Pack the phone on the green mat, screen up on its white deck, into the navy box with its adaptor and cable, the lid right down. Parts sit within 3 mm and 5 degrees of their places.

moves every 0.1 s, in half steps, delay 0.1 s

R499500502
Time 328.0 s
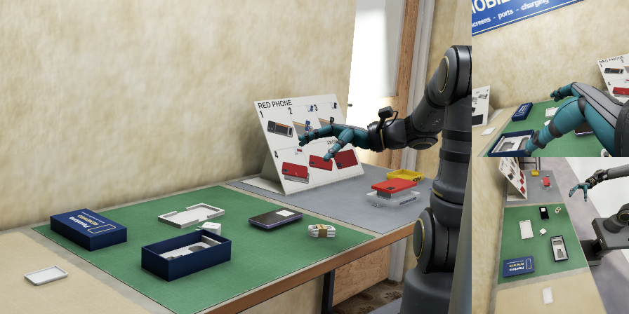C513 R544563552416544470458482589080t513490603i518589604m503589605e590516473

R502504508498502499500
R513518531497508493500
R531544568494518481500
R554578608491532464500
R575610635489540449500e494514586
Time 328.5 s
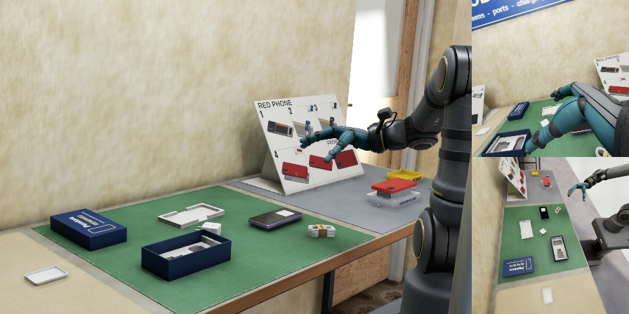C513 R546566556416547473461484591080t513490603i518589604m503589605e590516477

R591624643492544438500e478520592
R593618633498542433500e463524584
R582592606502534438500e462524561
R558556567504522456500e472516537
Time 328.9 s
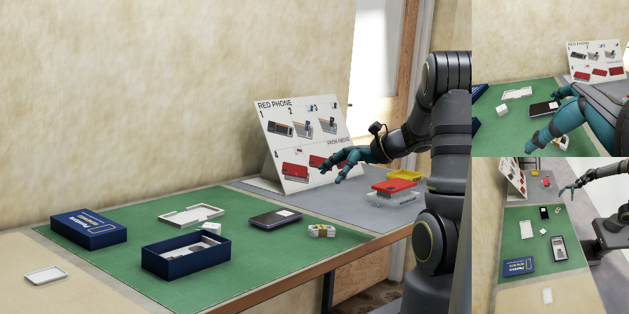C513 R560586579430570487481499598080t513490603i518589604m503590605e588519492

R530526533
hold
hold
R501500503501502498500
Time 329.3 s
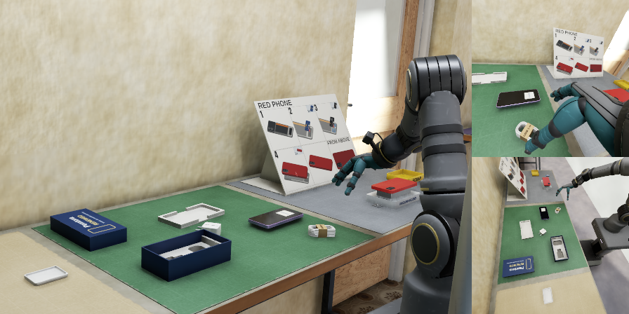C513 R568593588444582494490500599080t513490603i518589604m503589605e585521497

hold
hold
Rm500498500
Ri498500500m500483498
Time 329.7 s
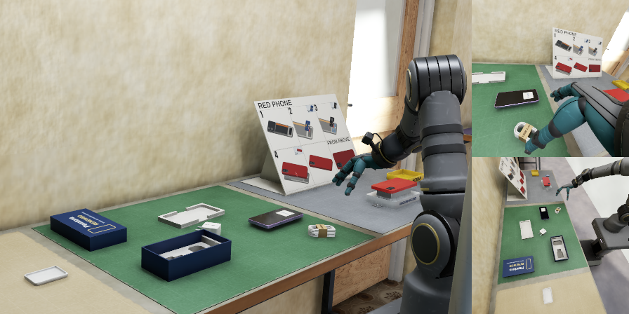C513 R568593588444583495491500600080t513490603i518589604m503589605e584521496

Ri496500500m500460486
Ri496500500m501453466
Ri497500500m502467462
Rm502486472
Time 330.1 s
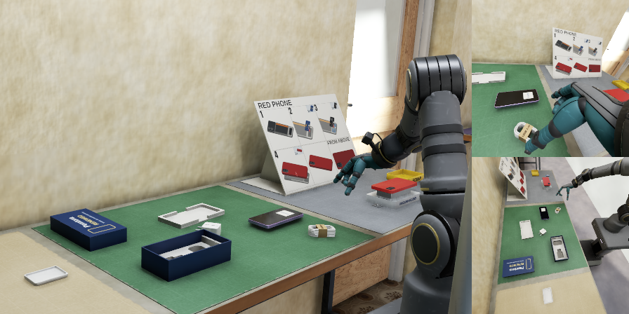C513 R568593588444583495491500600064t513490603i514589604m504543582e584521496

hold
hold
R491512499t500501500i500499500m500500498
R478528497t500506501i500494501
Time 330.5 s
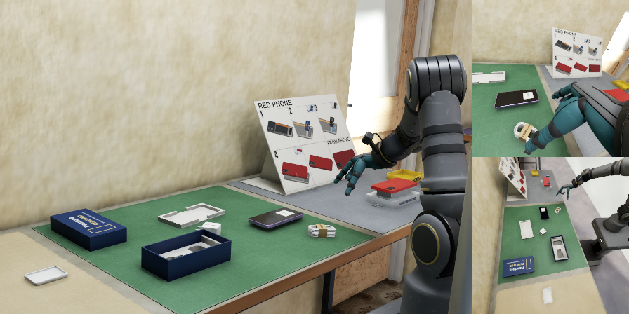C513 R568593588444583495491500600060t513490603i513589604m506536563e584521496

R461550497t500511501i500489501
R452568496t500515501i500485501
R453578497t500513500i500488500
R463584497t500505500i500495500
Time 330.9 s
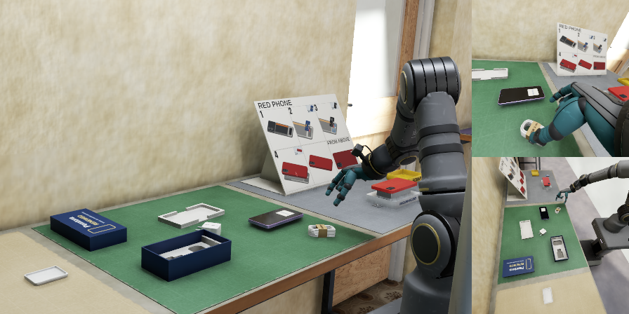C513 R562602587444583495490500600041t513502605i513575605m505537562e583522498

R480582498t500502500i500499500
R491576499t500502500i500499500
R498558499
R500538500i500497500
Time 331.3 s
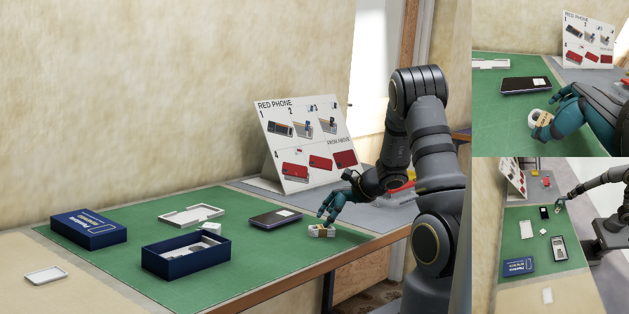C513 R558614587444583495490500600035t513506605i513572605m505537562e580526505

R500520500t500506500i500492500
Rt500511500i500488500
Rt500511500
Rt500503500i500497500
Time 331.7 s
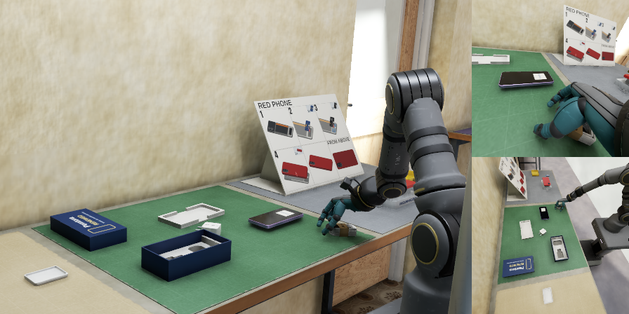C513 R558619587444583495490500600022t513514605i513562605m505537562e580528508

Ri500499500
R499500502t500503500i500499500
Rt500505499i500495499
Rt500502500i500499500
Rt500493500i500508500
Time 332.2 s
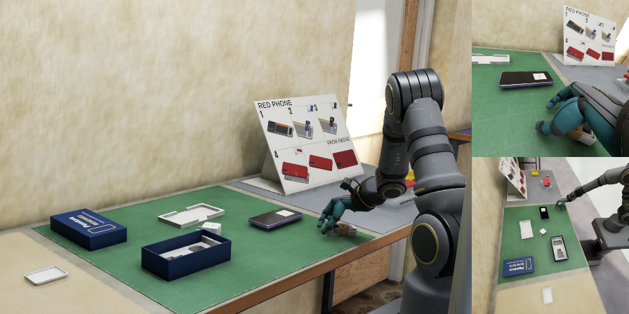C513 R558619587444583495491500600017t513518605i513559605m505537562e580528508

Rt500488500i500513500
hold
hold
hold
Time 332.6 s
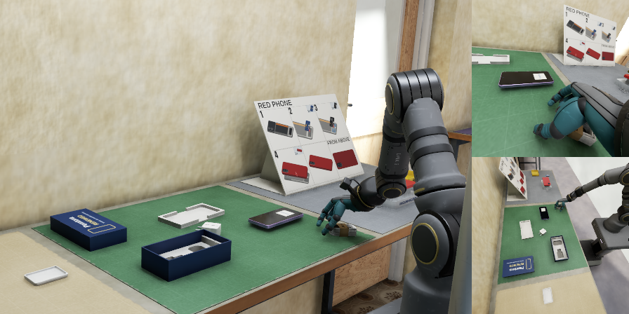C513 R558619587444583495491500600029t513510604i513568605m505537562e580528508

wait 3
R504494501
R509486501
R516472501
R522454503
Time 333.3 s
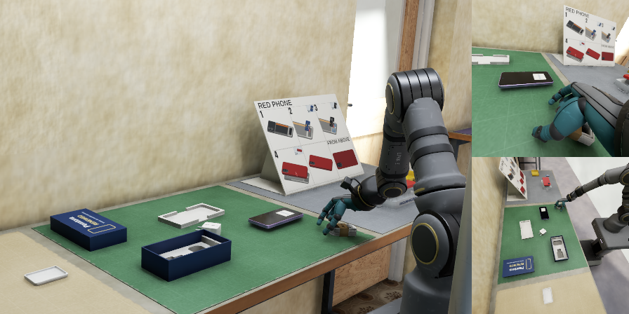C513 R559619587444583495491500600033t513508604i513570605m505537562e580528508

R525450503
R525454503
R518470503
R509484501498498499500
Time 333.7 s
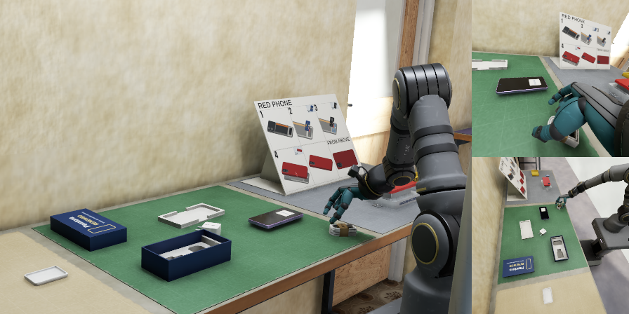C513 R562612587444583495491500600033t513508604i513570605m505537562e582525504

hold
hold
hold
hold
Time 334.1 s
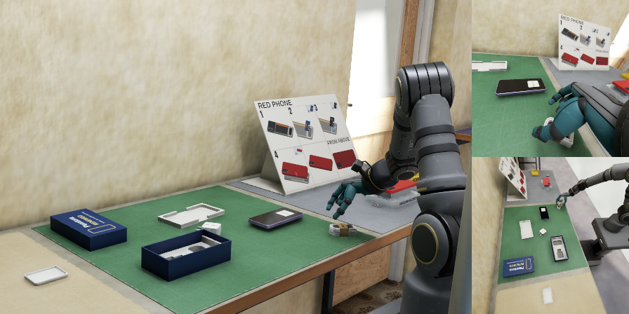C513 R564609587445583494490500599033t513508604i513570605m505537562e582525503

R503492502
R509484504501500498500
R524476507501500491500
R540476513503500482500
R550490515503500478500
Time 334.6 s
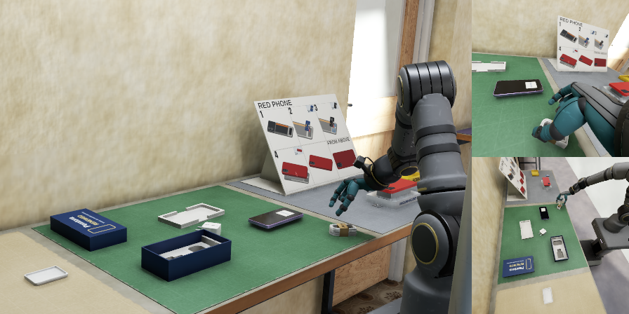C513 R565607588446584495490500599033t513508604i513570605m505537562e583524502

R552504517503502478500
R539516510501502484500
R523518506501500491500
R509512504501500496500
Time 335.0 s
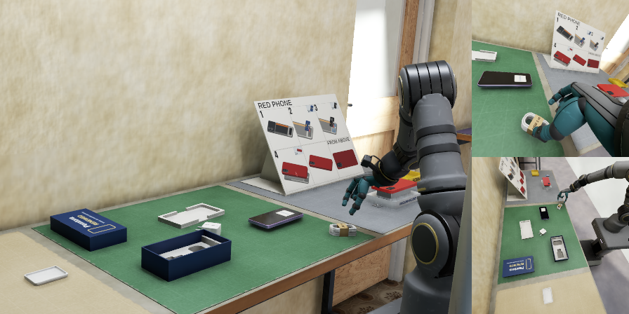C513 R574607590457590496490500600033t513508604i513570605m505537562e583524502

R503506502
hold
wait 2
R491512499
R484526499
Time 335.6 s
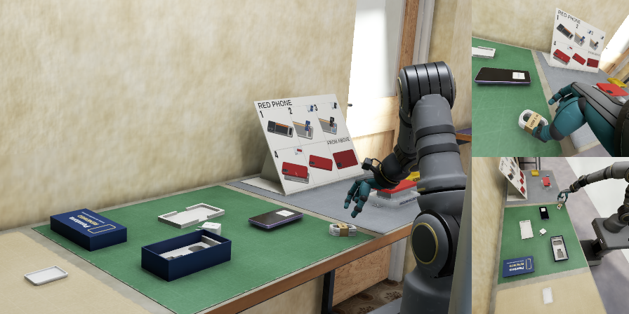C513 R575608591458591496490499600033t513508604i513570605m505537562e583525503

R480544498500498500500
R482554497
R490548498
R494534498t500504500i500497500
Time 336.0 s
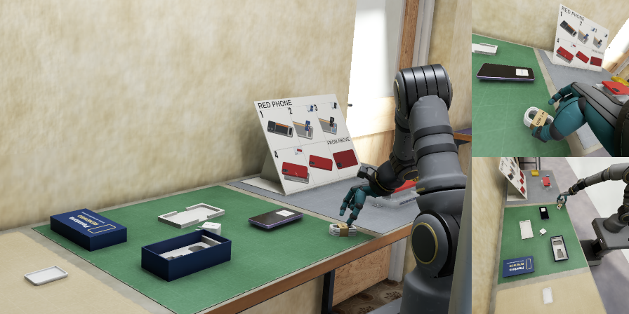C513 R572614590458591496490499599033t513508604i513570605m505537562e582526506

R497518501t500509500i500491500
Rt500503500i500498500
Rt500507500i500494500m500500499
Rt500503500i500497500m500500501
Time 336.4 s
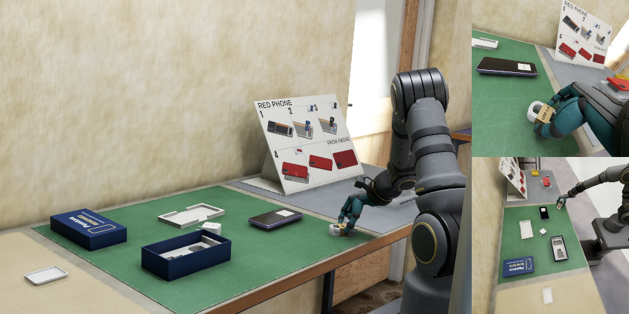C513 R572619590458591496489499599024t513514604i513565605m505537562e582528508

R500500500t500504500i500496500
Rt500503500i500496500m500500501
Rt500504500
Rt500502500i500498500m500500499
R500496500t500508499i500493499m500500498
R500490500t500513497i501488497m500500497
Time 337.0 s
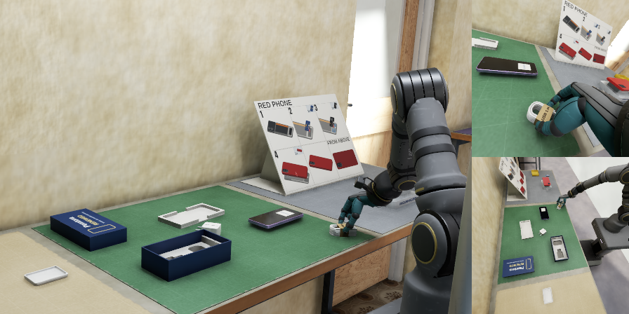C513 R572619590458591496489499599019t513517605i513561605m505537563e582528508

R499472502t501514497i502487497
R499450502t501515496i502485496m500500497
R492430502500502500500
R480420501501506498500m500500497
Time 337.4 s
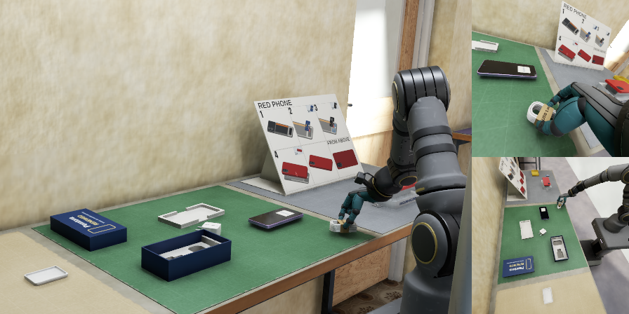C513 R572616590458591496489499599017t513519604i513560605m505537560e582526506

R452428496501514498500
R420450493502524497500
R390472487502530497500m500500497
R374490481502536497500
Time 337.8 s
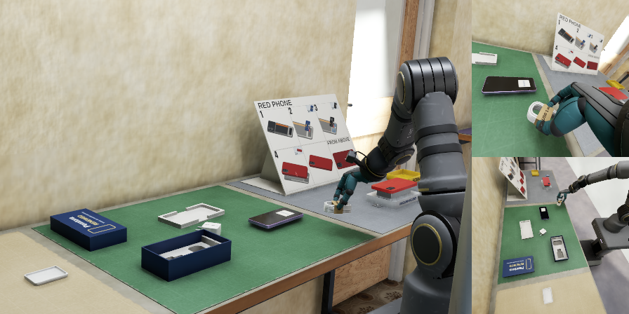C513 R565603590459591500496499600017t513519604i513560605m505537557e581522497

R372498474502536497500
R378500469502534497500m500501498
R385498466504532498500
R382498457505532496500
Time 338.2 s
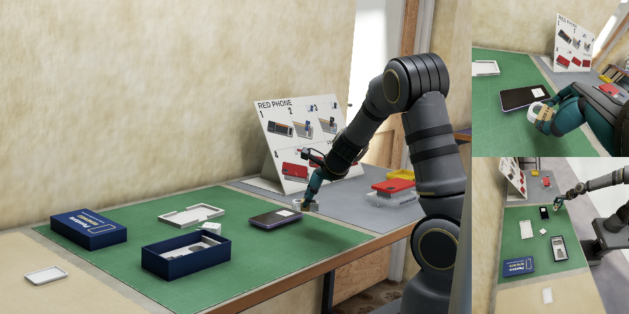C513 R545603586462592508517498599017t513519604i513560605m506537554e572521490

R375494445505534496500
R370490434505536496500e349598373
R372488425505538496500e372618372
R376492416505538496500
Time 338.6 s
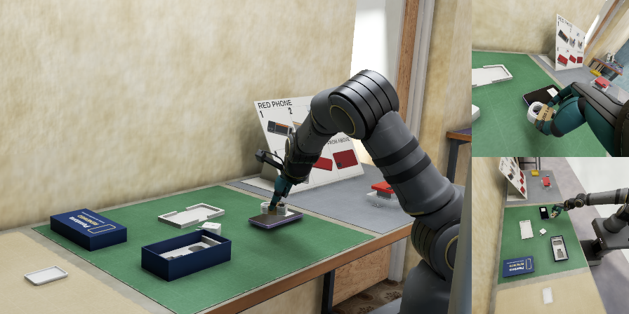C513 R525603578466593517535496593017t513519604i513560605m505538553e547531474

R382496411503538495500
R389500404503536495500
R395502398501536496500
R407504399501534496500
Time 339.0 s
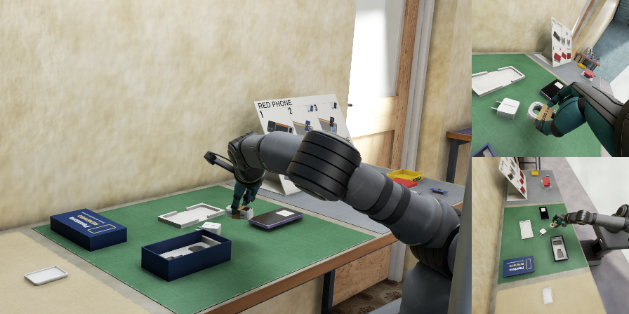C513 R504602563474593526555493583017t513519604i513560605m505538553e533551456

R418508404499530497500
R439510426499524497500
R461512451498516499500
R480510476
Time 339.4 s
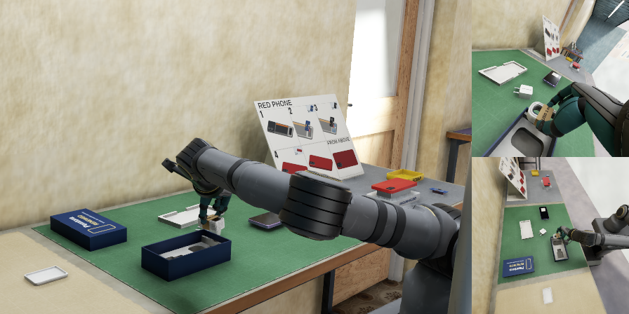C513 R491602548480593530567490573017t513519604i513560605m505538553e531562449

R492506490
hold
hold
hold
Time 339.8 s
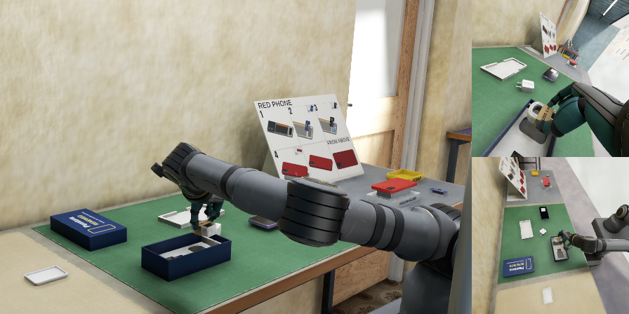C513 R487604543482593531571491570017t513519604i513560605m505538553e530564449

hold
hold
R502498504
hold
R502498504
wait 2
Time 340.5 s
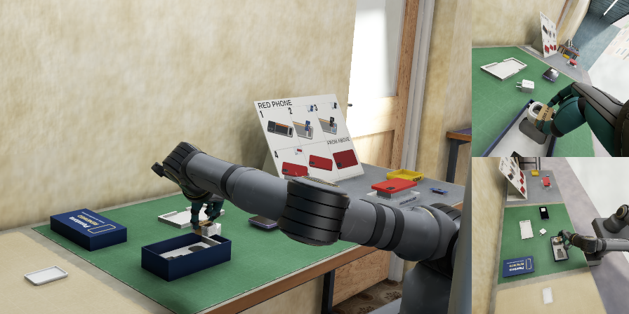C513 R487604544482593531571491570017t513519604i513560605m505538553e530564449

R501516503499504502500
R502534504499506502500
R502548504499506502500
R501550503
R501538503
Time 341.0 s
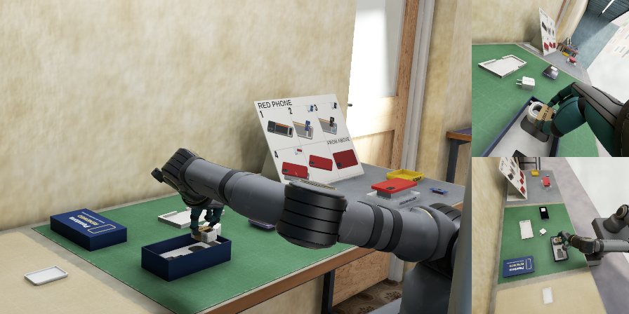C513 R487608544482593531573492568017t513519604i513560605m505538553e529566450

R502526501
R502516501
hold
R496504502
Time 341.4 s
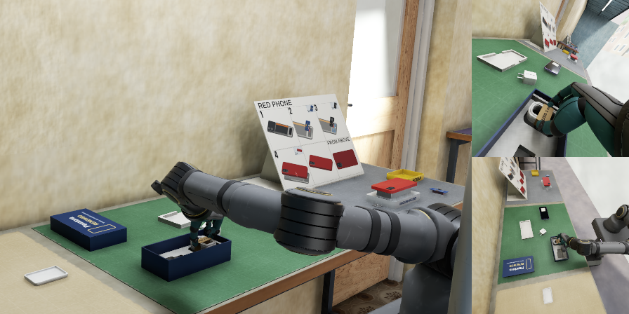C513 R487614544482593531573492568017t513519604i513560605m505538553e529568450

R493502503501500503500
R498506503500500514500
R505508503499500526500
R509510501498500523500
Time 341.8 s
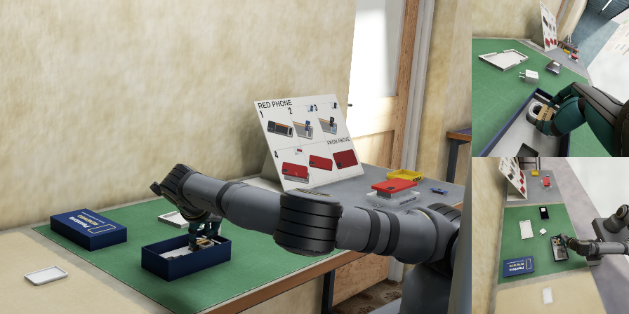C513 R487615544480593531573493568017t513519604i513560605m505538553e529568450

R507510500
R504510501499500504500
R502508501
R503506502
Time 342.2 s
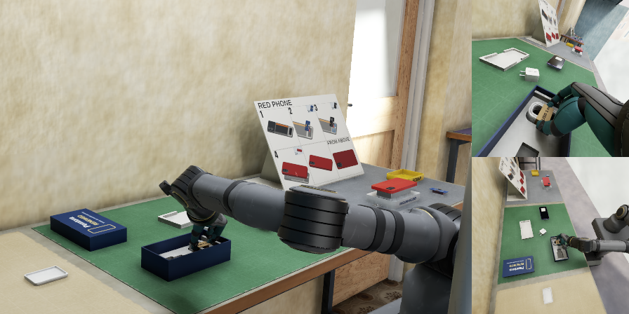C513 R487616544471591530574501568017t513519604i513560605m505538553e530566448

R503504502
hold
hold
hold
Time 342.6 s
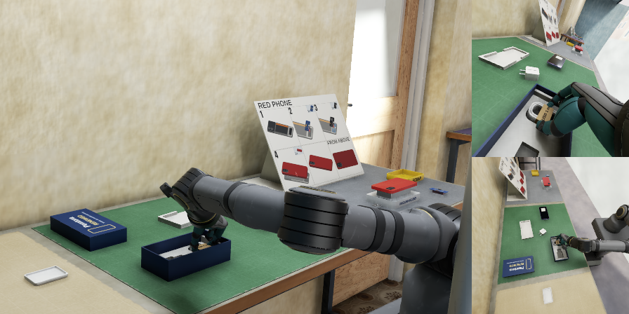C513 R487617544471591530574501568017t513519604i513560605m505538553e530567448

Rt501507499i500493499
R502498501t500501500i500499500
Rt500499500i500501500
Rt500499500i500502500
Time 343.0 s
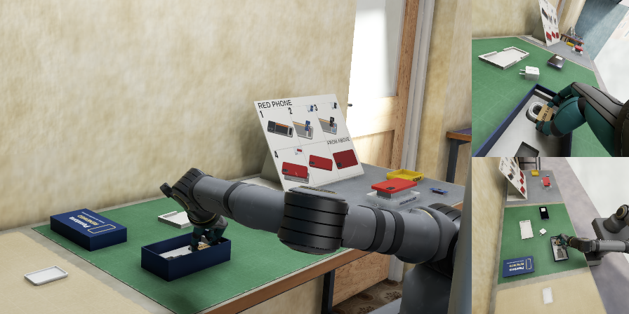C513 R487617544471591530574501568018t513518604i513561605m505538553e530567448

Rt500498500i500502500
Rt500498500i500502500
hold
Rt500498500
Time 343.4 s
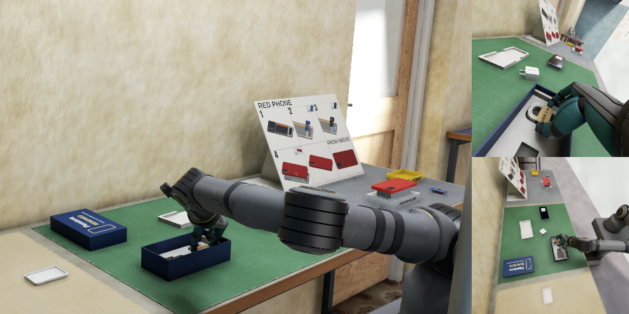C513 R488617544471591530574501568022t512516604i513563605m505538553e530567448

R501496503e498508499
R501490503
R502476501
R500460500m500499504
R502444501i500501500m500498506
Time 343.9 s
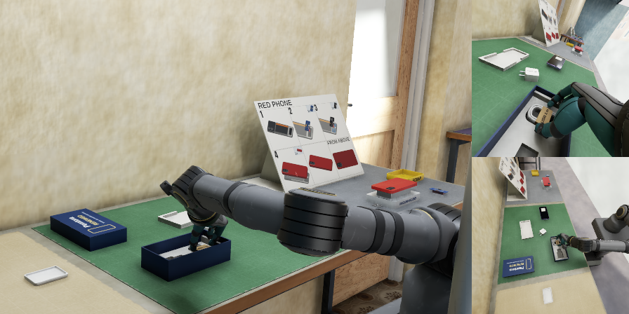C513 R487616544471591530574501568024t512514604i513564605m505538553e530567448

R502434501m500499507
R502438501m500500505
R499450502m500501504
R501468503
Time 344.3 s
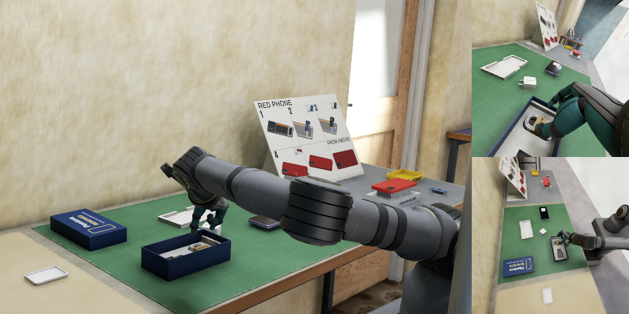C513 R488606544470591530574501568023t512514604i513565605m506536560e531562448

R501482503
hold
hold
hold
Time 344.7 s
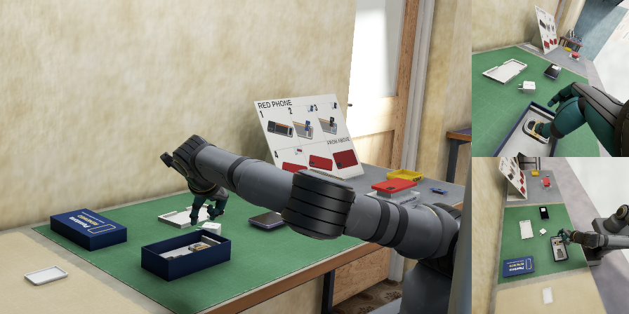C513 R487602544471591530574501568024t512514604i513565605m505537562e531561448

B500499500
B504494502
B512483505
B521471508
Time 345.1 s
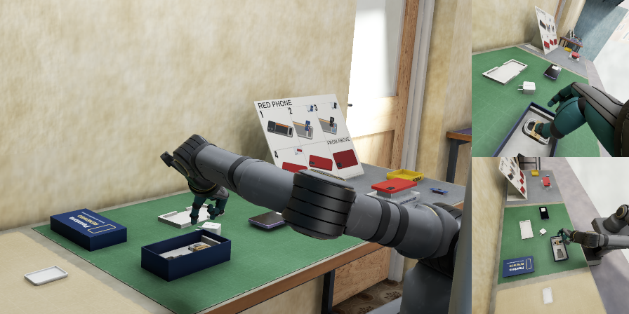C513 R488602545471591530573501568024t512514604i513565605m505537562e532561449

B527461511
B532455513
B534451514
B534452514
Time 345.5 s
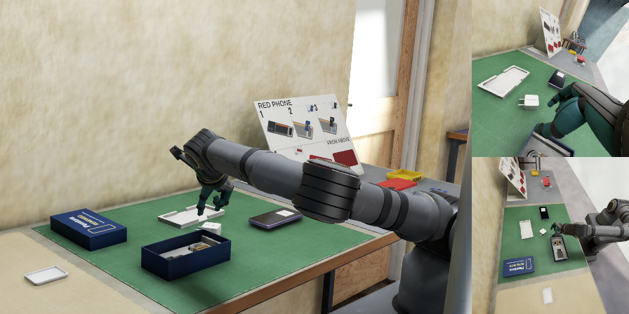C513 R490602562469591529571501570024t512514604i513565605m505537562e537561465

B531455513
B527462511
B520472508
B511484504
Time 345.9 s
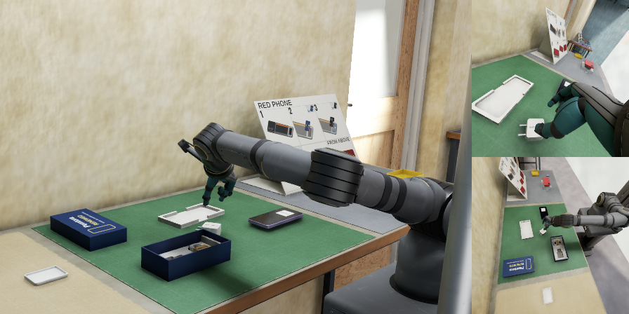C513 R492602578469591528569501573024t512514604i513565605m505537562e542561485

hold
hold
hold
hold
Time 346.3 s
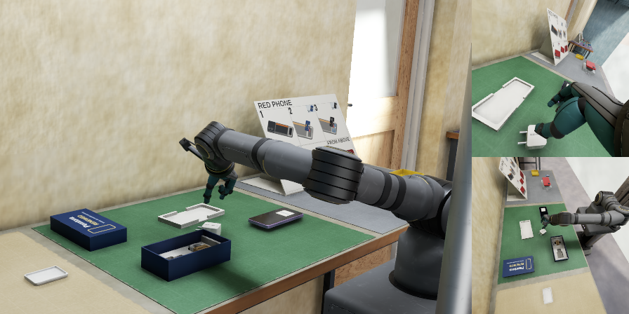C513 R492602582468591528568501573024t512514604i513565605m505537562e544561490

hold
hold
R502500501498494499500t500498500i500501500
R500500503498488499500t500497500i500503500
R500500503497476495500t500496500i500503500
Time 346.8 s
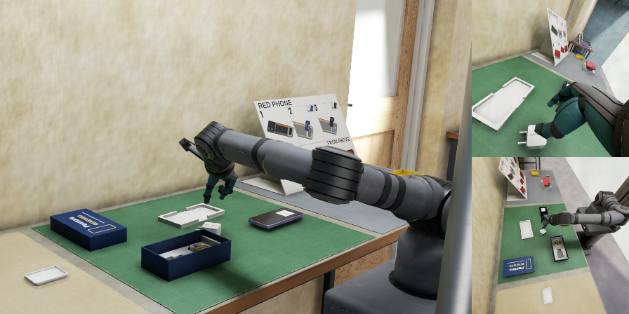C513 R492602582468591528568501574024t512514604i513565605m505537562e544561490

R502500504495468493500
R502498504495460491500t500496500i500504500
R502498504495456491500t501498500i500502500
R500500503495452491500t501496500i500504500
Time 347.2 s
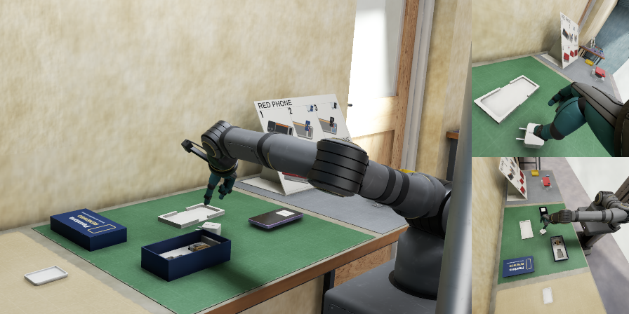C513 R492602582468592521557501582029t512510604i513568605m505537562e546556489

R500500503495452491500
R500500503498452490500
R500500503498452490500t500499500
R500500503499452489500
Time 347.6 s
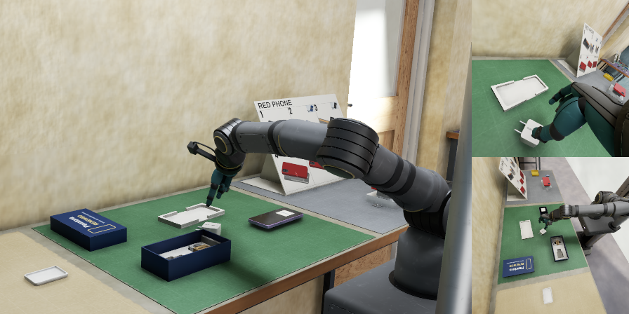C513 R492602582469595510533501595035t513507604i513572605m505537562e549548491

R499498504499454489500
R497498503499454489500
R499500502499454489500
R500500503500452490500
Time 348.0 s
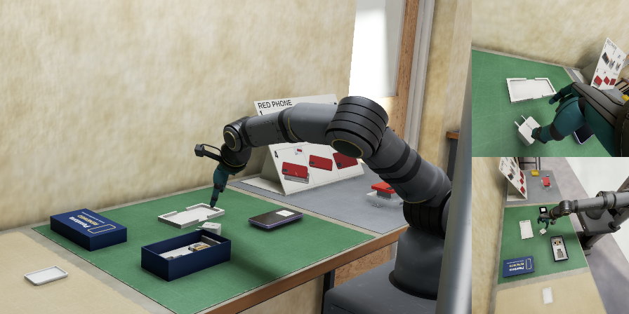C513 R492602581474597501505500600036t513506604i513572605m505537562e553540495

R499500502500452490500
R499498502503452490500
R499498502503452490500
R499498502503452490500
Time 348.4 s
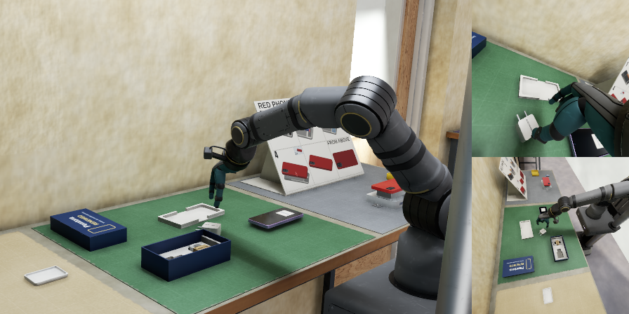C513 R492603581482598495474501597036t513506604i513572605m505537562e558532503

R499500502503452490500
R499500502505452491500
R497500500506452492500
R497498500506454492500
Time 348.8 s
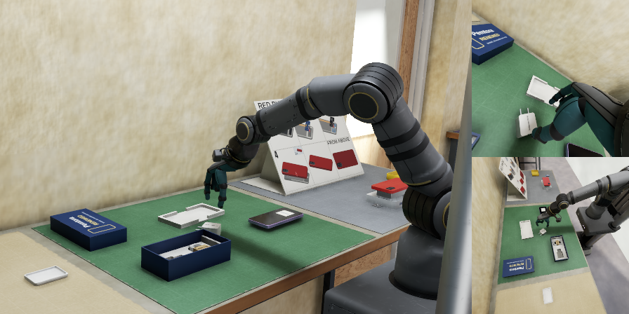C513 R492603581490599493448501585036t513506604i513572605m505537562e563527511

R498498499506454492500
R498500499508454494500
R498500499508452494500
R498500499508452494500e512494530
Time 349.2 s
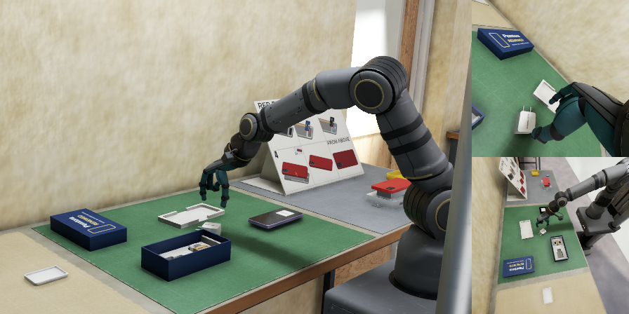C513 R491603581496600496427500568036t513506604i513572605m505537562e567525518

R500500500509454495500
R500500500507468498500
hold
R502500501501494498500
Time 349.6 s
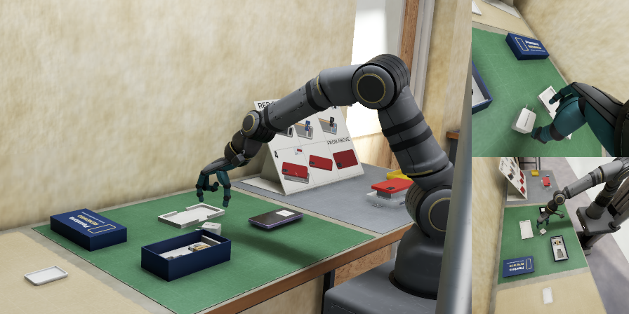C513 R491603581500600501412500547036t513506604i513572605m505537562e569524523

R502500501
hold
hold
R500500500503484500500
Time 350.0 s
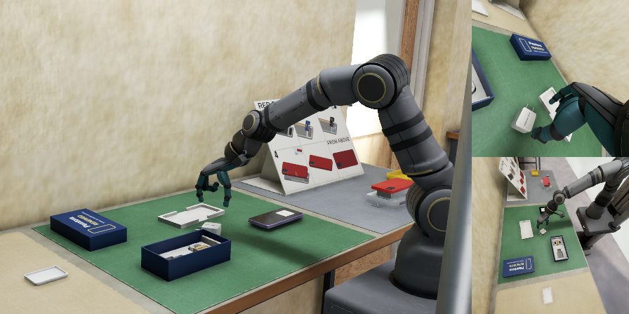C513 R491603581501600501410500545036t513506604i513572605m505537562e569524523

R500500500505470497500
R500500500508458496500
R500500497510454498500
R500500497511452499500
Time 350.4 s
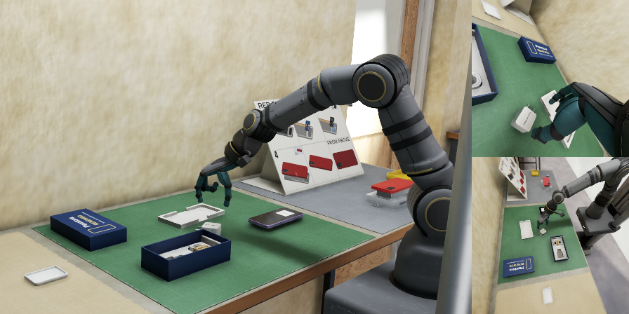C513 R491603581502600503406500535036t513506604i513572605m505537562e569524526

R501500498511452499500
R501500498511452499500
R501500498510452500500
R501500498510452500500
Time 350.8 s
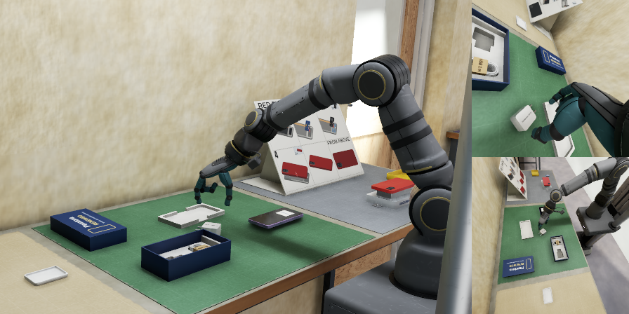C513 R491603580501599511400500504036t513506604i513572605m505537562e570524530

R501500498510452503500
R501502498510452503500
R503500500510452503500
R503500500510454503500
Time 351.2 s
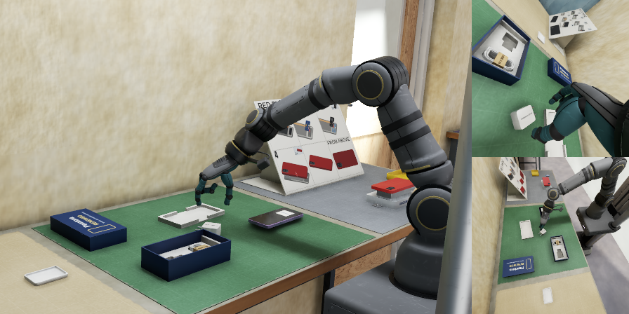C513 R491604580496598517403500476036t513506604i513572605m505537562e571525533

R503502500509454505500
R503502500511454506500
R503502500509452508500e490512515
R503500500509452508500
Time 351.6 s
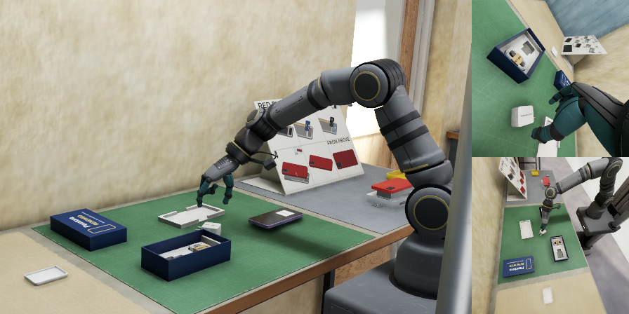C513 R491604580489597521411500454036t513506604i513572605m505537562e570526537

R503500500508452506500
R503500500508452506500
R503502500506452508500
R502502501505454509500
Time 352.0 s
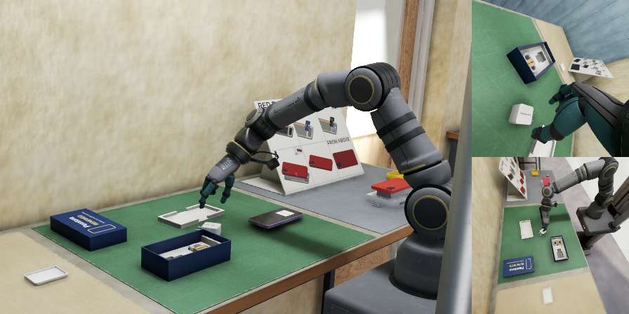C513 R491604579478595521430500428036t513506604i513572605m505537562e568528539

R503502503505454509500
R503502503505454509500
R503502500504454511500
R503508503504458511500
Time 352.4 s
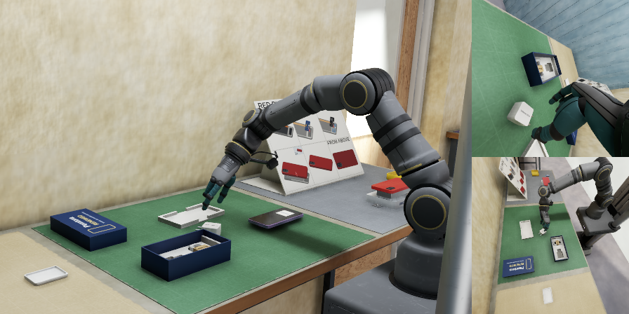C513 R491604579469593518450500414036t513506604i513572605m505537562e567531544

R502516501504464508500
R502522501503476505500
R502522501500486503500
R502514501
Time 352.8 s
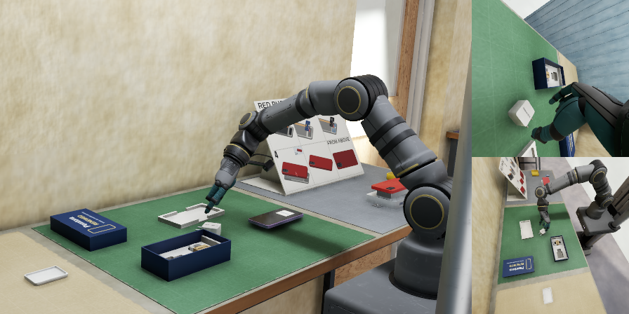C513 R491606579460591511473500404036t513506604i513572605m505537562e565535548

R502508501500498500500
hold
hold
hold
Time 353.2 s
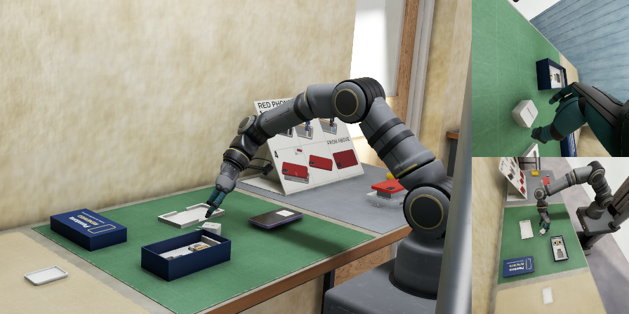C513 R491608579459591510476500403036t513506604i513572605m505537562e564536549

R500512503
R500526503
R500542503
R502550501499498502500
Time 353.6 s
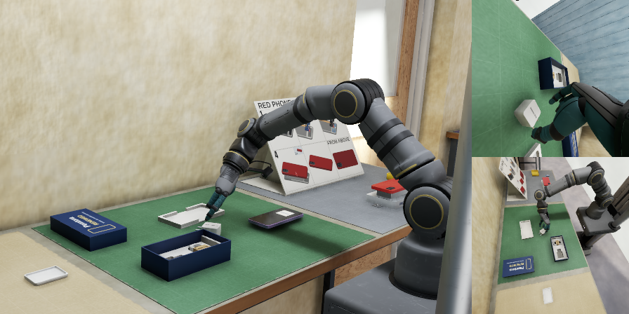C513 R491611579459591510476500403036t513506604i513572605m505537562e564537549

R502544501
R502530501t500503500i500497500
R500516500t500509500i500491500
R500508500t500502500i500497500
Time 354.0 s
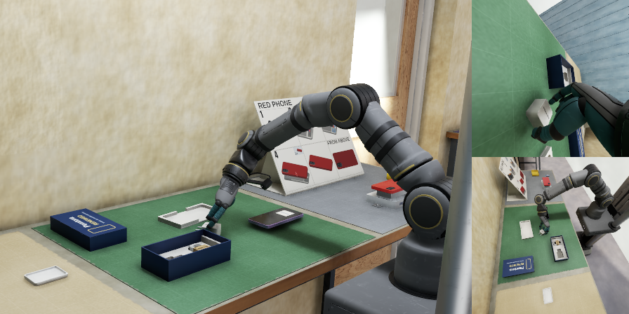C513 R491618580458590509477499403033t513507604i513571605m505537562e563540551

Rt500506500i500494500m500500499
Rt500501500i500498500m500499500
Rt500504500i500495500
Rt500504500i500495500m500500501
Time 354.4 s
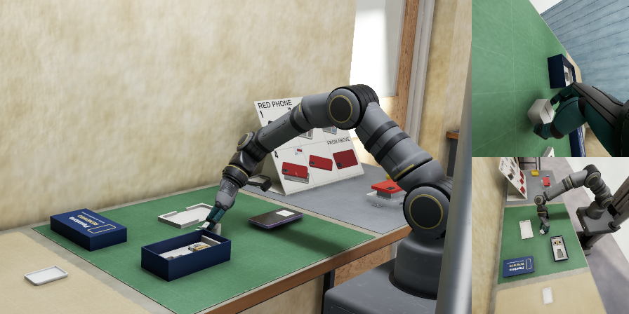C513 R491619579458590509477499403025t513513604i513565605m506536562e562540551

Rt500504500i500496500
Rt499500500i500499500
R502496501t500507499i501493499m500500499
R502490501t501513498i502486497m500500497
R502474501t501518496i502482495
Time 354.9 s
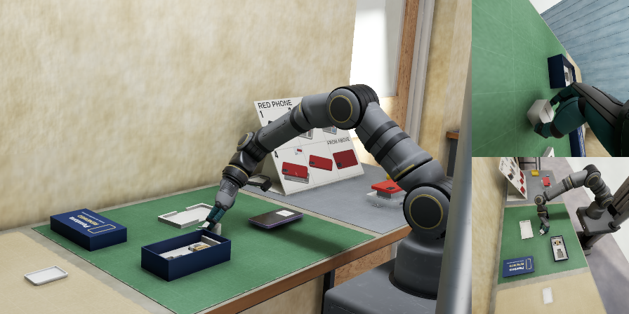C513 R491619579458590510477499403022t513514605i513562605m506537562e562540551

R500450500m500500497
R496430499500502500500t501519496i502483496m500500497
R490420497500506500500
R472426493500514500500m500500497
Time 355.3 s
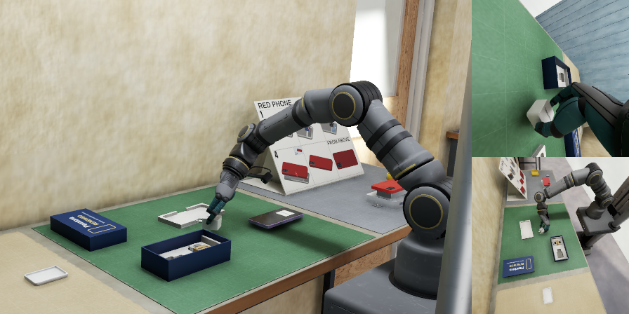C513 R491612579458590510476499403020t513516604i512561605m506537559e564538550

R452446489499526502500
R432468486499536502500
R420486481500542503500t502518496i502482495m500500498e478498469
R417494479500546503500
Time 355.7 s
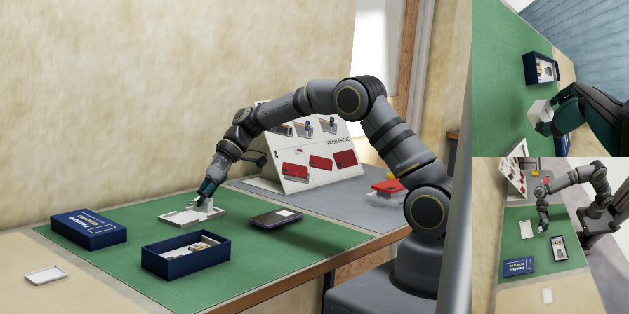C513 R484602578460590515464499407020t513516604i513561605m506537556e564535546

R418498477500548503500
R422498478499550504500m500501498
R427498479499550504500
R432500478499550504500
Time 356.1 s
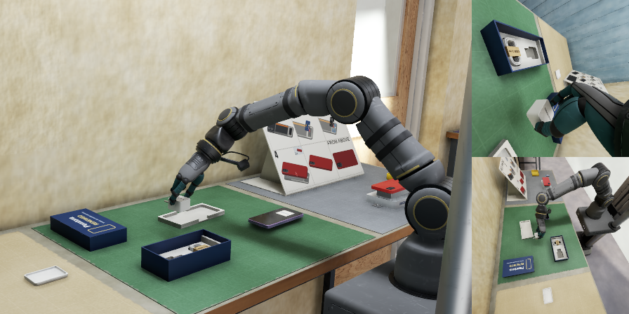C513 R470601575464590525440499420020t513516604i512561605m506537554e560535541

R441500478500548503500
R446500477500548503500
R452498476502548504500
R459498474502550504500
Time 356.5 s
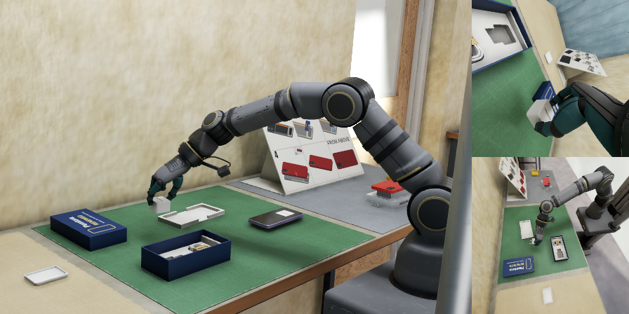C513 R460602571471590533422497437021t513516605i512561605m506538553e556536535

R466500472502550504500
R473500470500550503500
R478500469500548503500
R484498469503548503500
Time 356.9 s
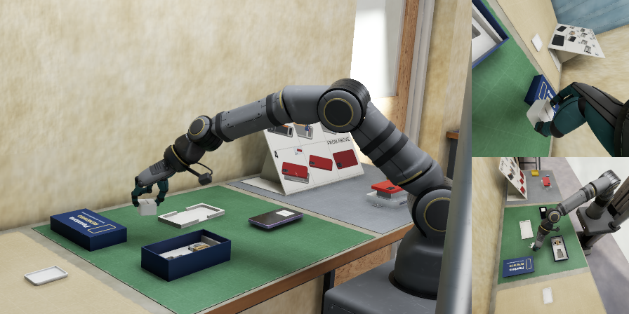C513 R453602566481589541406496465021t513516605i512561605m506538553e553536526

R491498467503548503500
R498496462503550503500
R503496458502550504500
R510496456503550503500e488552392
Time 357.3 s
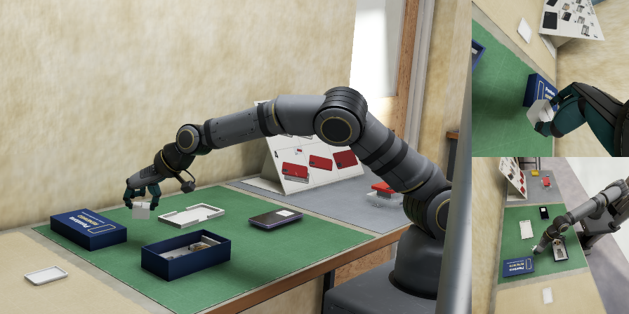C513 R451602561493589545400495493021t513516605i512561605m506538553e549540511

R515496453503548503500e493558398
R522496451503548503500
R527496447503550503500
R533498444503550503500
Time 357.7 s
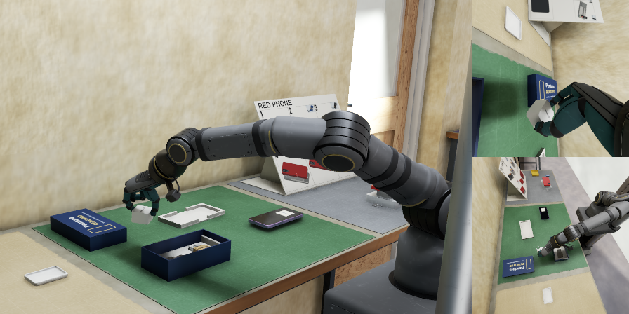C513 R453602554503588547402494517021t513516605i512561605m506538553e548549494

R536498439504550501500
R543498437504550501500
R549500434503550500500
R552502434503548500500
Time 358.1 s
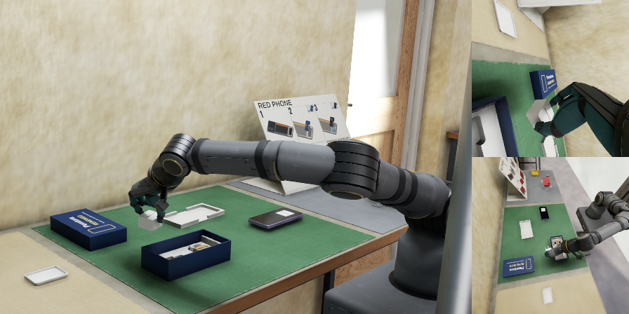C513 R460601543516588545412492548021t513516605i512561605m506538553e549557482

R551506438501544498500
R542510449501536498500
R531514466501526498500
R518514481
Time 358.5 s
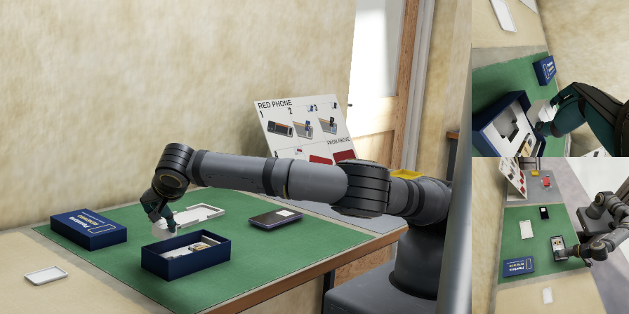C513 R468602533526587541426491566021t513516605i512561605m506538553e552563475

hold
R504502498498502499500
hold
hold
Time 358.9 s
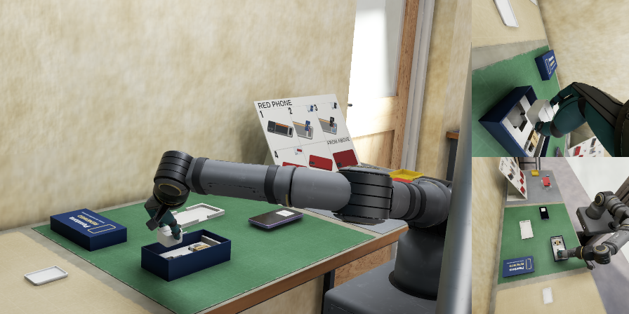C513 R471604529530587540432490572021t513516605i512561605m506538553e553564474

Rt500518496
R500502503
R503516503497496500500
R505532504493492499500
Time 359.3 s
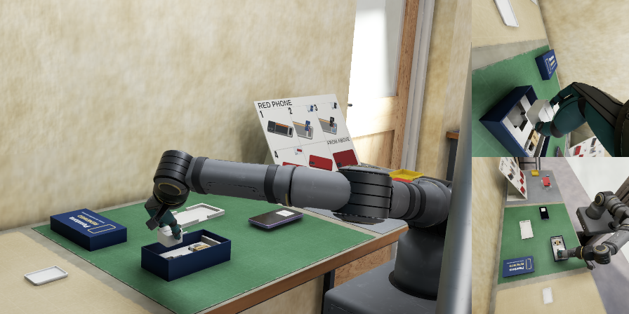C513 R471604529530587539432491573021t513516604i512561605m506538553e553564474

R503546503e502514491
R502550504
R500540503
R500528503
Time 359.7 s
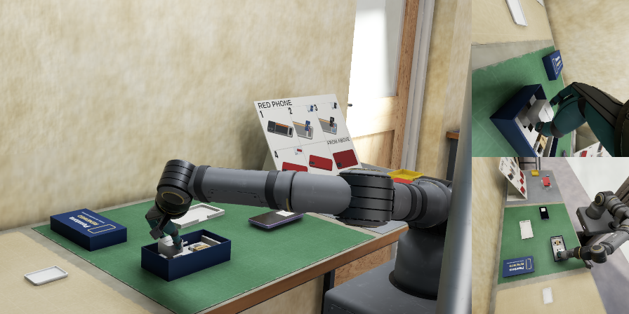C513 R471610529529588538429493571020t513516604i512561605m506538553e553566473

R502514501
R502508501
R501504498
R501502496497500500500
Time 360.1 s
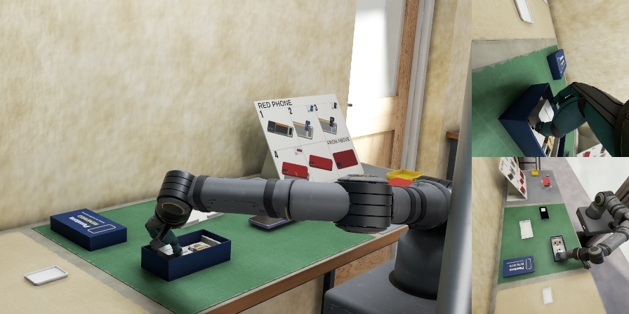C513 R471614529529588538429493570020t513516604i512561605m506538553e553568472

R500504500487500500500
R499504504477500497500
R501508508478500498500
R501508506
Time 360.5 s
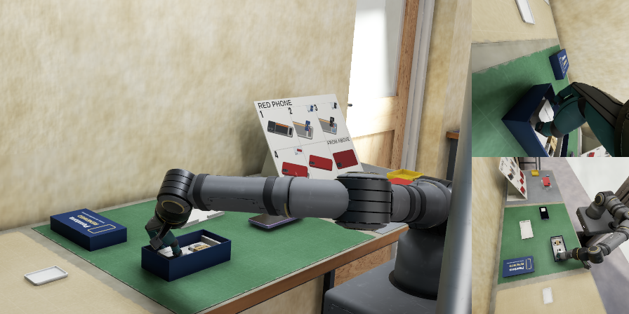C513 R471615528530590532429498571020t513516604i512561605m506538553e552566474

R502510504
R500510503
R500508503
R500506503
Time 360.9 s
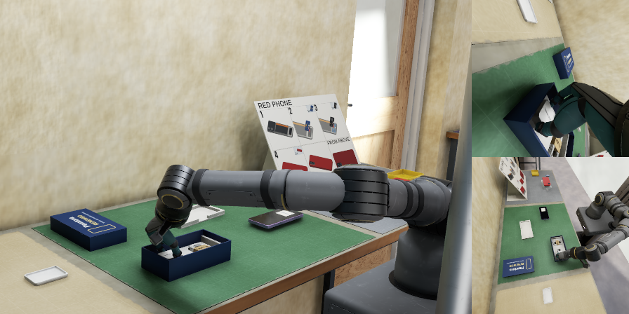C513 R471617529530591527429502571020t513516604i512561605m506538553e552564475

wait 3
Rt500509498i501491498
R500498503t500499500i500499500
Ri500501500
Rt500499500i500502500
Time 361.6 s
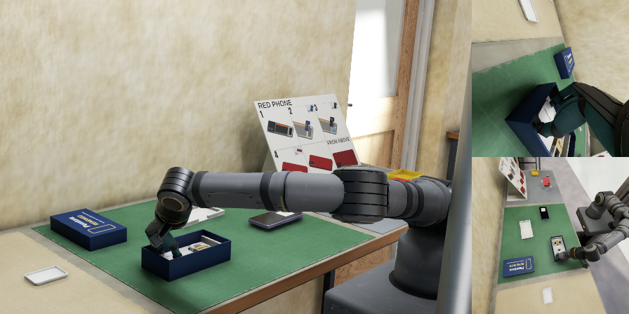C513 R471618529530591528429502571021t512515604i512561605m506538553e552565475

Rt500499500i500502500
Rt500498500i500503500
Rt500497500i500503500
Rt500498500i500503500m500499502
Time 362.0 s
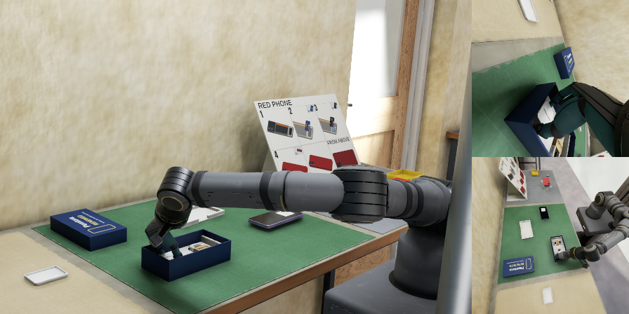C513 R471617529530591527429502571025t512513605i512564605m506538553e552565475

R502492501m500499506
R502482501m500498506
R502462504m500500505
R501442511499500502500m500500504
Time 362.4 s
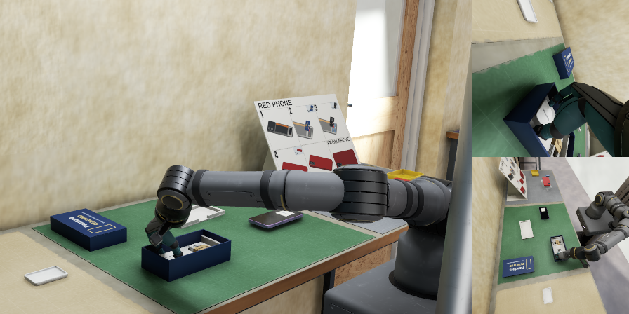C513 R471617529530591527429502571028t512511605i512566605m506536556e552564475

R504434529497500503500
R509442556494498508500t500501500m500500502
R514460587491496511500
R516478614489496514500e495456537
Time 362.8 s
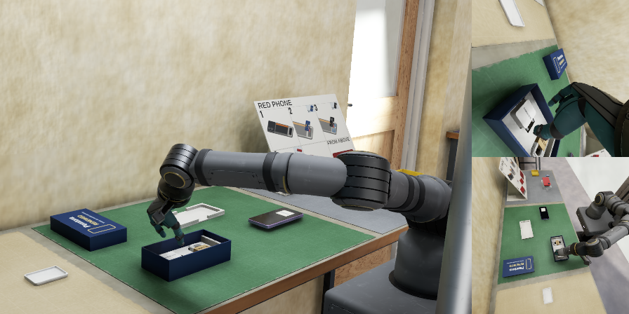C513 R471608531529592527429502571028t512511605i512567605m506536561e552558477

R519490629487496515500e488458550
R520496637486496517500
R521498639486496517500
R521498639488496518500
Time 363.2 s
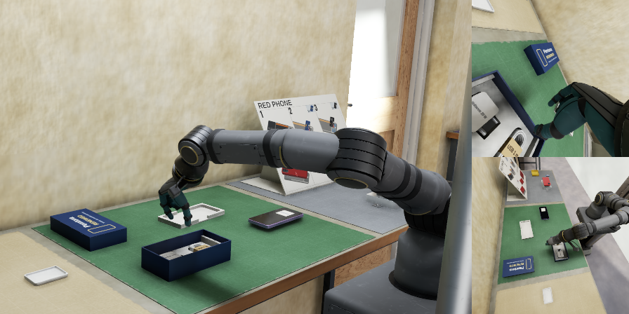C513 R474604552520596520427501568027t512512605i512567605m506536562e551551485

R521498639488496518500
R520498637488496518500
R521498639485496519500
R521498639485496519500e496482618
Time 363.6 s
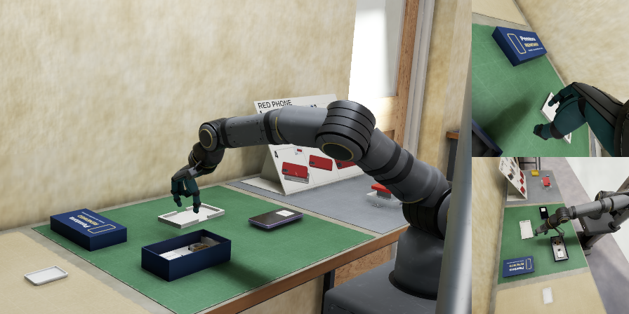C513 R477604576510599512426499567027t512512605i512567605m506536562e549543501

R520496637485496519500
R520498637486496517500
R519502629486496517500
R518512610489498514500
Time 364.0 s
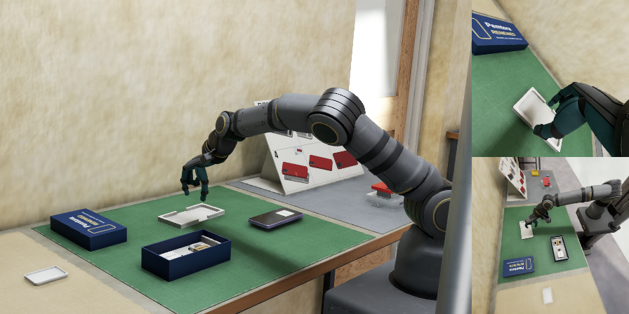C513 R479604596501600505424498565027t512512605i512567605m506536562e548541522

R513518583493498512500
R508522550495498509500
R504518524
R502510510
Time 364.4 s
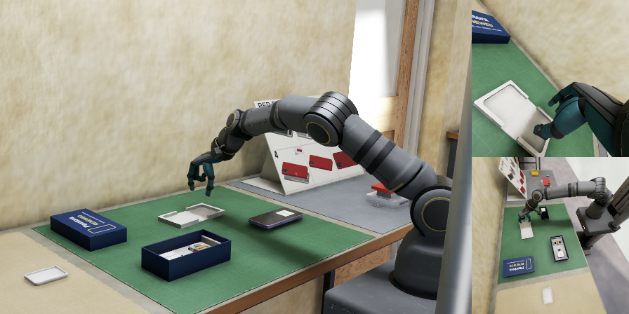C513 R481606613494600499424496565027t512512605i512567605m506536562e549545536

hold
hold
hold
hold
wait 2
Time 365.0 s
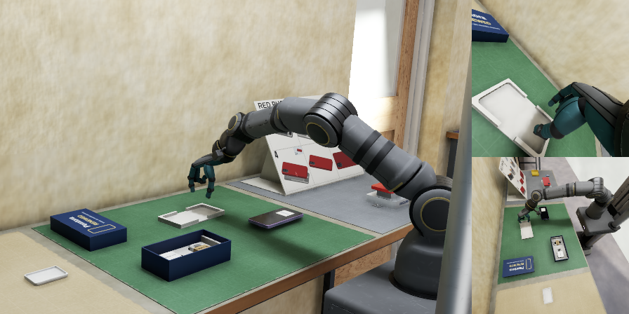C513 R482608615492600498423495564027t512512605i512567605m506536562e549545538

R501500498
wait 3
Ri501501500
Rt500495501i501508500m499501505
Rt500481499i502522496m499509519
Rt498468493i503534490m498538534
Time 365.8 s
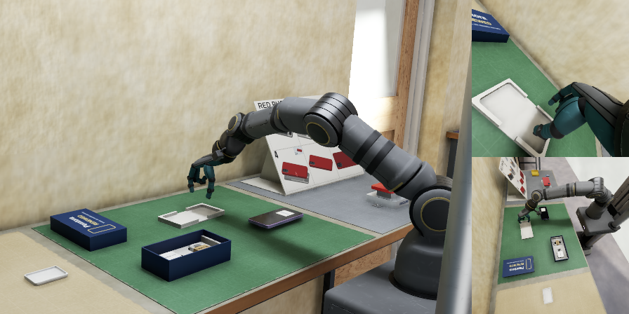C513 R482608615492600498423495564032t512509605i513571605m505537565e549545537

Rt499467487i504533486m499566525
Rt499475486m501565508
Rt501486489i502511493m499541494
Rt502494494m499516494
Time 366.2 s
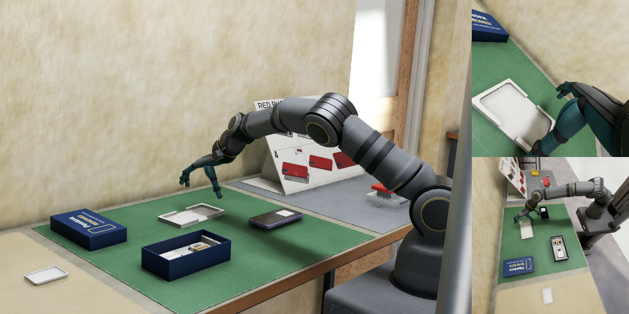C513 R482608615492600498423495564080t511473593i517607592m504602595e549545537

hold
R500500500t501502502i500496503m500498502
R500510500t500508507i500490508m500491507
R500522500t500511509i500486510m500488509
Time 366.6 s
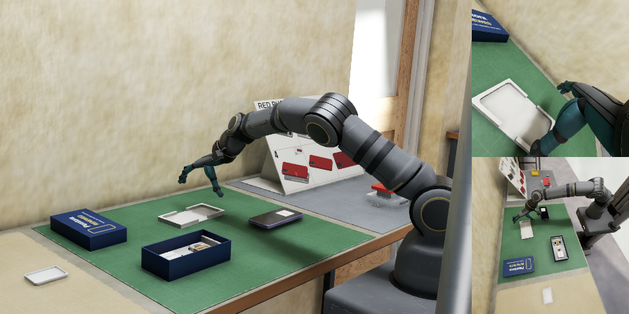C513 R482608615492600498423495564080t513470591i518608592m503609593e549545537

R502542501t500510507i500487509m500488509
R499554502500502500500i500492505m500495504
R499558502t500504502i500496502m500495503
R500550500t500504502
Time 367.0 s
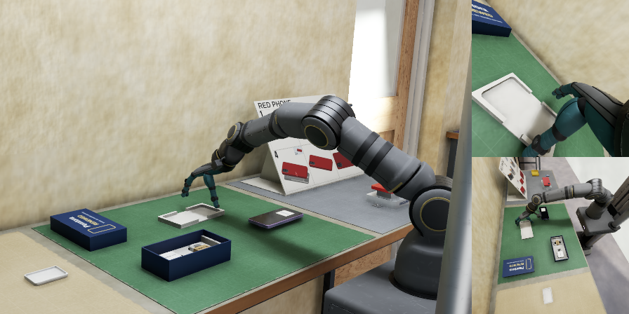C513 R481615615492600498424495565080t513481599i517594602m503597602e548547538

R502536501t500500501i500497501m500497501
R502522501t500502500i500493502m500495501e493512502
R502512501t500498498i501500500m500499500
Rt500502500i500502499
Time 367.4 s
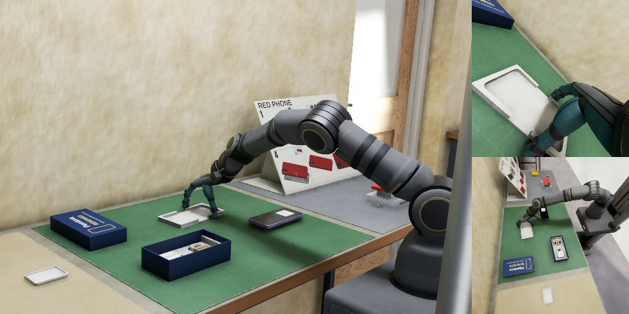C513 R481622615492600498424495565080t513484601i517589603m504592603e547549540

Rm500502500
Rt500501501i500499501m500499501
Rt500506503i500493503m500492502
Rt500510504i500489503m500488502
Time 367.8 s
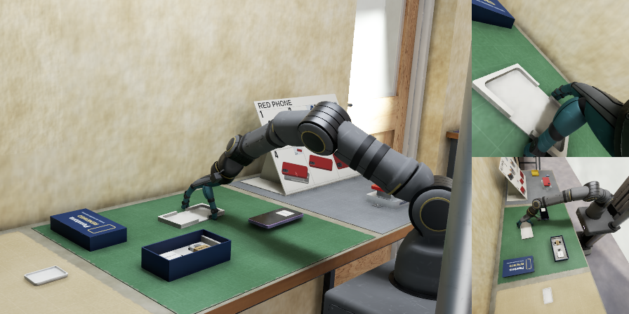C513 R481622615492600498424495565080t513485601i518592603m504592604e547550539

Rt500511503i500489502m500489501
Rt500510502
Rt500502500i500497501m500499500
Rt500511503i500491502m500496501
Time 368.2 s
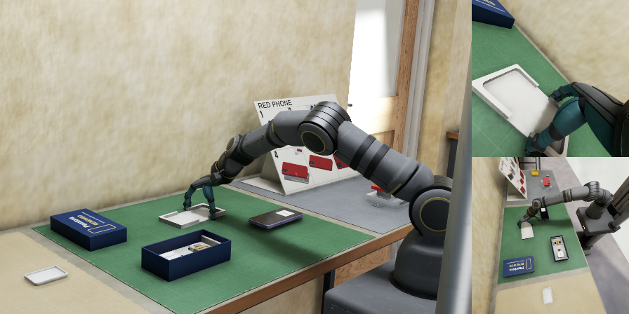C513 R481622615492600498424495565080t513490603i518583605m504583605e547550539

Rt500520503i500485502m500493500
Rt500523503i499484501m500492500
Rt500526503i499481500m500488499
Rt500528504i499480500
Rt500527504
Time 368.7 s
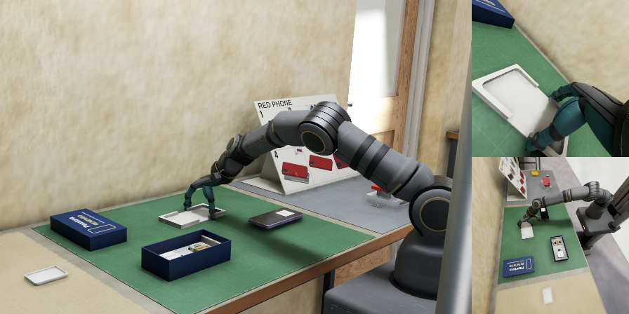C513 R481622615492600498424495565079t513490603i517582605m503582605e547550539

Rt501528504i500482501
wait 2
R502496501
R500488500
R500466500
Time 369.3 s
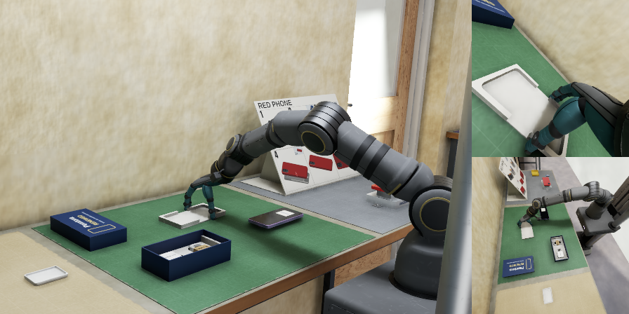C513 R481622615492600498424496565079t513489603i518581605m503582605e547550539

R500444500
R503420500
R501408493
R498412477
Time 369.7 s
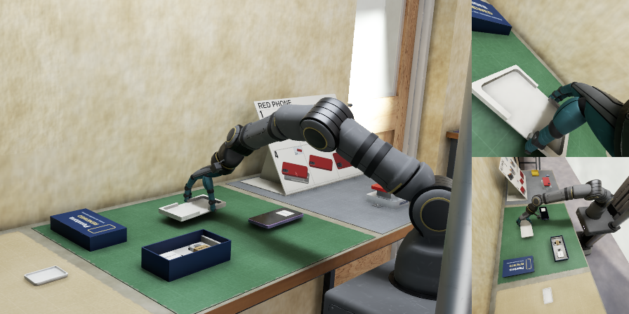C513 R481614615492600498424495565079t513490603i518581605m503582605e548547538

R494428454501502498500
R489454421503502500500
R489476396504504498500e511460408
R490490376506504499500e517462397
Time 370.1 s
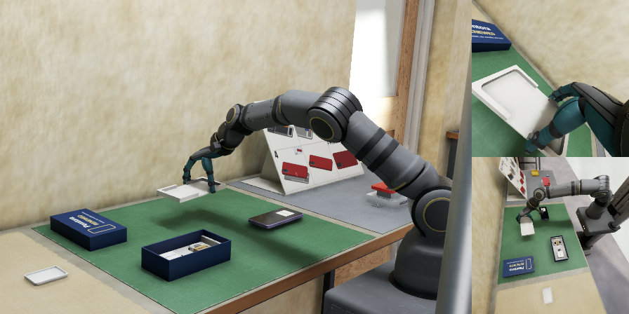C513 R481602610492600499424495565079t513490603i518581605m503582605e550541531

R494496368506504499500e520466393
R496498365506504499500
R502500365505504497500
R505500364505504497500
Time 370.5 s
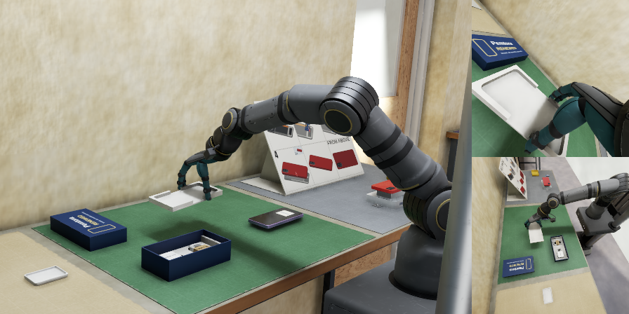C513 R479600586492600503426492567079t513490603i518581605m503582605e554534513

R509500365505504497500
R513500366504504498500
R518500367505504497500
R521504380e545526397
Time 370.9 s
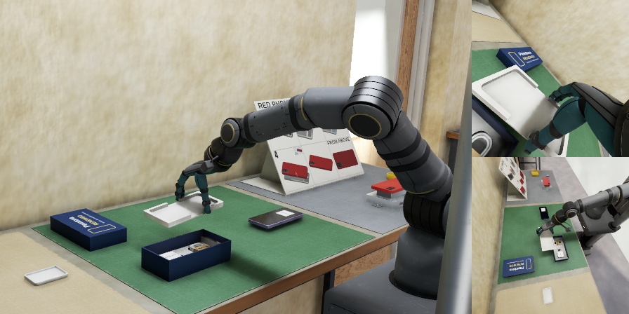C513 R480600563493600506427491568079t513490603i518581605m503582605e561533496

R519508397506502499500e541532409
R514512429504502498500e529528436
R509514458
R504510483
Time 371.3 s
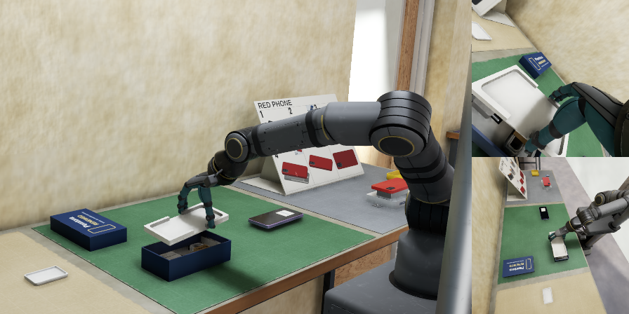C513 R483601546494599509428490569079t513490603i518581605m503582605e568537480

R502506494
hold
hold
hold
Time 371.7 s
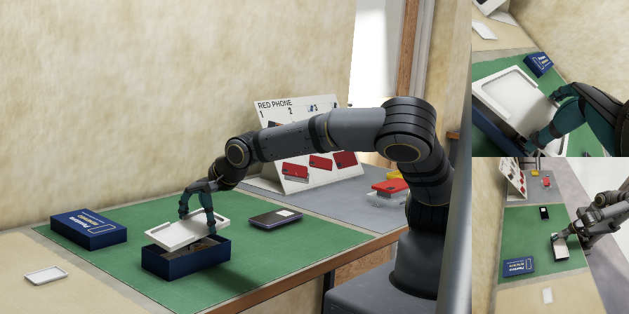C513 R484603542495599509429490569079t513490603i518581605m503582605e569538478

hold
hold
hold
R499498504
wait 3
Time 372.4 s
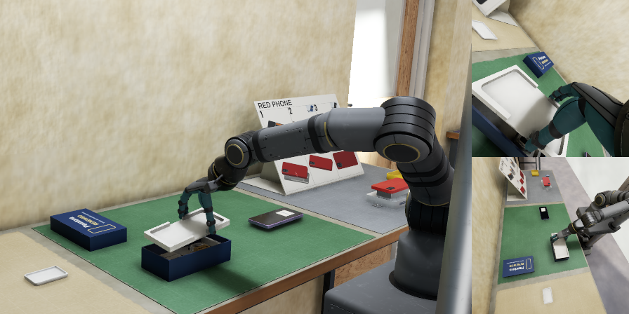C513 R484603543495599509429490569079t513490603i518581605m503582605e568538478

R502512504497502503500
R501524506495502503500
R501528506
R502524504
R502516501499500502500
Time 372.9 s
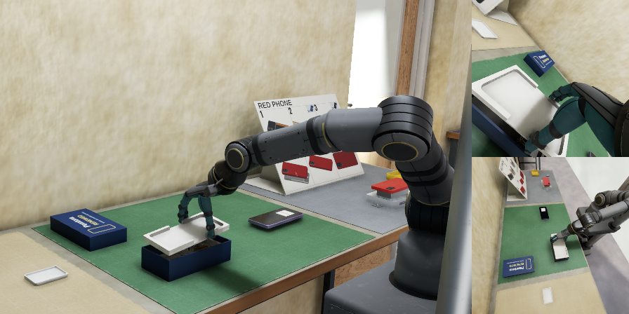C513 R483606543494600508429490570079t513490603i518581605m503582605e567538479

R502510501
R500506500
R500502497
R501500496
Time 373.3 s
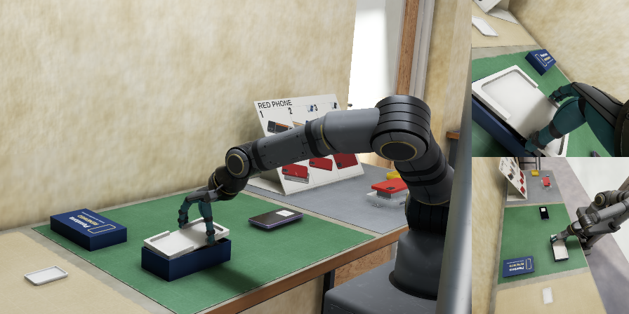C513 R484608543493600507429490570079t513490603i518581605m503582605e567538480

R501500496
R501504498497500497500t501527504m500489500
R499508502494500495500
R497510503491500492500
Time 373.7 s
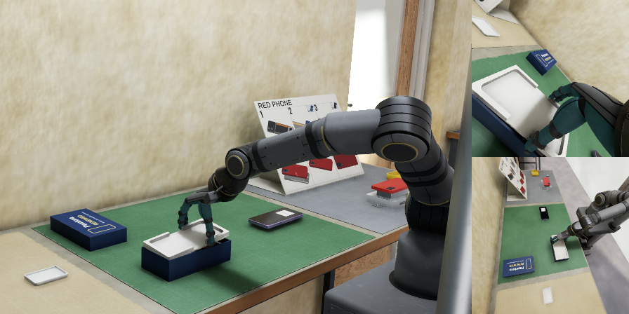C513 R484609542494600507429491570079t513490603i518581605m503582605e567538479

R498510506492502491500
hold
R500504503497500497500
hold
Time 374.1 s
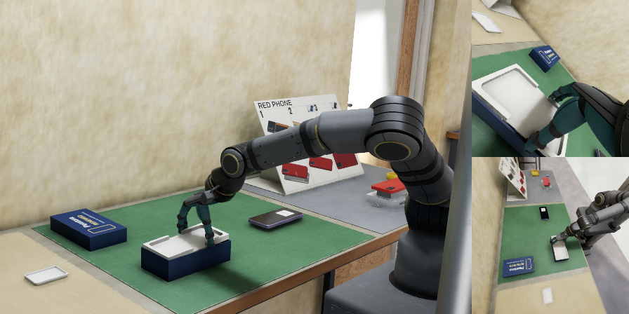C513 R483610542498600503430497571079t513489603i518581605m503581605e565539481

hold
hold
R499498502
R494498501t501520504i499487501m500492500
Rt500507502i500496501m500497500
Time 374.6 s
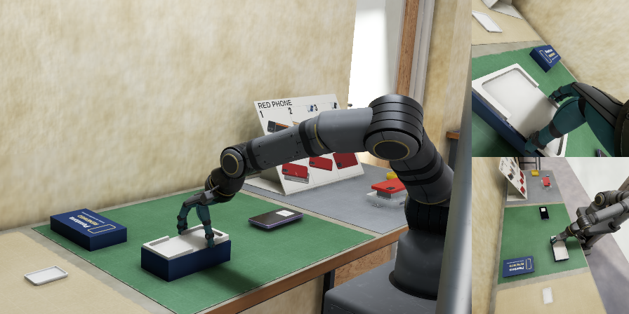C513 R483611542498600502429497571079t513489603i518581605m503581605e565538482

R497498500t500499500i500501500m500501500
Rt500499499i500501500
Rt500499499i500502500m500502500
Rt500498499i500502500m500502500
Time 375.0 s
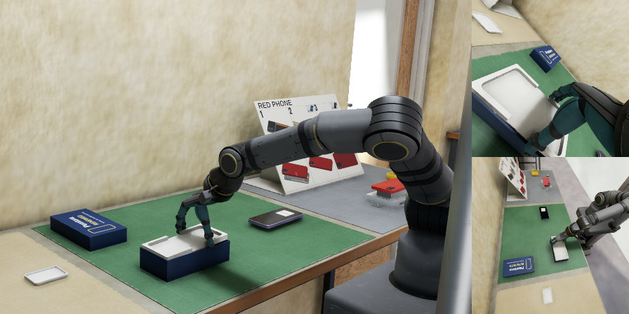C513 R483611542498600502429497571080t513487602i517582605m503583605e564539481

Rt500495497i500506499m500507500
R500498503t500495497i500509497m500510498
Rt500498498
Rt500501501
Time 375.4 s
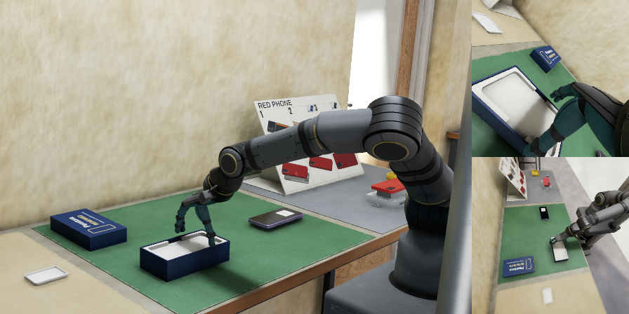C513 R483610542498600502429497571080t513483600i518589604m503589605e564539481

R502492504t501503502
R504480508t500502502
R507470526495500503500
R514466550490500510500t500501500
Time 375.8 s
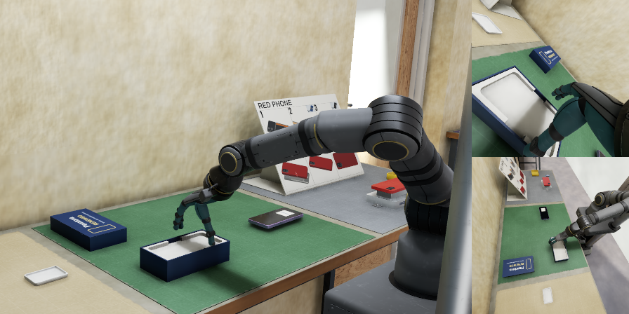C513 R483609542498600502429497571080t513485601i518593602m503594603e565538482

R525474583483500515500
R538484608479500519500
R549494623475500524500e530430646
R558498628474500525500e538444650
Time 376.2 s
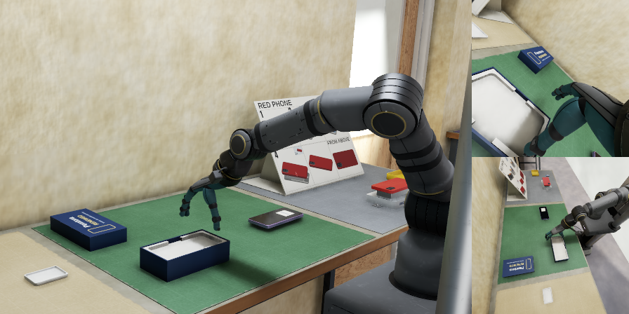C513 R486605553491599494429498571080t513486601i518593602m503594603e567529494

R568496625474498525500e538464634
R575494623474498525500e528482608
R583496619476498527500e510498586
R587498615476498527500
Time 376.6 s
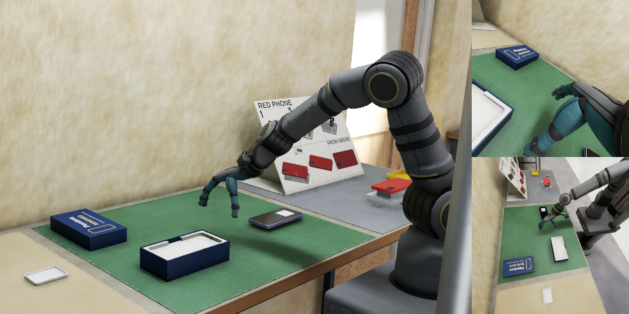C513 R494605571479596480429500571080t513486601i517593602m503594603e572522517

R594500610476500527500
R600500605475500524500
R607502597475500524500
R609504591475498524500
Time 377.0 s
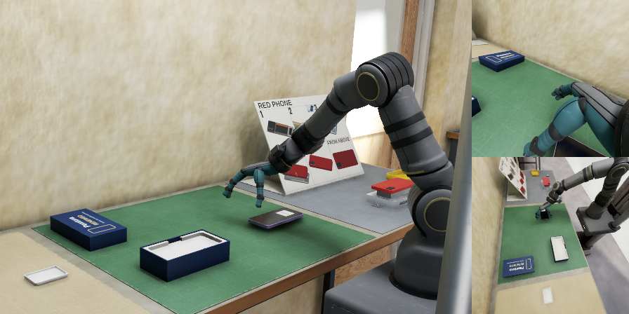C513 R509604590466588466429499570080t513486601i517593602m503594603e571524530

R602510578477498522500
R590518563479498519500
R564522542484500513500e493538562
R538522523
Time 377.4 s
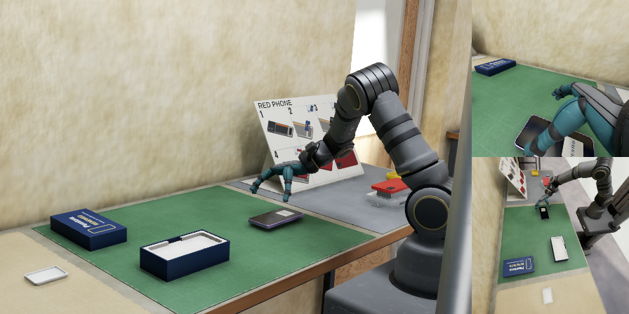C513 R527605605454576453428499570080t513486601i517593602m503594603e569530545

R518516510
R507510504499500502500
hold
hold
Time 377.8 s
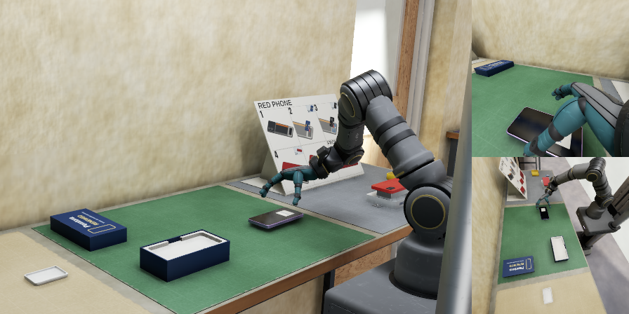C513 R532608608452572450428500570080t513486601i517593602m503594603e568534550

hold
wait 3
Ri499499500m500489501
Rt499502501i497498501m500468495
Rt499503502i496497502m501448473
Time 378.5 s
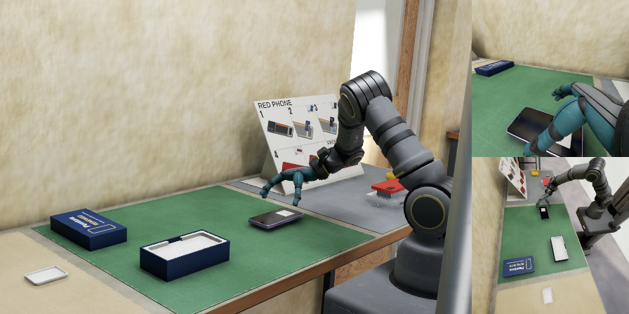C513 R532609608452572450428500570080t513486601i517592602m503587604e568534550

Rt500503502m502456461
Ri498497501m502477467
hold
Rm500499494
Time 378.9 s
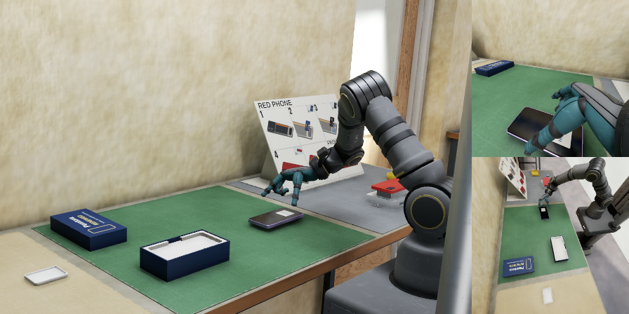C513 R532609608452572450428500570061t513489603i513588604m505537566e568534550

hold
R500504500t500501501i500501500
R500518500
R498536499
R500554500
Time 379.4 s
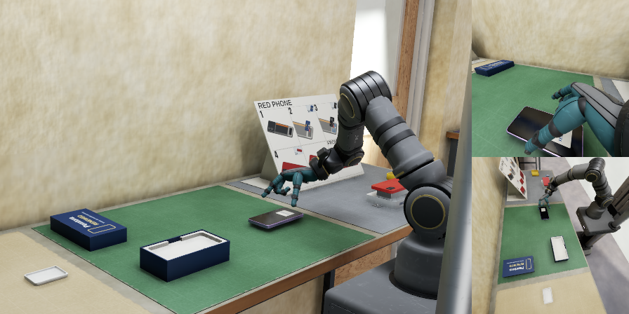C513 R532610608452572450428500570060t513490603i513588604m505537563e568535550

R501558498
R500548500
R500532500t500508501i500492501
R500516500
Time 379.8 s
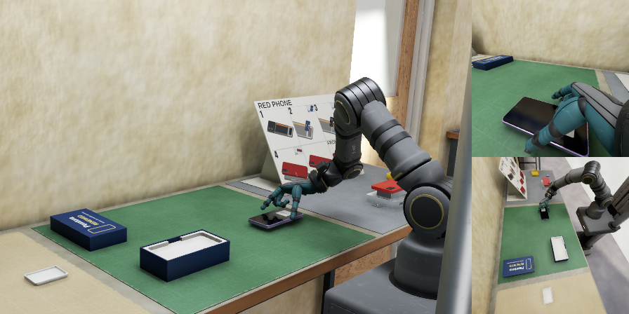C513 R532617608452572450428500570060t513490603i513588604m505537563e566539554

R500508500t500507501i500493501
Rt500505500i500495500
Rt500501500i500498500
Rt500506501i500492501m500500499
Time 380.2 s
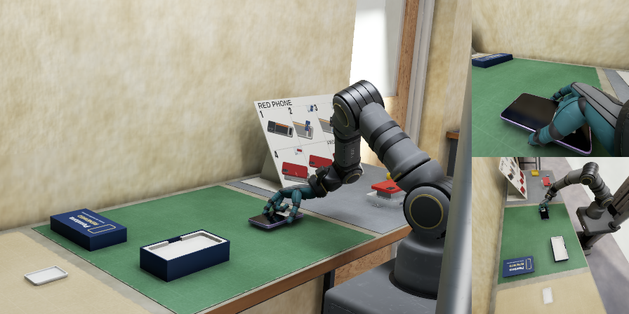C513 R532621608452572450428500570047t513499605i513580605m505537563e566540555

Rt500514501i500484501m500500497
Rt501521500i501478500
Rm500500497
Rt501521499i501478499m500500497
hold
R501500498m500500497
hold
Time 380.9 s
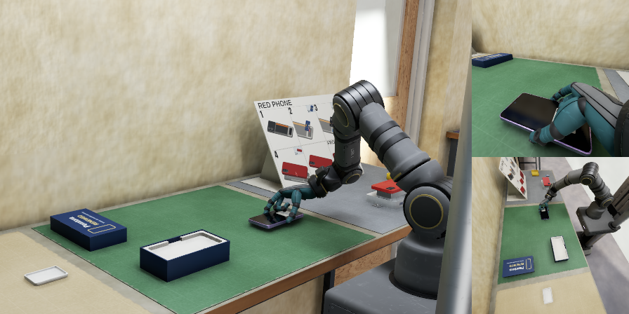C513 R532621608452572450428500570044t513501605i513578605m505537558e566540555

hold
Rm501500498
hold
hold
R500490500m500501498
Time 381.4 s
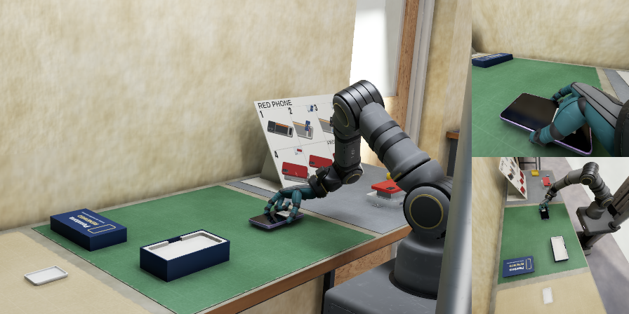C513 R532621608452572450428500570044t513501605i513577605m506537555e566540555

R500480500
R500456500
R500434500e510472472
R502416501
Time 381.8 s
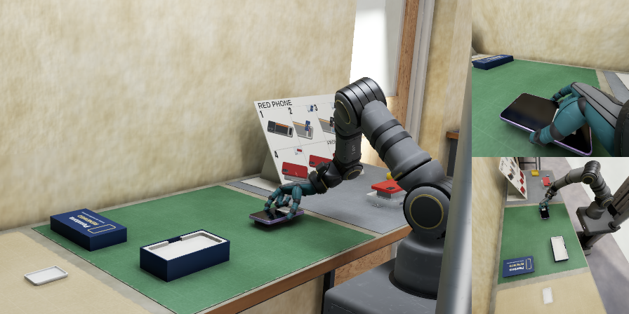C513 R532617607452572450428500570044t513501605i512577605m506538553e567538553

R500410500
R502424501
R500444500
R502468501
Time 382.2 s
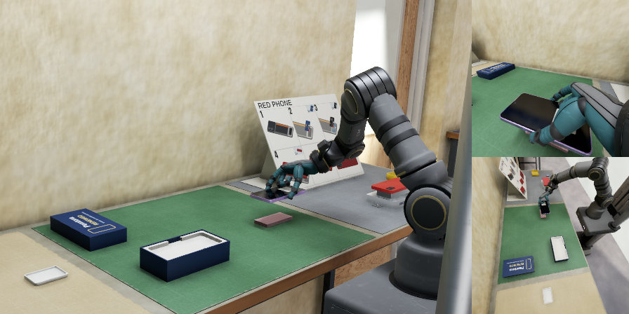C513 R532603607452572450428500570044t513501605i512577605m506538553e570532547

hold
hold
hold
hold
B500503500
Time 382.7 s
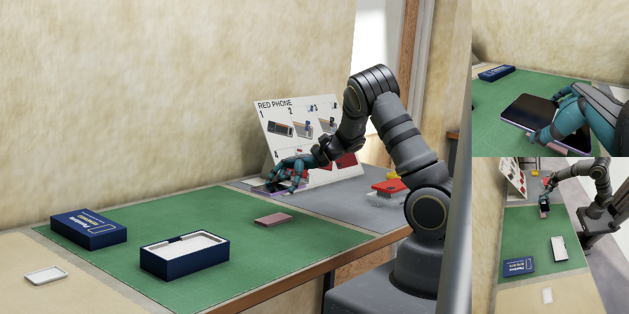C513 R532600607452572450428500570044t513501605i512577605m506538553e571530546

B501510500
B503522500
B505534500
B506544500
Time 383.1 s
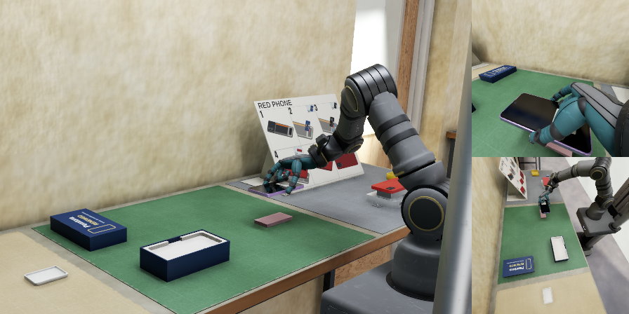C513 R529600605451572450428500570044t513501605i512577605m506538553e567530543

B507552501
B508559501
B508564500
B508566500
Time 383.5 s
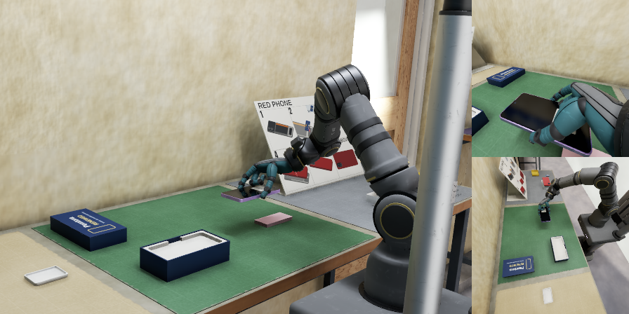C513 R511600592452572450428500569044t513501605i512577605m506538553e550530530

B509566501
B509564501
B508559500
B507553500
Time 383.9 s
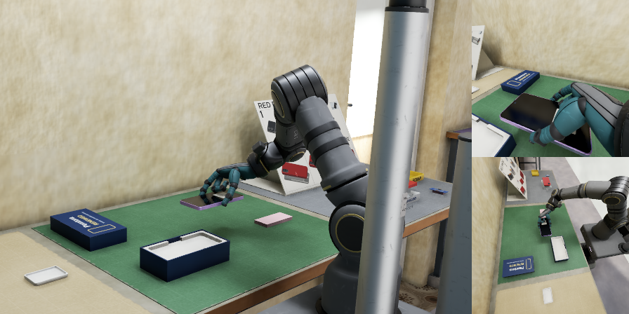C513 R491600576452572450428500569044t513501605i512577605m506538553e527530513

B506545500
B504535500
Rt500521500 B503523500
B501511501
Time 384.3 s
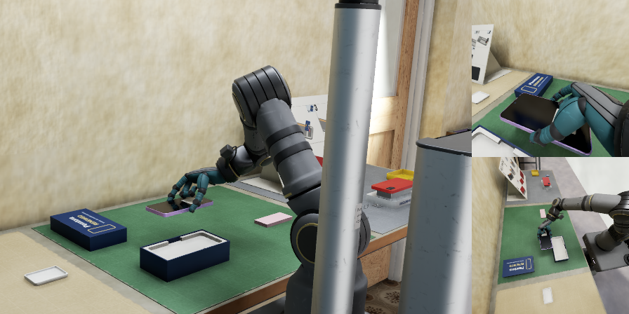C513 R472600562452572450428500569044t513501605i512577605m506538553e512530501

hold
hold
hold
hold
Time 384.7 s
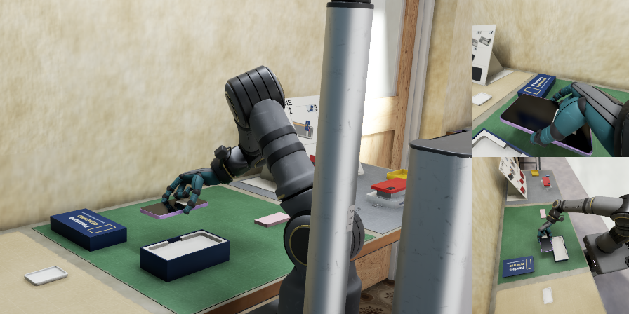C513 R471600561452572450428500569044t511500605i512577605m506538553e509530500

R506500487503500500500
R511502470506502499500
R521502440513504497500t503522500
R529504415517506496500
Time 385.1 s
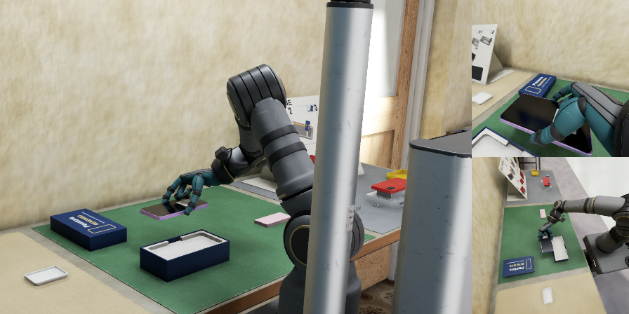C513 R471601559452573451428499569044t511500605i512577605m506538553e510529498

R536508400518506494500
R536512400518504494500
R531514422514502496500
R520514447508500496500
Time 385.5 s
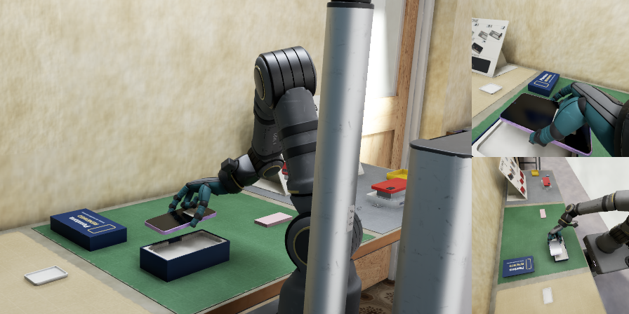C513 R476602546452578460431494572044t512500605i512577605m506538553e523519485

R510510472
R503504490501500498500
hold
hold
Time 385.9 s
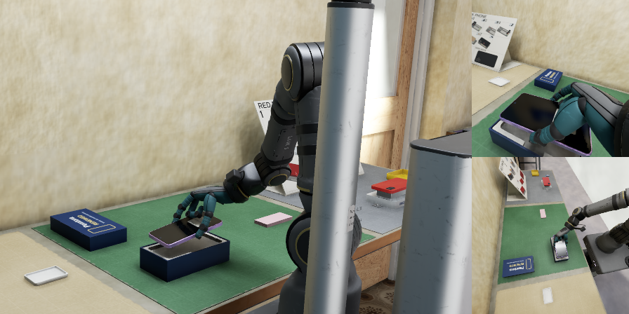C513 R479604537453581464431492572044t512500605i512577605m506538553e531517481

hold
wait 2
R500510503503498500500
R501522506506496499500
R501526506
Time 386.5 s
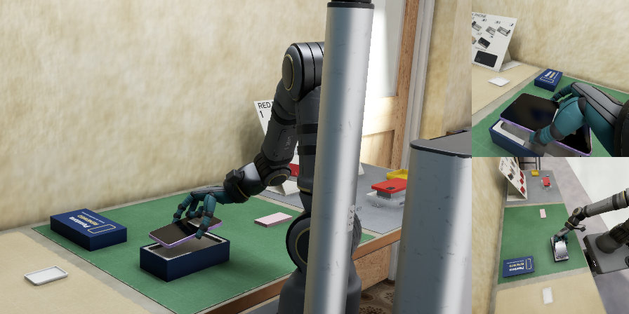C513 R479604537453581465431491572044t512500605i512577605m506538553e531517481

R499524504
R500516503
R500510500
R504504498
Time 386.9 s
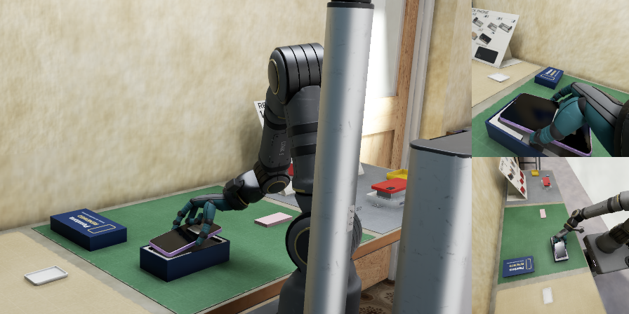C513 R479608538454582466430490570044t512500605i512577605m506538553e525518483

R505502497498500499500
R504502498495500496500
R502504501492502491500
R500506503490502490500
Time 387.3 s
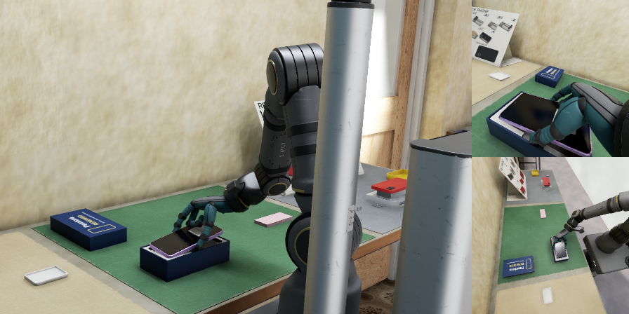C513 R480609537454582465430491570044t512500605i512577605m506538553e525518483

R497506503490502490500
R496504502
R496502499
R496500499498500499500
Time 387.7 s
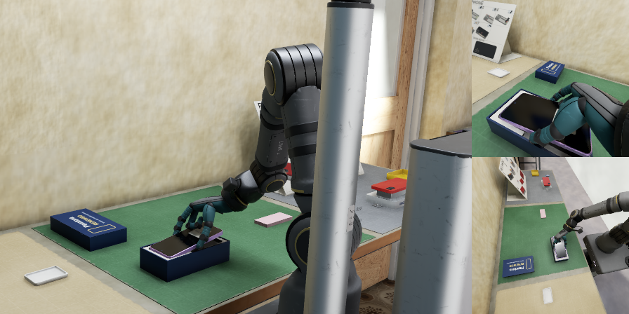C513 R480611537458582461430498571044t513500605i512577605m506538553e524519484

R496500499
hold
hold
hold
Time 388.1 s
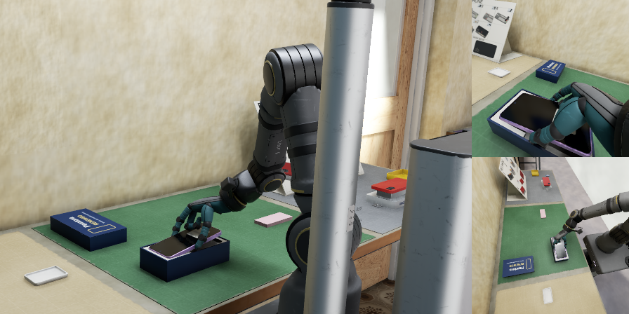C513 R479611537459582461430499571044t513500605i512577605m506538553e524519484

hold
Rt500516500i501485500
R499498502t500505501i500495501
Rt500499500i500501500
Rt500499500i500501500
R500498500t500498500i500501500
Rt500498500i500502500
Rt500494499i500507499m500499504
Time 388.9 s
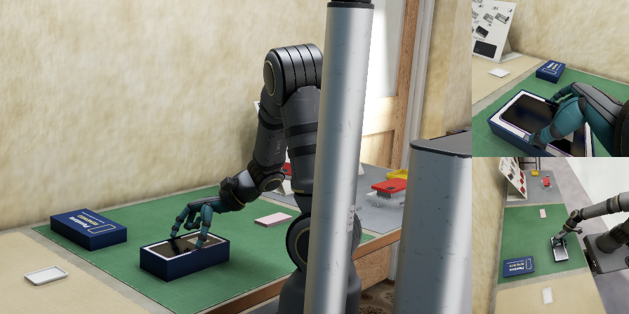C513 R479610537459582461430499571047t512498605i512579605m506538553e524519483

Rm500498506
Rm500498506
Rm500500505
Rm500501504
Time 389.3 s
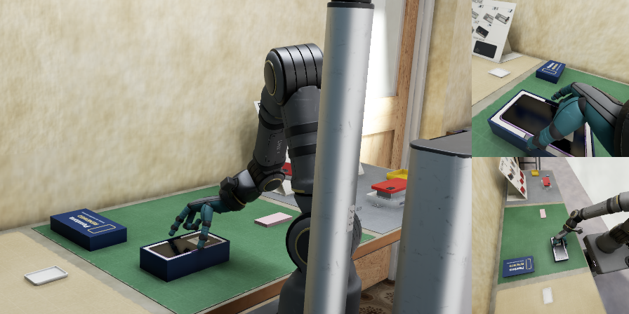C513 R479610537459582461430499571054t512493604i512585605m506536557e524519483

hold
hold
hold
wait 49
R500490503
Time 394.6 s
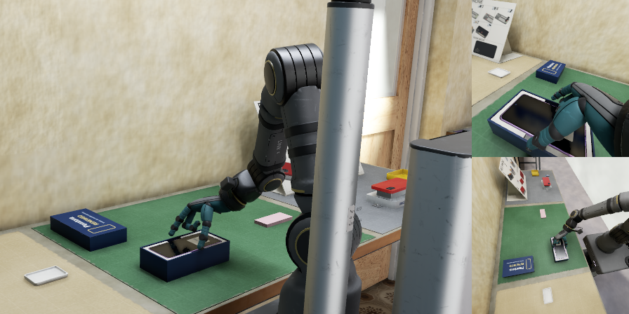C513 R479610537459582461430499571056t512492604i512586604m506537562e524519483

R496480505500502500500
R486468514500510500500
R473466527499518502500
R457474542499530502500
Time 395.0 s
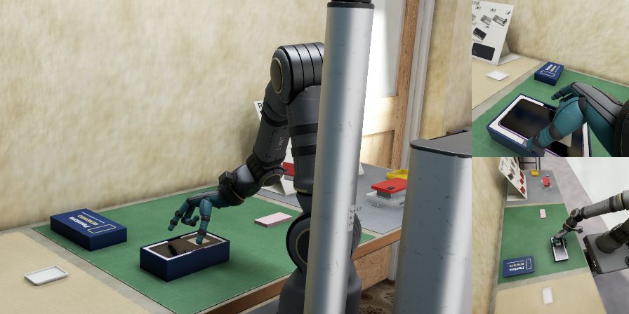C513 R478607538458582462432499574056t512492604i512586604m506537562e527518482

R446486554499538502500
R436494559499544502500
R433498559500546503500e454510499
R432500558500548503500
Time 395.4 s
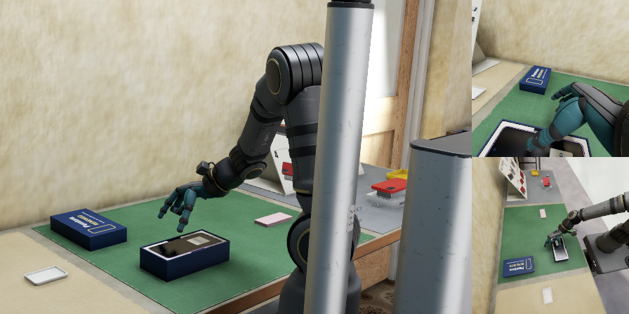C513 R470604546451582469447500585056t512492604i512586604m506537562e525518481

R431500555502548501500
R434500552502548501500
R434500549502548501500
R436500546500548503500
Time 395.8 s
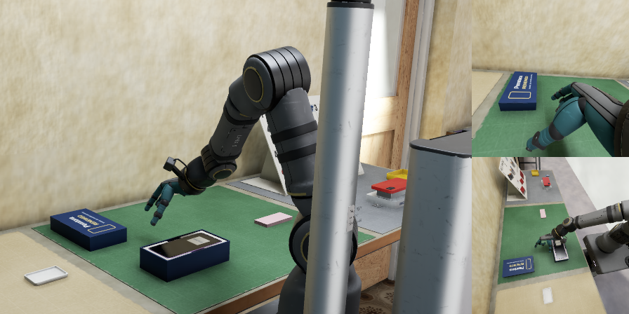C513 R457604557443581486475499597056t512492604i512586604m506537562e517520481

R434500542500548503500
R435500538500548503500
R435498535502548501500
R438498532502548501500
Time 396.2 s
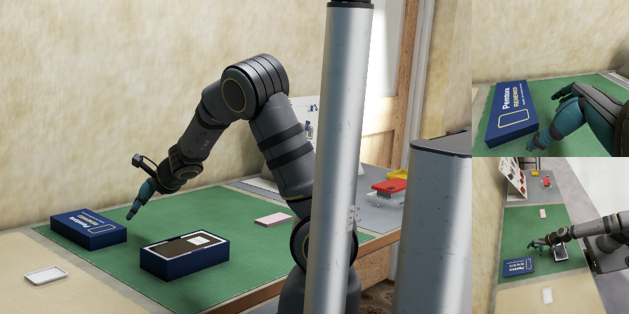C513 R447605563441581500499499600056t512492604i512586604m506537562e508524481

R437498529502548501500
R440498523502548501500
R439500517502548501500
R441500511500548503500
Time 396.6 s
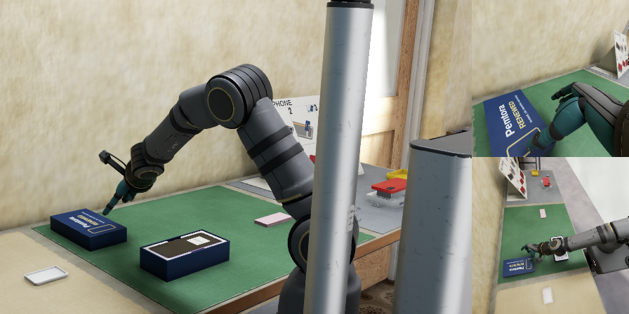C513 R435604569443580519530499595056t512492604i512586604m506537562e502528484

R441500509500548503500
R443500503503546503500
R444502498502546501500
R453510495502540501500
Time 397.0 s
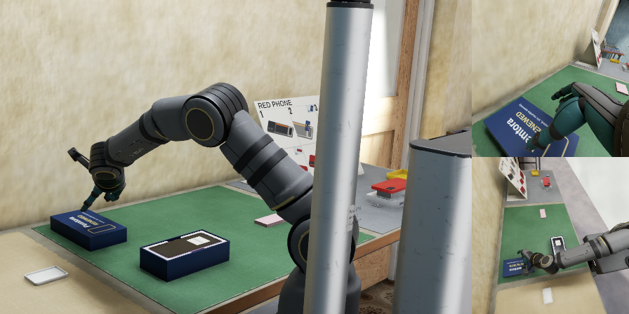C513 R426604571449579533552499585056t512492604i512586604m506537562e493537486

R461516494502534501500
R475522495502522501500
R487520497
R497514500500506500500
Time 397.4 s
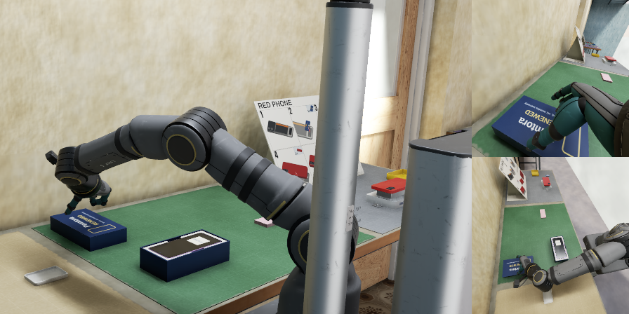C513 R419607570456579543569499572056t512492604i512586604m506537562e485547488

R499506502500502500500
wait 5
Rt500499500i501502500
Rt500495499i501507498m499502508
Rt500487495i503515493m498517527
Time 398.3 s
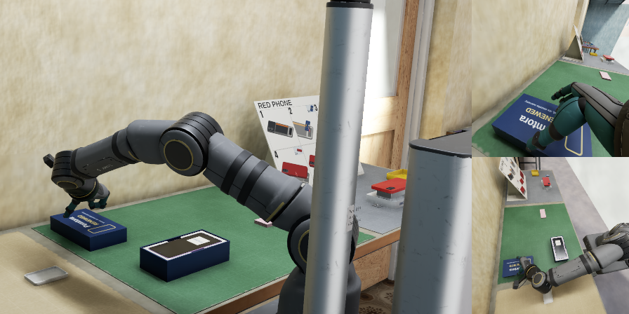C513 R419609570457579544571499571057t512492604i512587604m506537562e484550488

Rt500482490i504520488m498549534
Rt500483488i504517488m499568520
Rt499489490i503508493m500554503
Rt499494494i502506493m500528494
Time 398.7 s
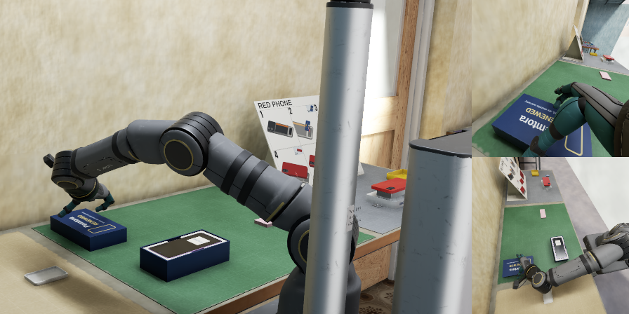C513 R419608570457579544571499571080t512475595i516604597m503579599e484550488

Rt500497497m500512495
Rt501499498m500506497
R502506501t501503503i500495504m500497503
R502520501t501504504i500496504m500495504
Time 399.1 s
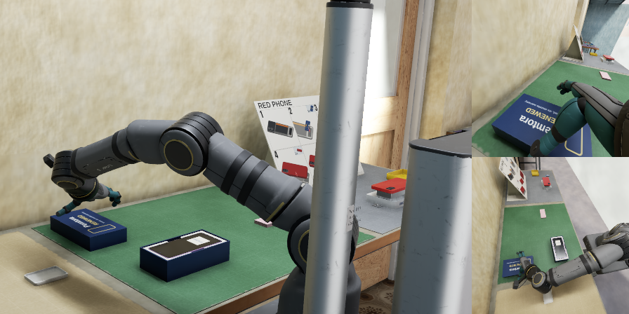C513 R419608570457579544571499571080t512469589i518609590m503610592e484550488

R502536501t500504504i500496504m500495504
R500550500t500503503i500496503m500496503
R500554500
R502544501t500502501
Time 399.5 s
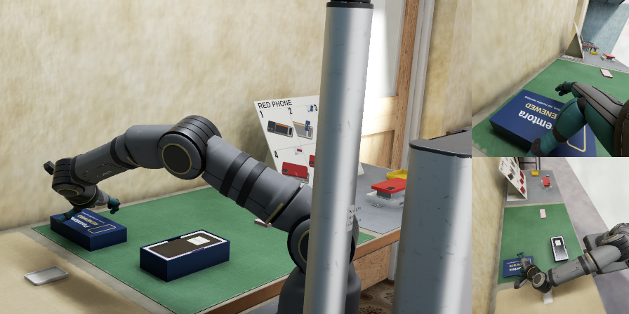C513 R419614570457579544571499571080t513473593i518604595m503604596e483552489

R503530500
R503514500499500502500t500503502i500496502m500498501
Rt500502501i500499500m500501500
Rt500503502i500496502m500498501
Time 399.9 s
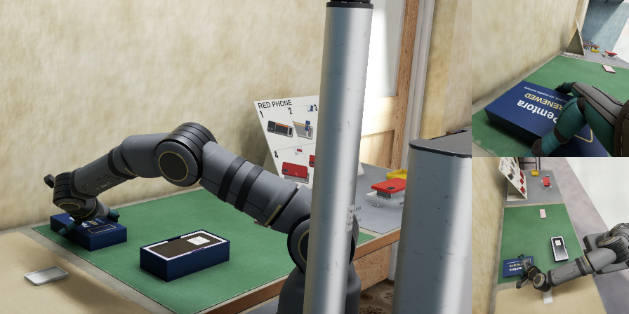C513 R419619570457579544571499571080t513475595i518602596m503602597e482554489

Rt500507503i500494503m500497501
Rt500512505i499490504m500494501
Rt500512505m500495501
Rt500511504i499489504m500495502
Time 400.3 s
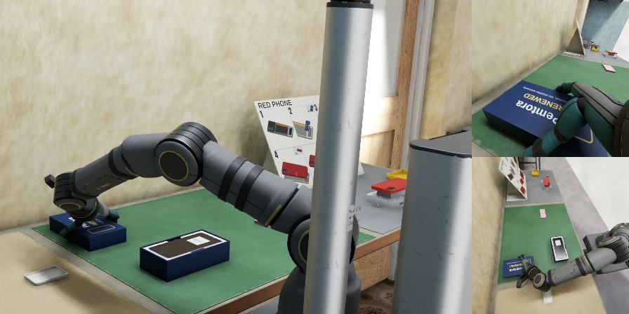C513 R419620570457579544571499571080t513482598i518598598m503599598e482554489

Rm500496502
Rt499508503i500489505m500495503
Rt499508502i500490504m500495502
Rt499508502i500489504m500495502
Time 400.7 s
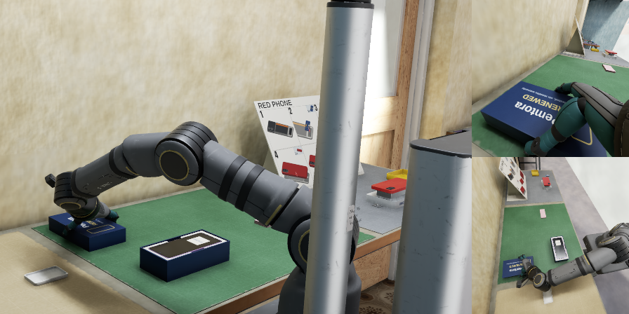C513 R419619570457579544571499571080t513488601i518594600m504595600e482554489

Rt499509503i499488504m500495502
Rt499509503i499487505m500494503
Rm500495502
R497498500t499511503i499488504
R497492500
R496470502e502490494
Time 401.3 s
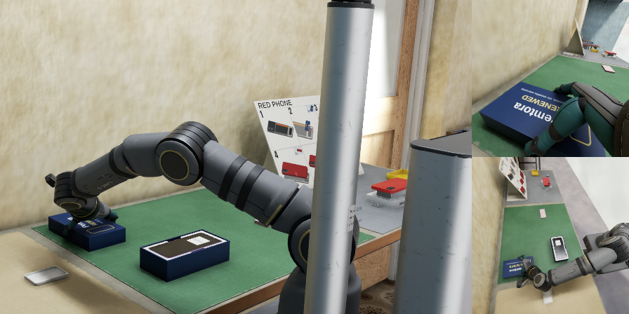C513 R419619570457579544571499570080t513488602i519594601m504593602e482554489

R500446503
R503420503500498500500
R506408502500496500500
R515416504500488500500
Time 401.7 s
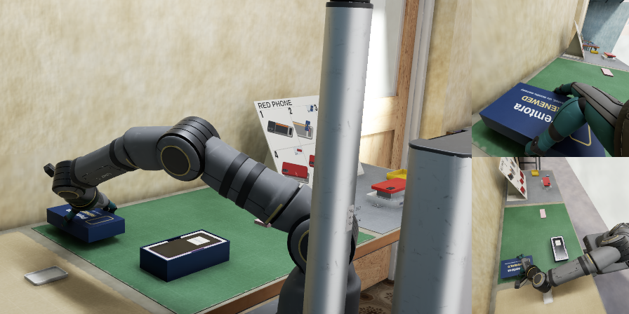C513 R419612570457579544571499571080t512488602i518594601m503593602e483551488

R525434508501478498500t501510502
R539460509501468498500
R548480508501460498500
R556494505500454497500
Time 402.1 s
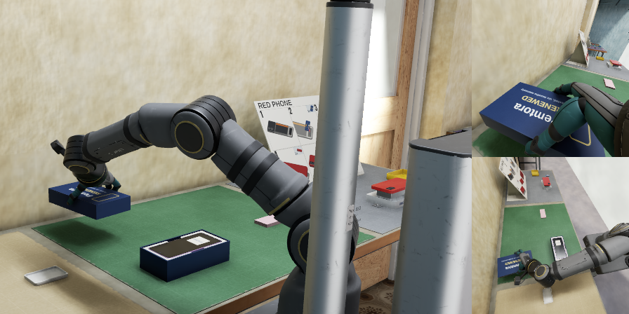C513 R422600571453579540563498578080t513488602i518594601m503593602e490541487

R558498499500452497500
R559500494500452497500
R560500490501452498500
R561500486501452498500t500509502i499487504
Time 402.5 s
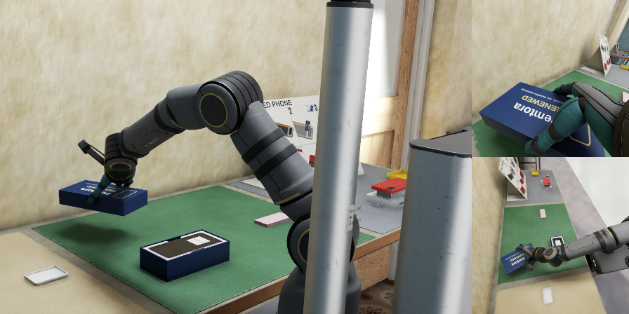C513 R430599571446579528542497591080t513488602i518594601m503593603e500530485

R562500478501452498500
R563500474500452500500
R564502470498450499500e536478475
R565502465500450500500e543478486
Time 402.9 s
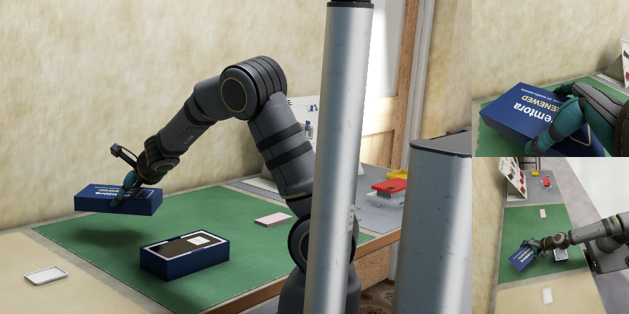C513 R441599567440580511512495599080t513488602i518594601m503593603e508524482

R566500464501452498500e552478499
R567500459503452500500
R565500455501452498500
R568500452501452498500
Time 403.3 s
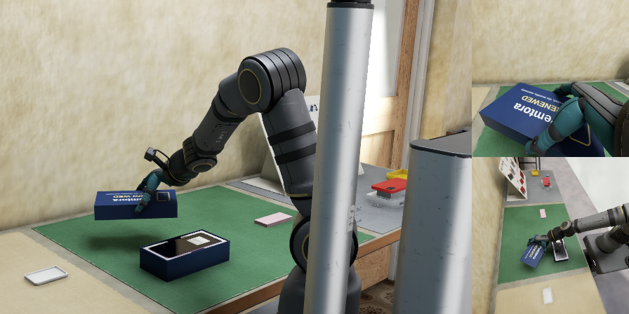C513 R452599560440580494483495598080t513488602i518594601m503593603e516521480

R568500449501450498500
R570500446500450500500
R569500445500450500500
R566502445500454500500
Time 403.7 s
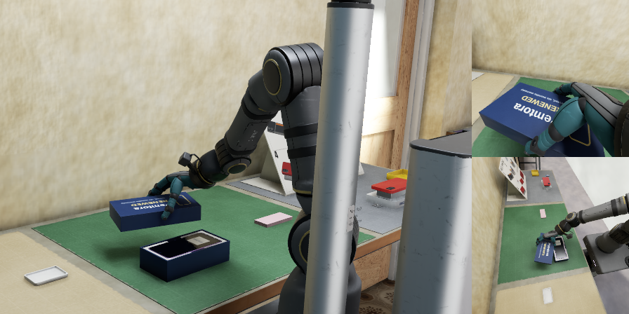C513 R463599551445580478456494589080t513488602i518593602m503593603e525518480

R560504449503456500500
R547506459503466500500
R533508473501476498500
R517506486
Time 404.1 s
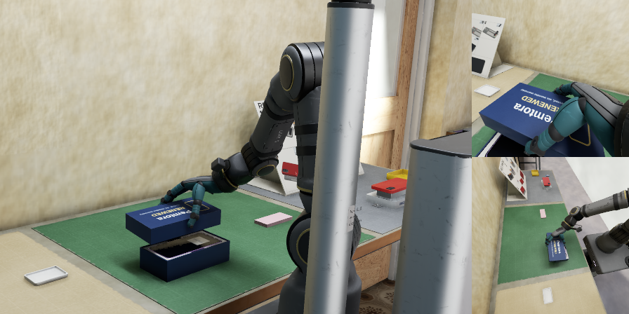C513 R474600541452581466435492575080t513488602i518593602m503593603e531517480

hold
R502500501500498500500
Rt500509502i498486504
hold
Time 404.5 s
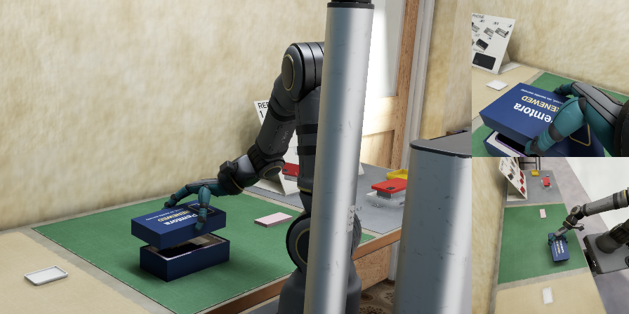C513 R476601539454581464431493572080t513488602i518593602m503593603e531517480

hold
hold
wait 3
R507508495
R515516489502500501500t499508502i500486504m501496501
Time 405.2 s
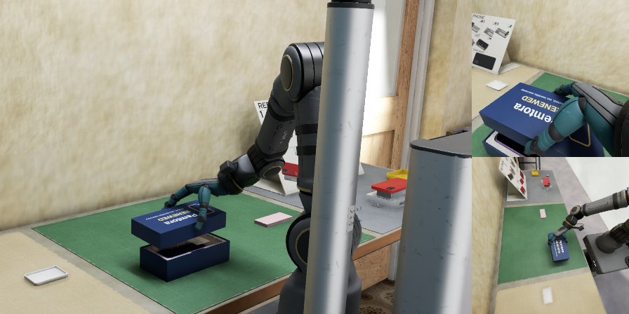C513 R476601539454581464431493572080t513488602i517593602m503593603e531517481

R521520484
R521522484503500503500
R515520489
R508518494
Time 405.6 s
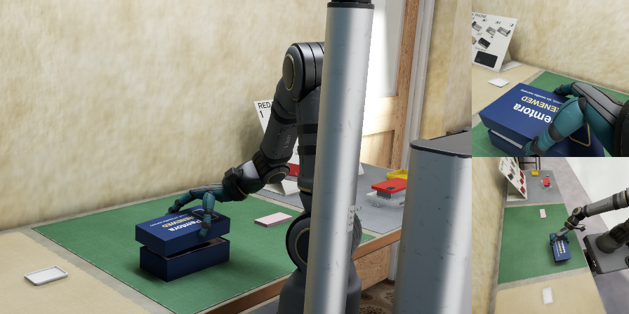C513 R479604537453581464431491572080t512487602i518593602m504593603e531517480

R503514497
R500510500
R499506504
R501504508
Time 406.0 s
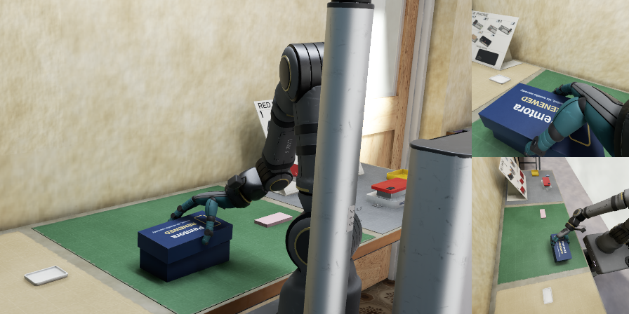C513 R480607536453581465431491571080t512487602i518593602m504593603e530517481

R501500508
R501500508498502499500
R499504507494502498500
R499508507491500498500
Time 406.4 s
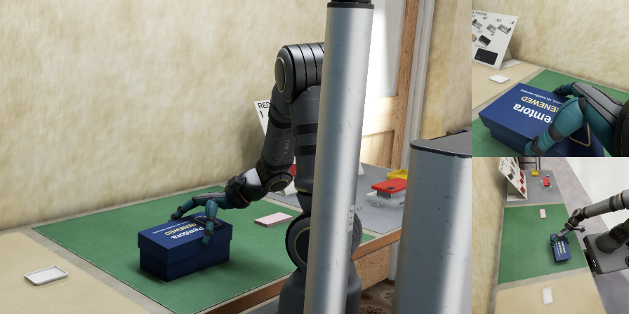C513 R480607537453581465431491572080t512487602i518593602m504593603e528518482

R499510507488500498500
R499508504490500497500
R499510504
R499514502
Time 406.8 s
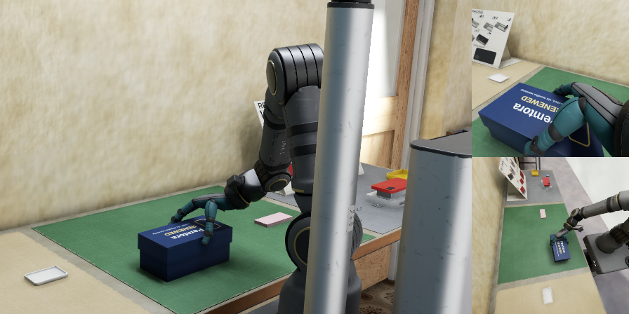C513 R480608538454580461431496572080t513487602i518593602m504592603e525519484

R499518502
R500520500
R500522500
R500520500e471512513
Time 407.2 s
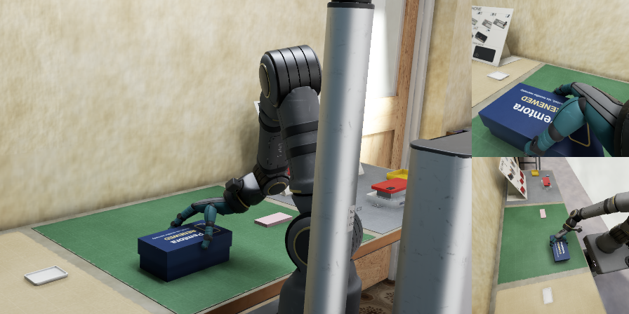C513 R480611538455579460431497572080t513487602i518593602m504592603e522520486

R500518500e474512512
R500516500e478510511
R500512500e488508508
R500510500e492506506
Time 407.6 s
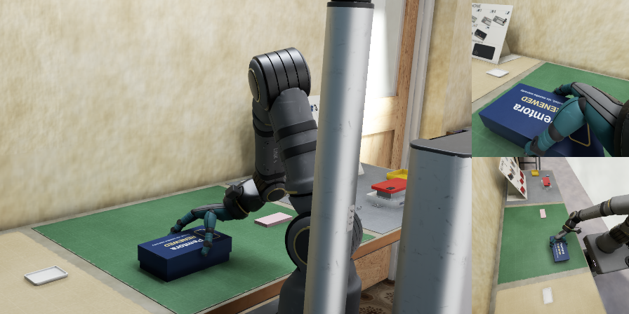C513 R480614538454579460431497572080t513487602i518593602m504592603e518521488

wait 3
Rt499504501i499493502m500498500
R500500500t499500500i499500500m499500500
Rt500499499i500501499m500501499
Rt500498499i500501499m500501499
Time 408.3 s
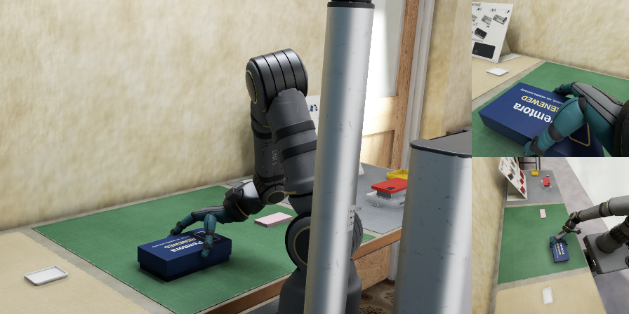C513 R480615538455579460431497572080t513487602i519594601m504593603e517522488

Rt500498499i500501499m500502499
Rt500497498i500502498m500503498
Rt503493495i500506496m500506496
Rt500493496m500506497
Rt498495497i499504498
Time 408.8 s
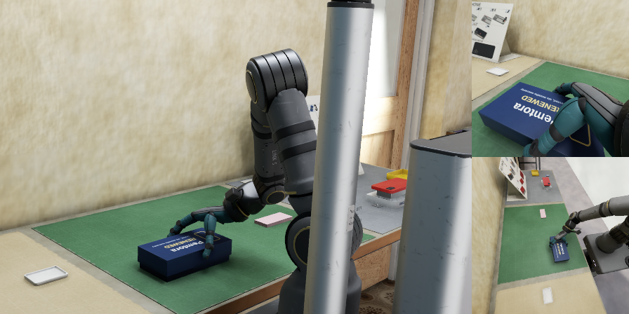C513 R480615537455579460431497572080t514483599i519597599m504597600e517522488

R500496503t498497498
R500490503
R500476503t500499500m500501499
R502460501
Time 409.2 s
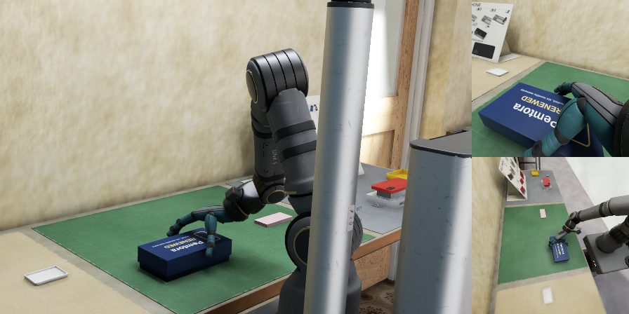C513 R480615538455579460431497572080t513478596i518601597m504601598e518522488

R506442505t500496498i500503498m500504497
R514426511
R522416521t500496497i500504497m500504497
R530414527t500496496i500505496m500505496
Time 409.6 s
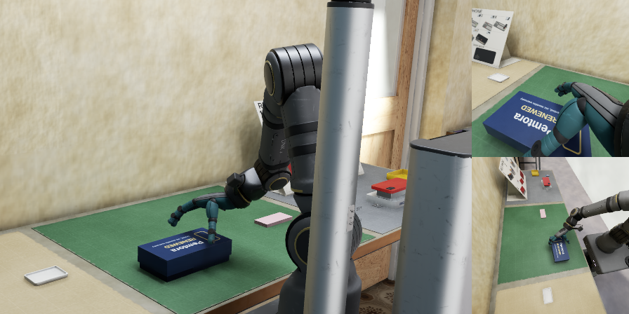C513 R481606538455579460431497572080t513474595i518603595m504604596e526518483

R531422528
R527440524t500497496i500504496m500504496
R517460517m500502498
R510478510
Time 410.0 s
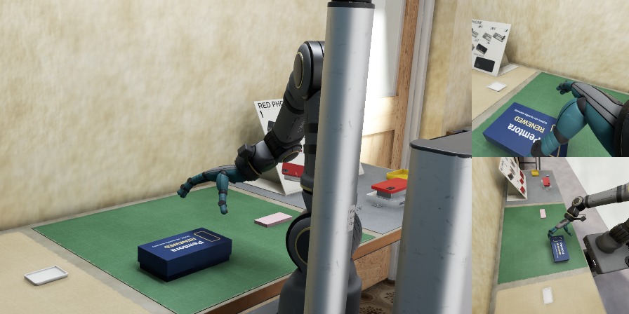C513 R486593543454579460431497572080t513470590i518608591m504609592e536516479

hold
Ri500501500
hold
hold
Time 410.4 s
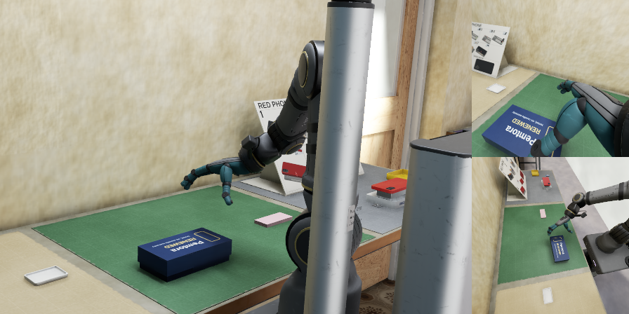C513 R487590544455579460431497572080t513469589i518610589m504610591e537516479

hold
hold
hold
hold
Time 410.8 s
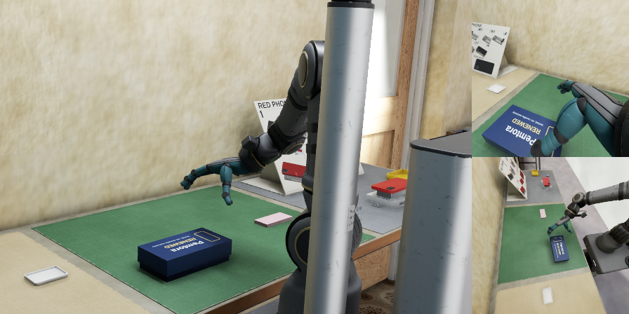C513 R487590544455579460431497572080t513469589i518610590m504610591e537516479

hold
hold
hold
hold
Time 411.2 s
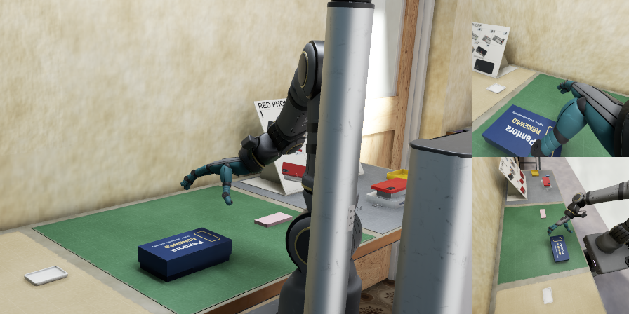C513 R487590544455579460431497572080t513469589i518610590m504610591e537516479

done
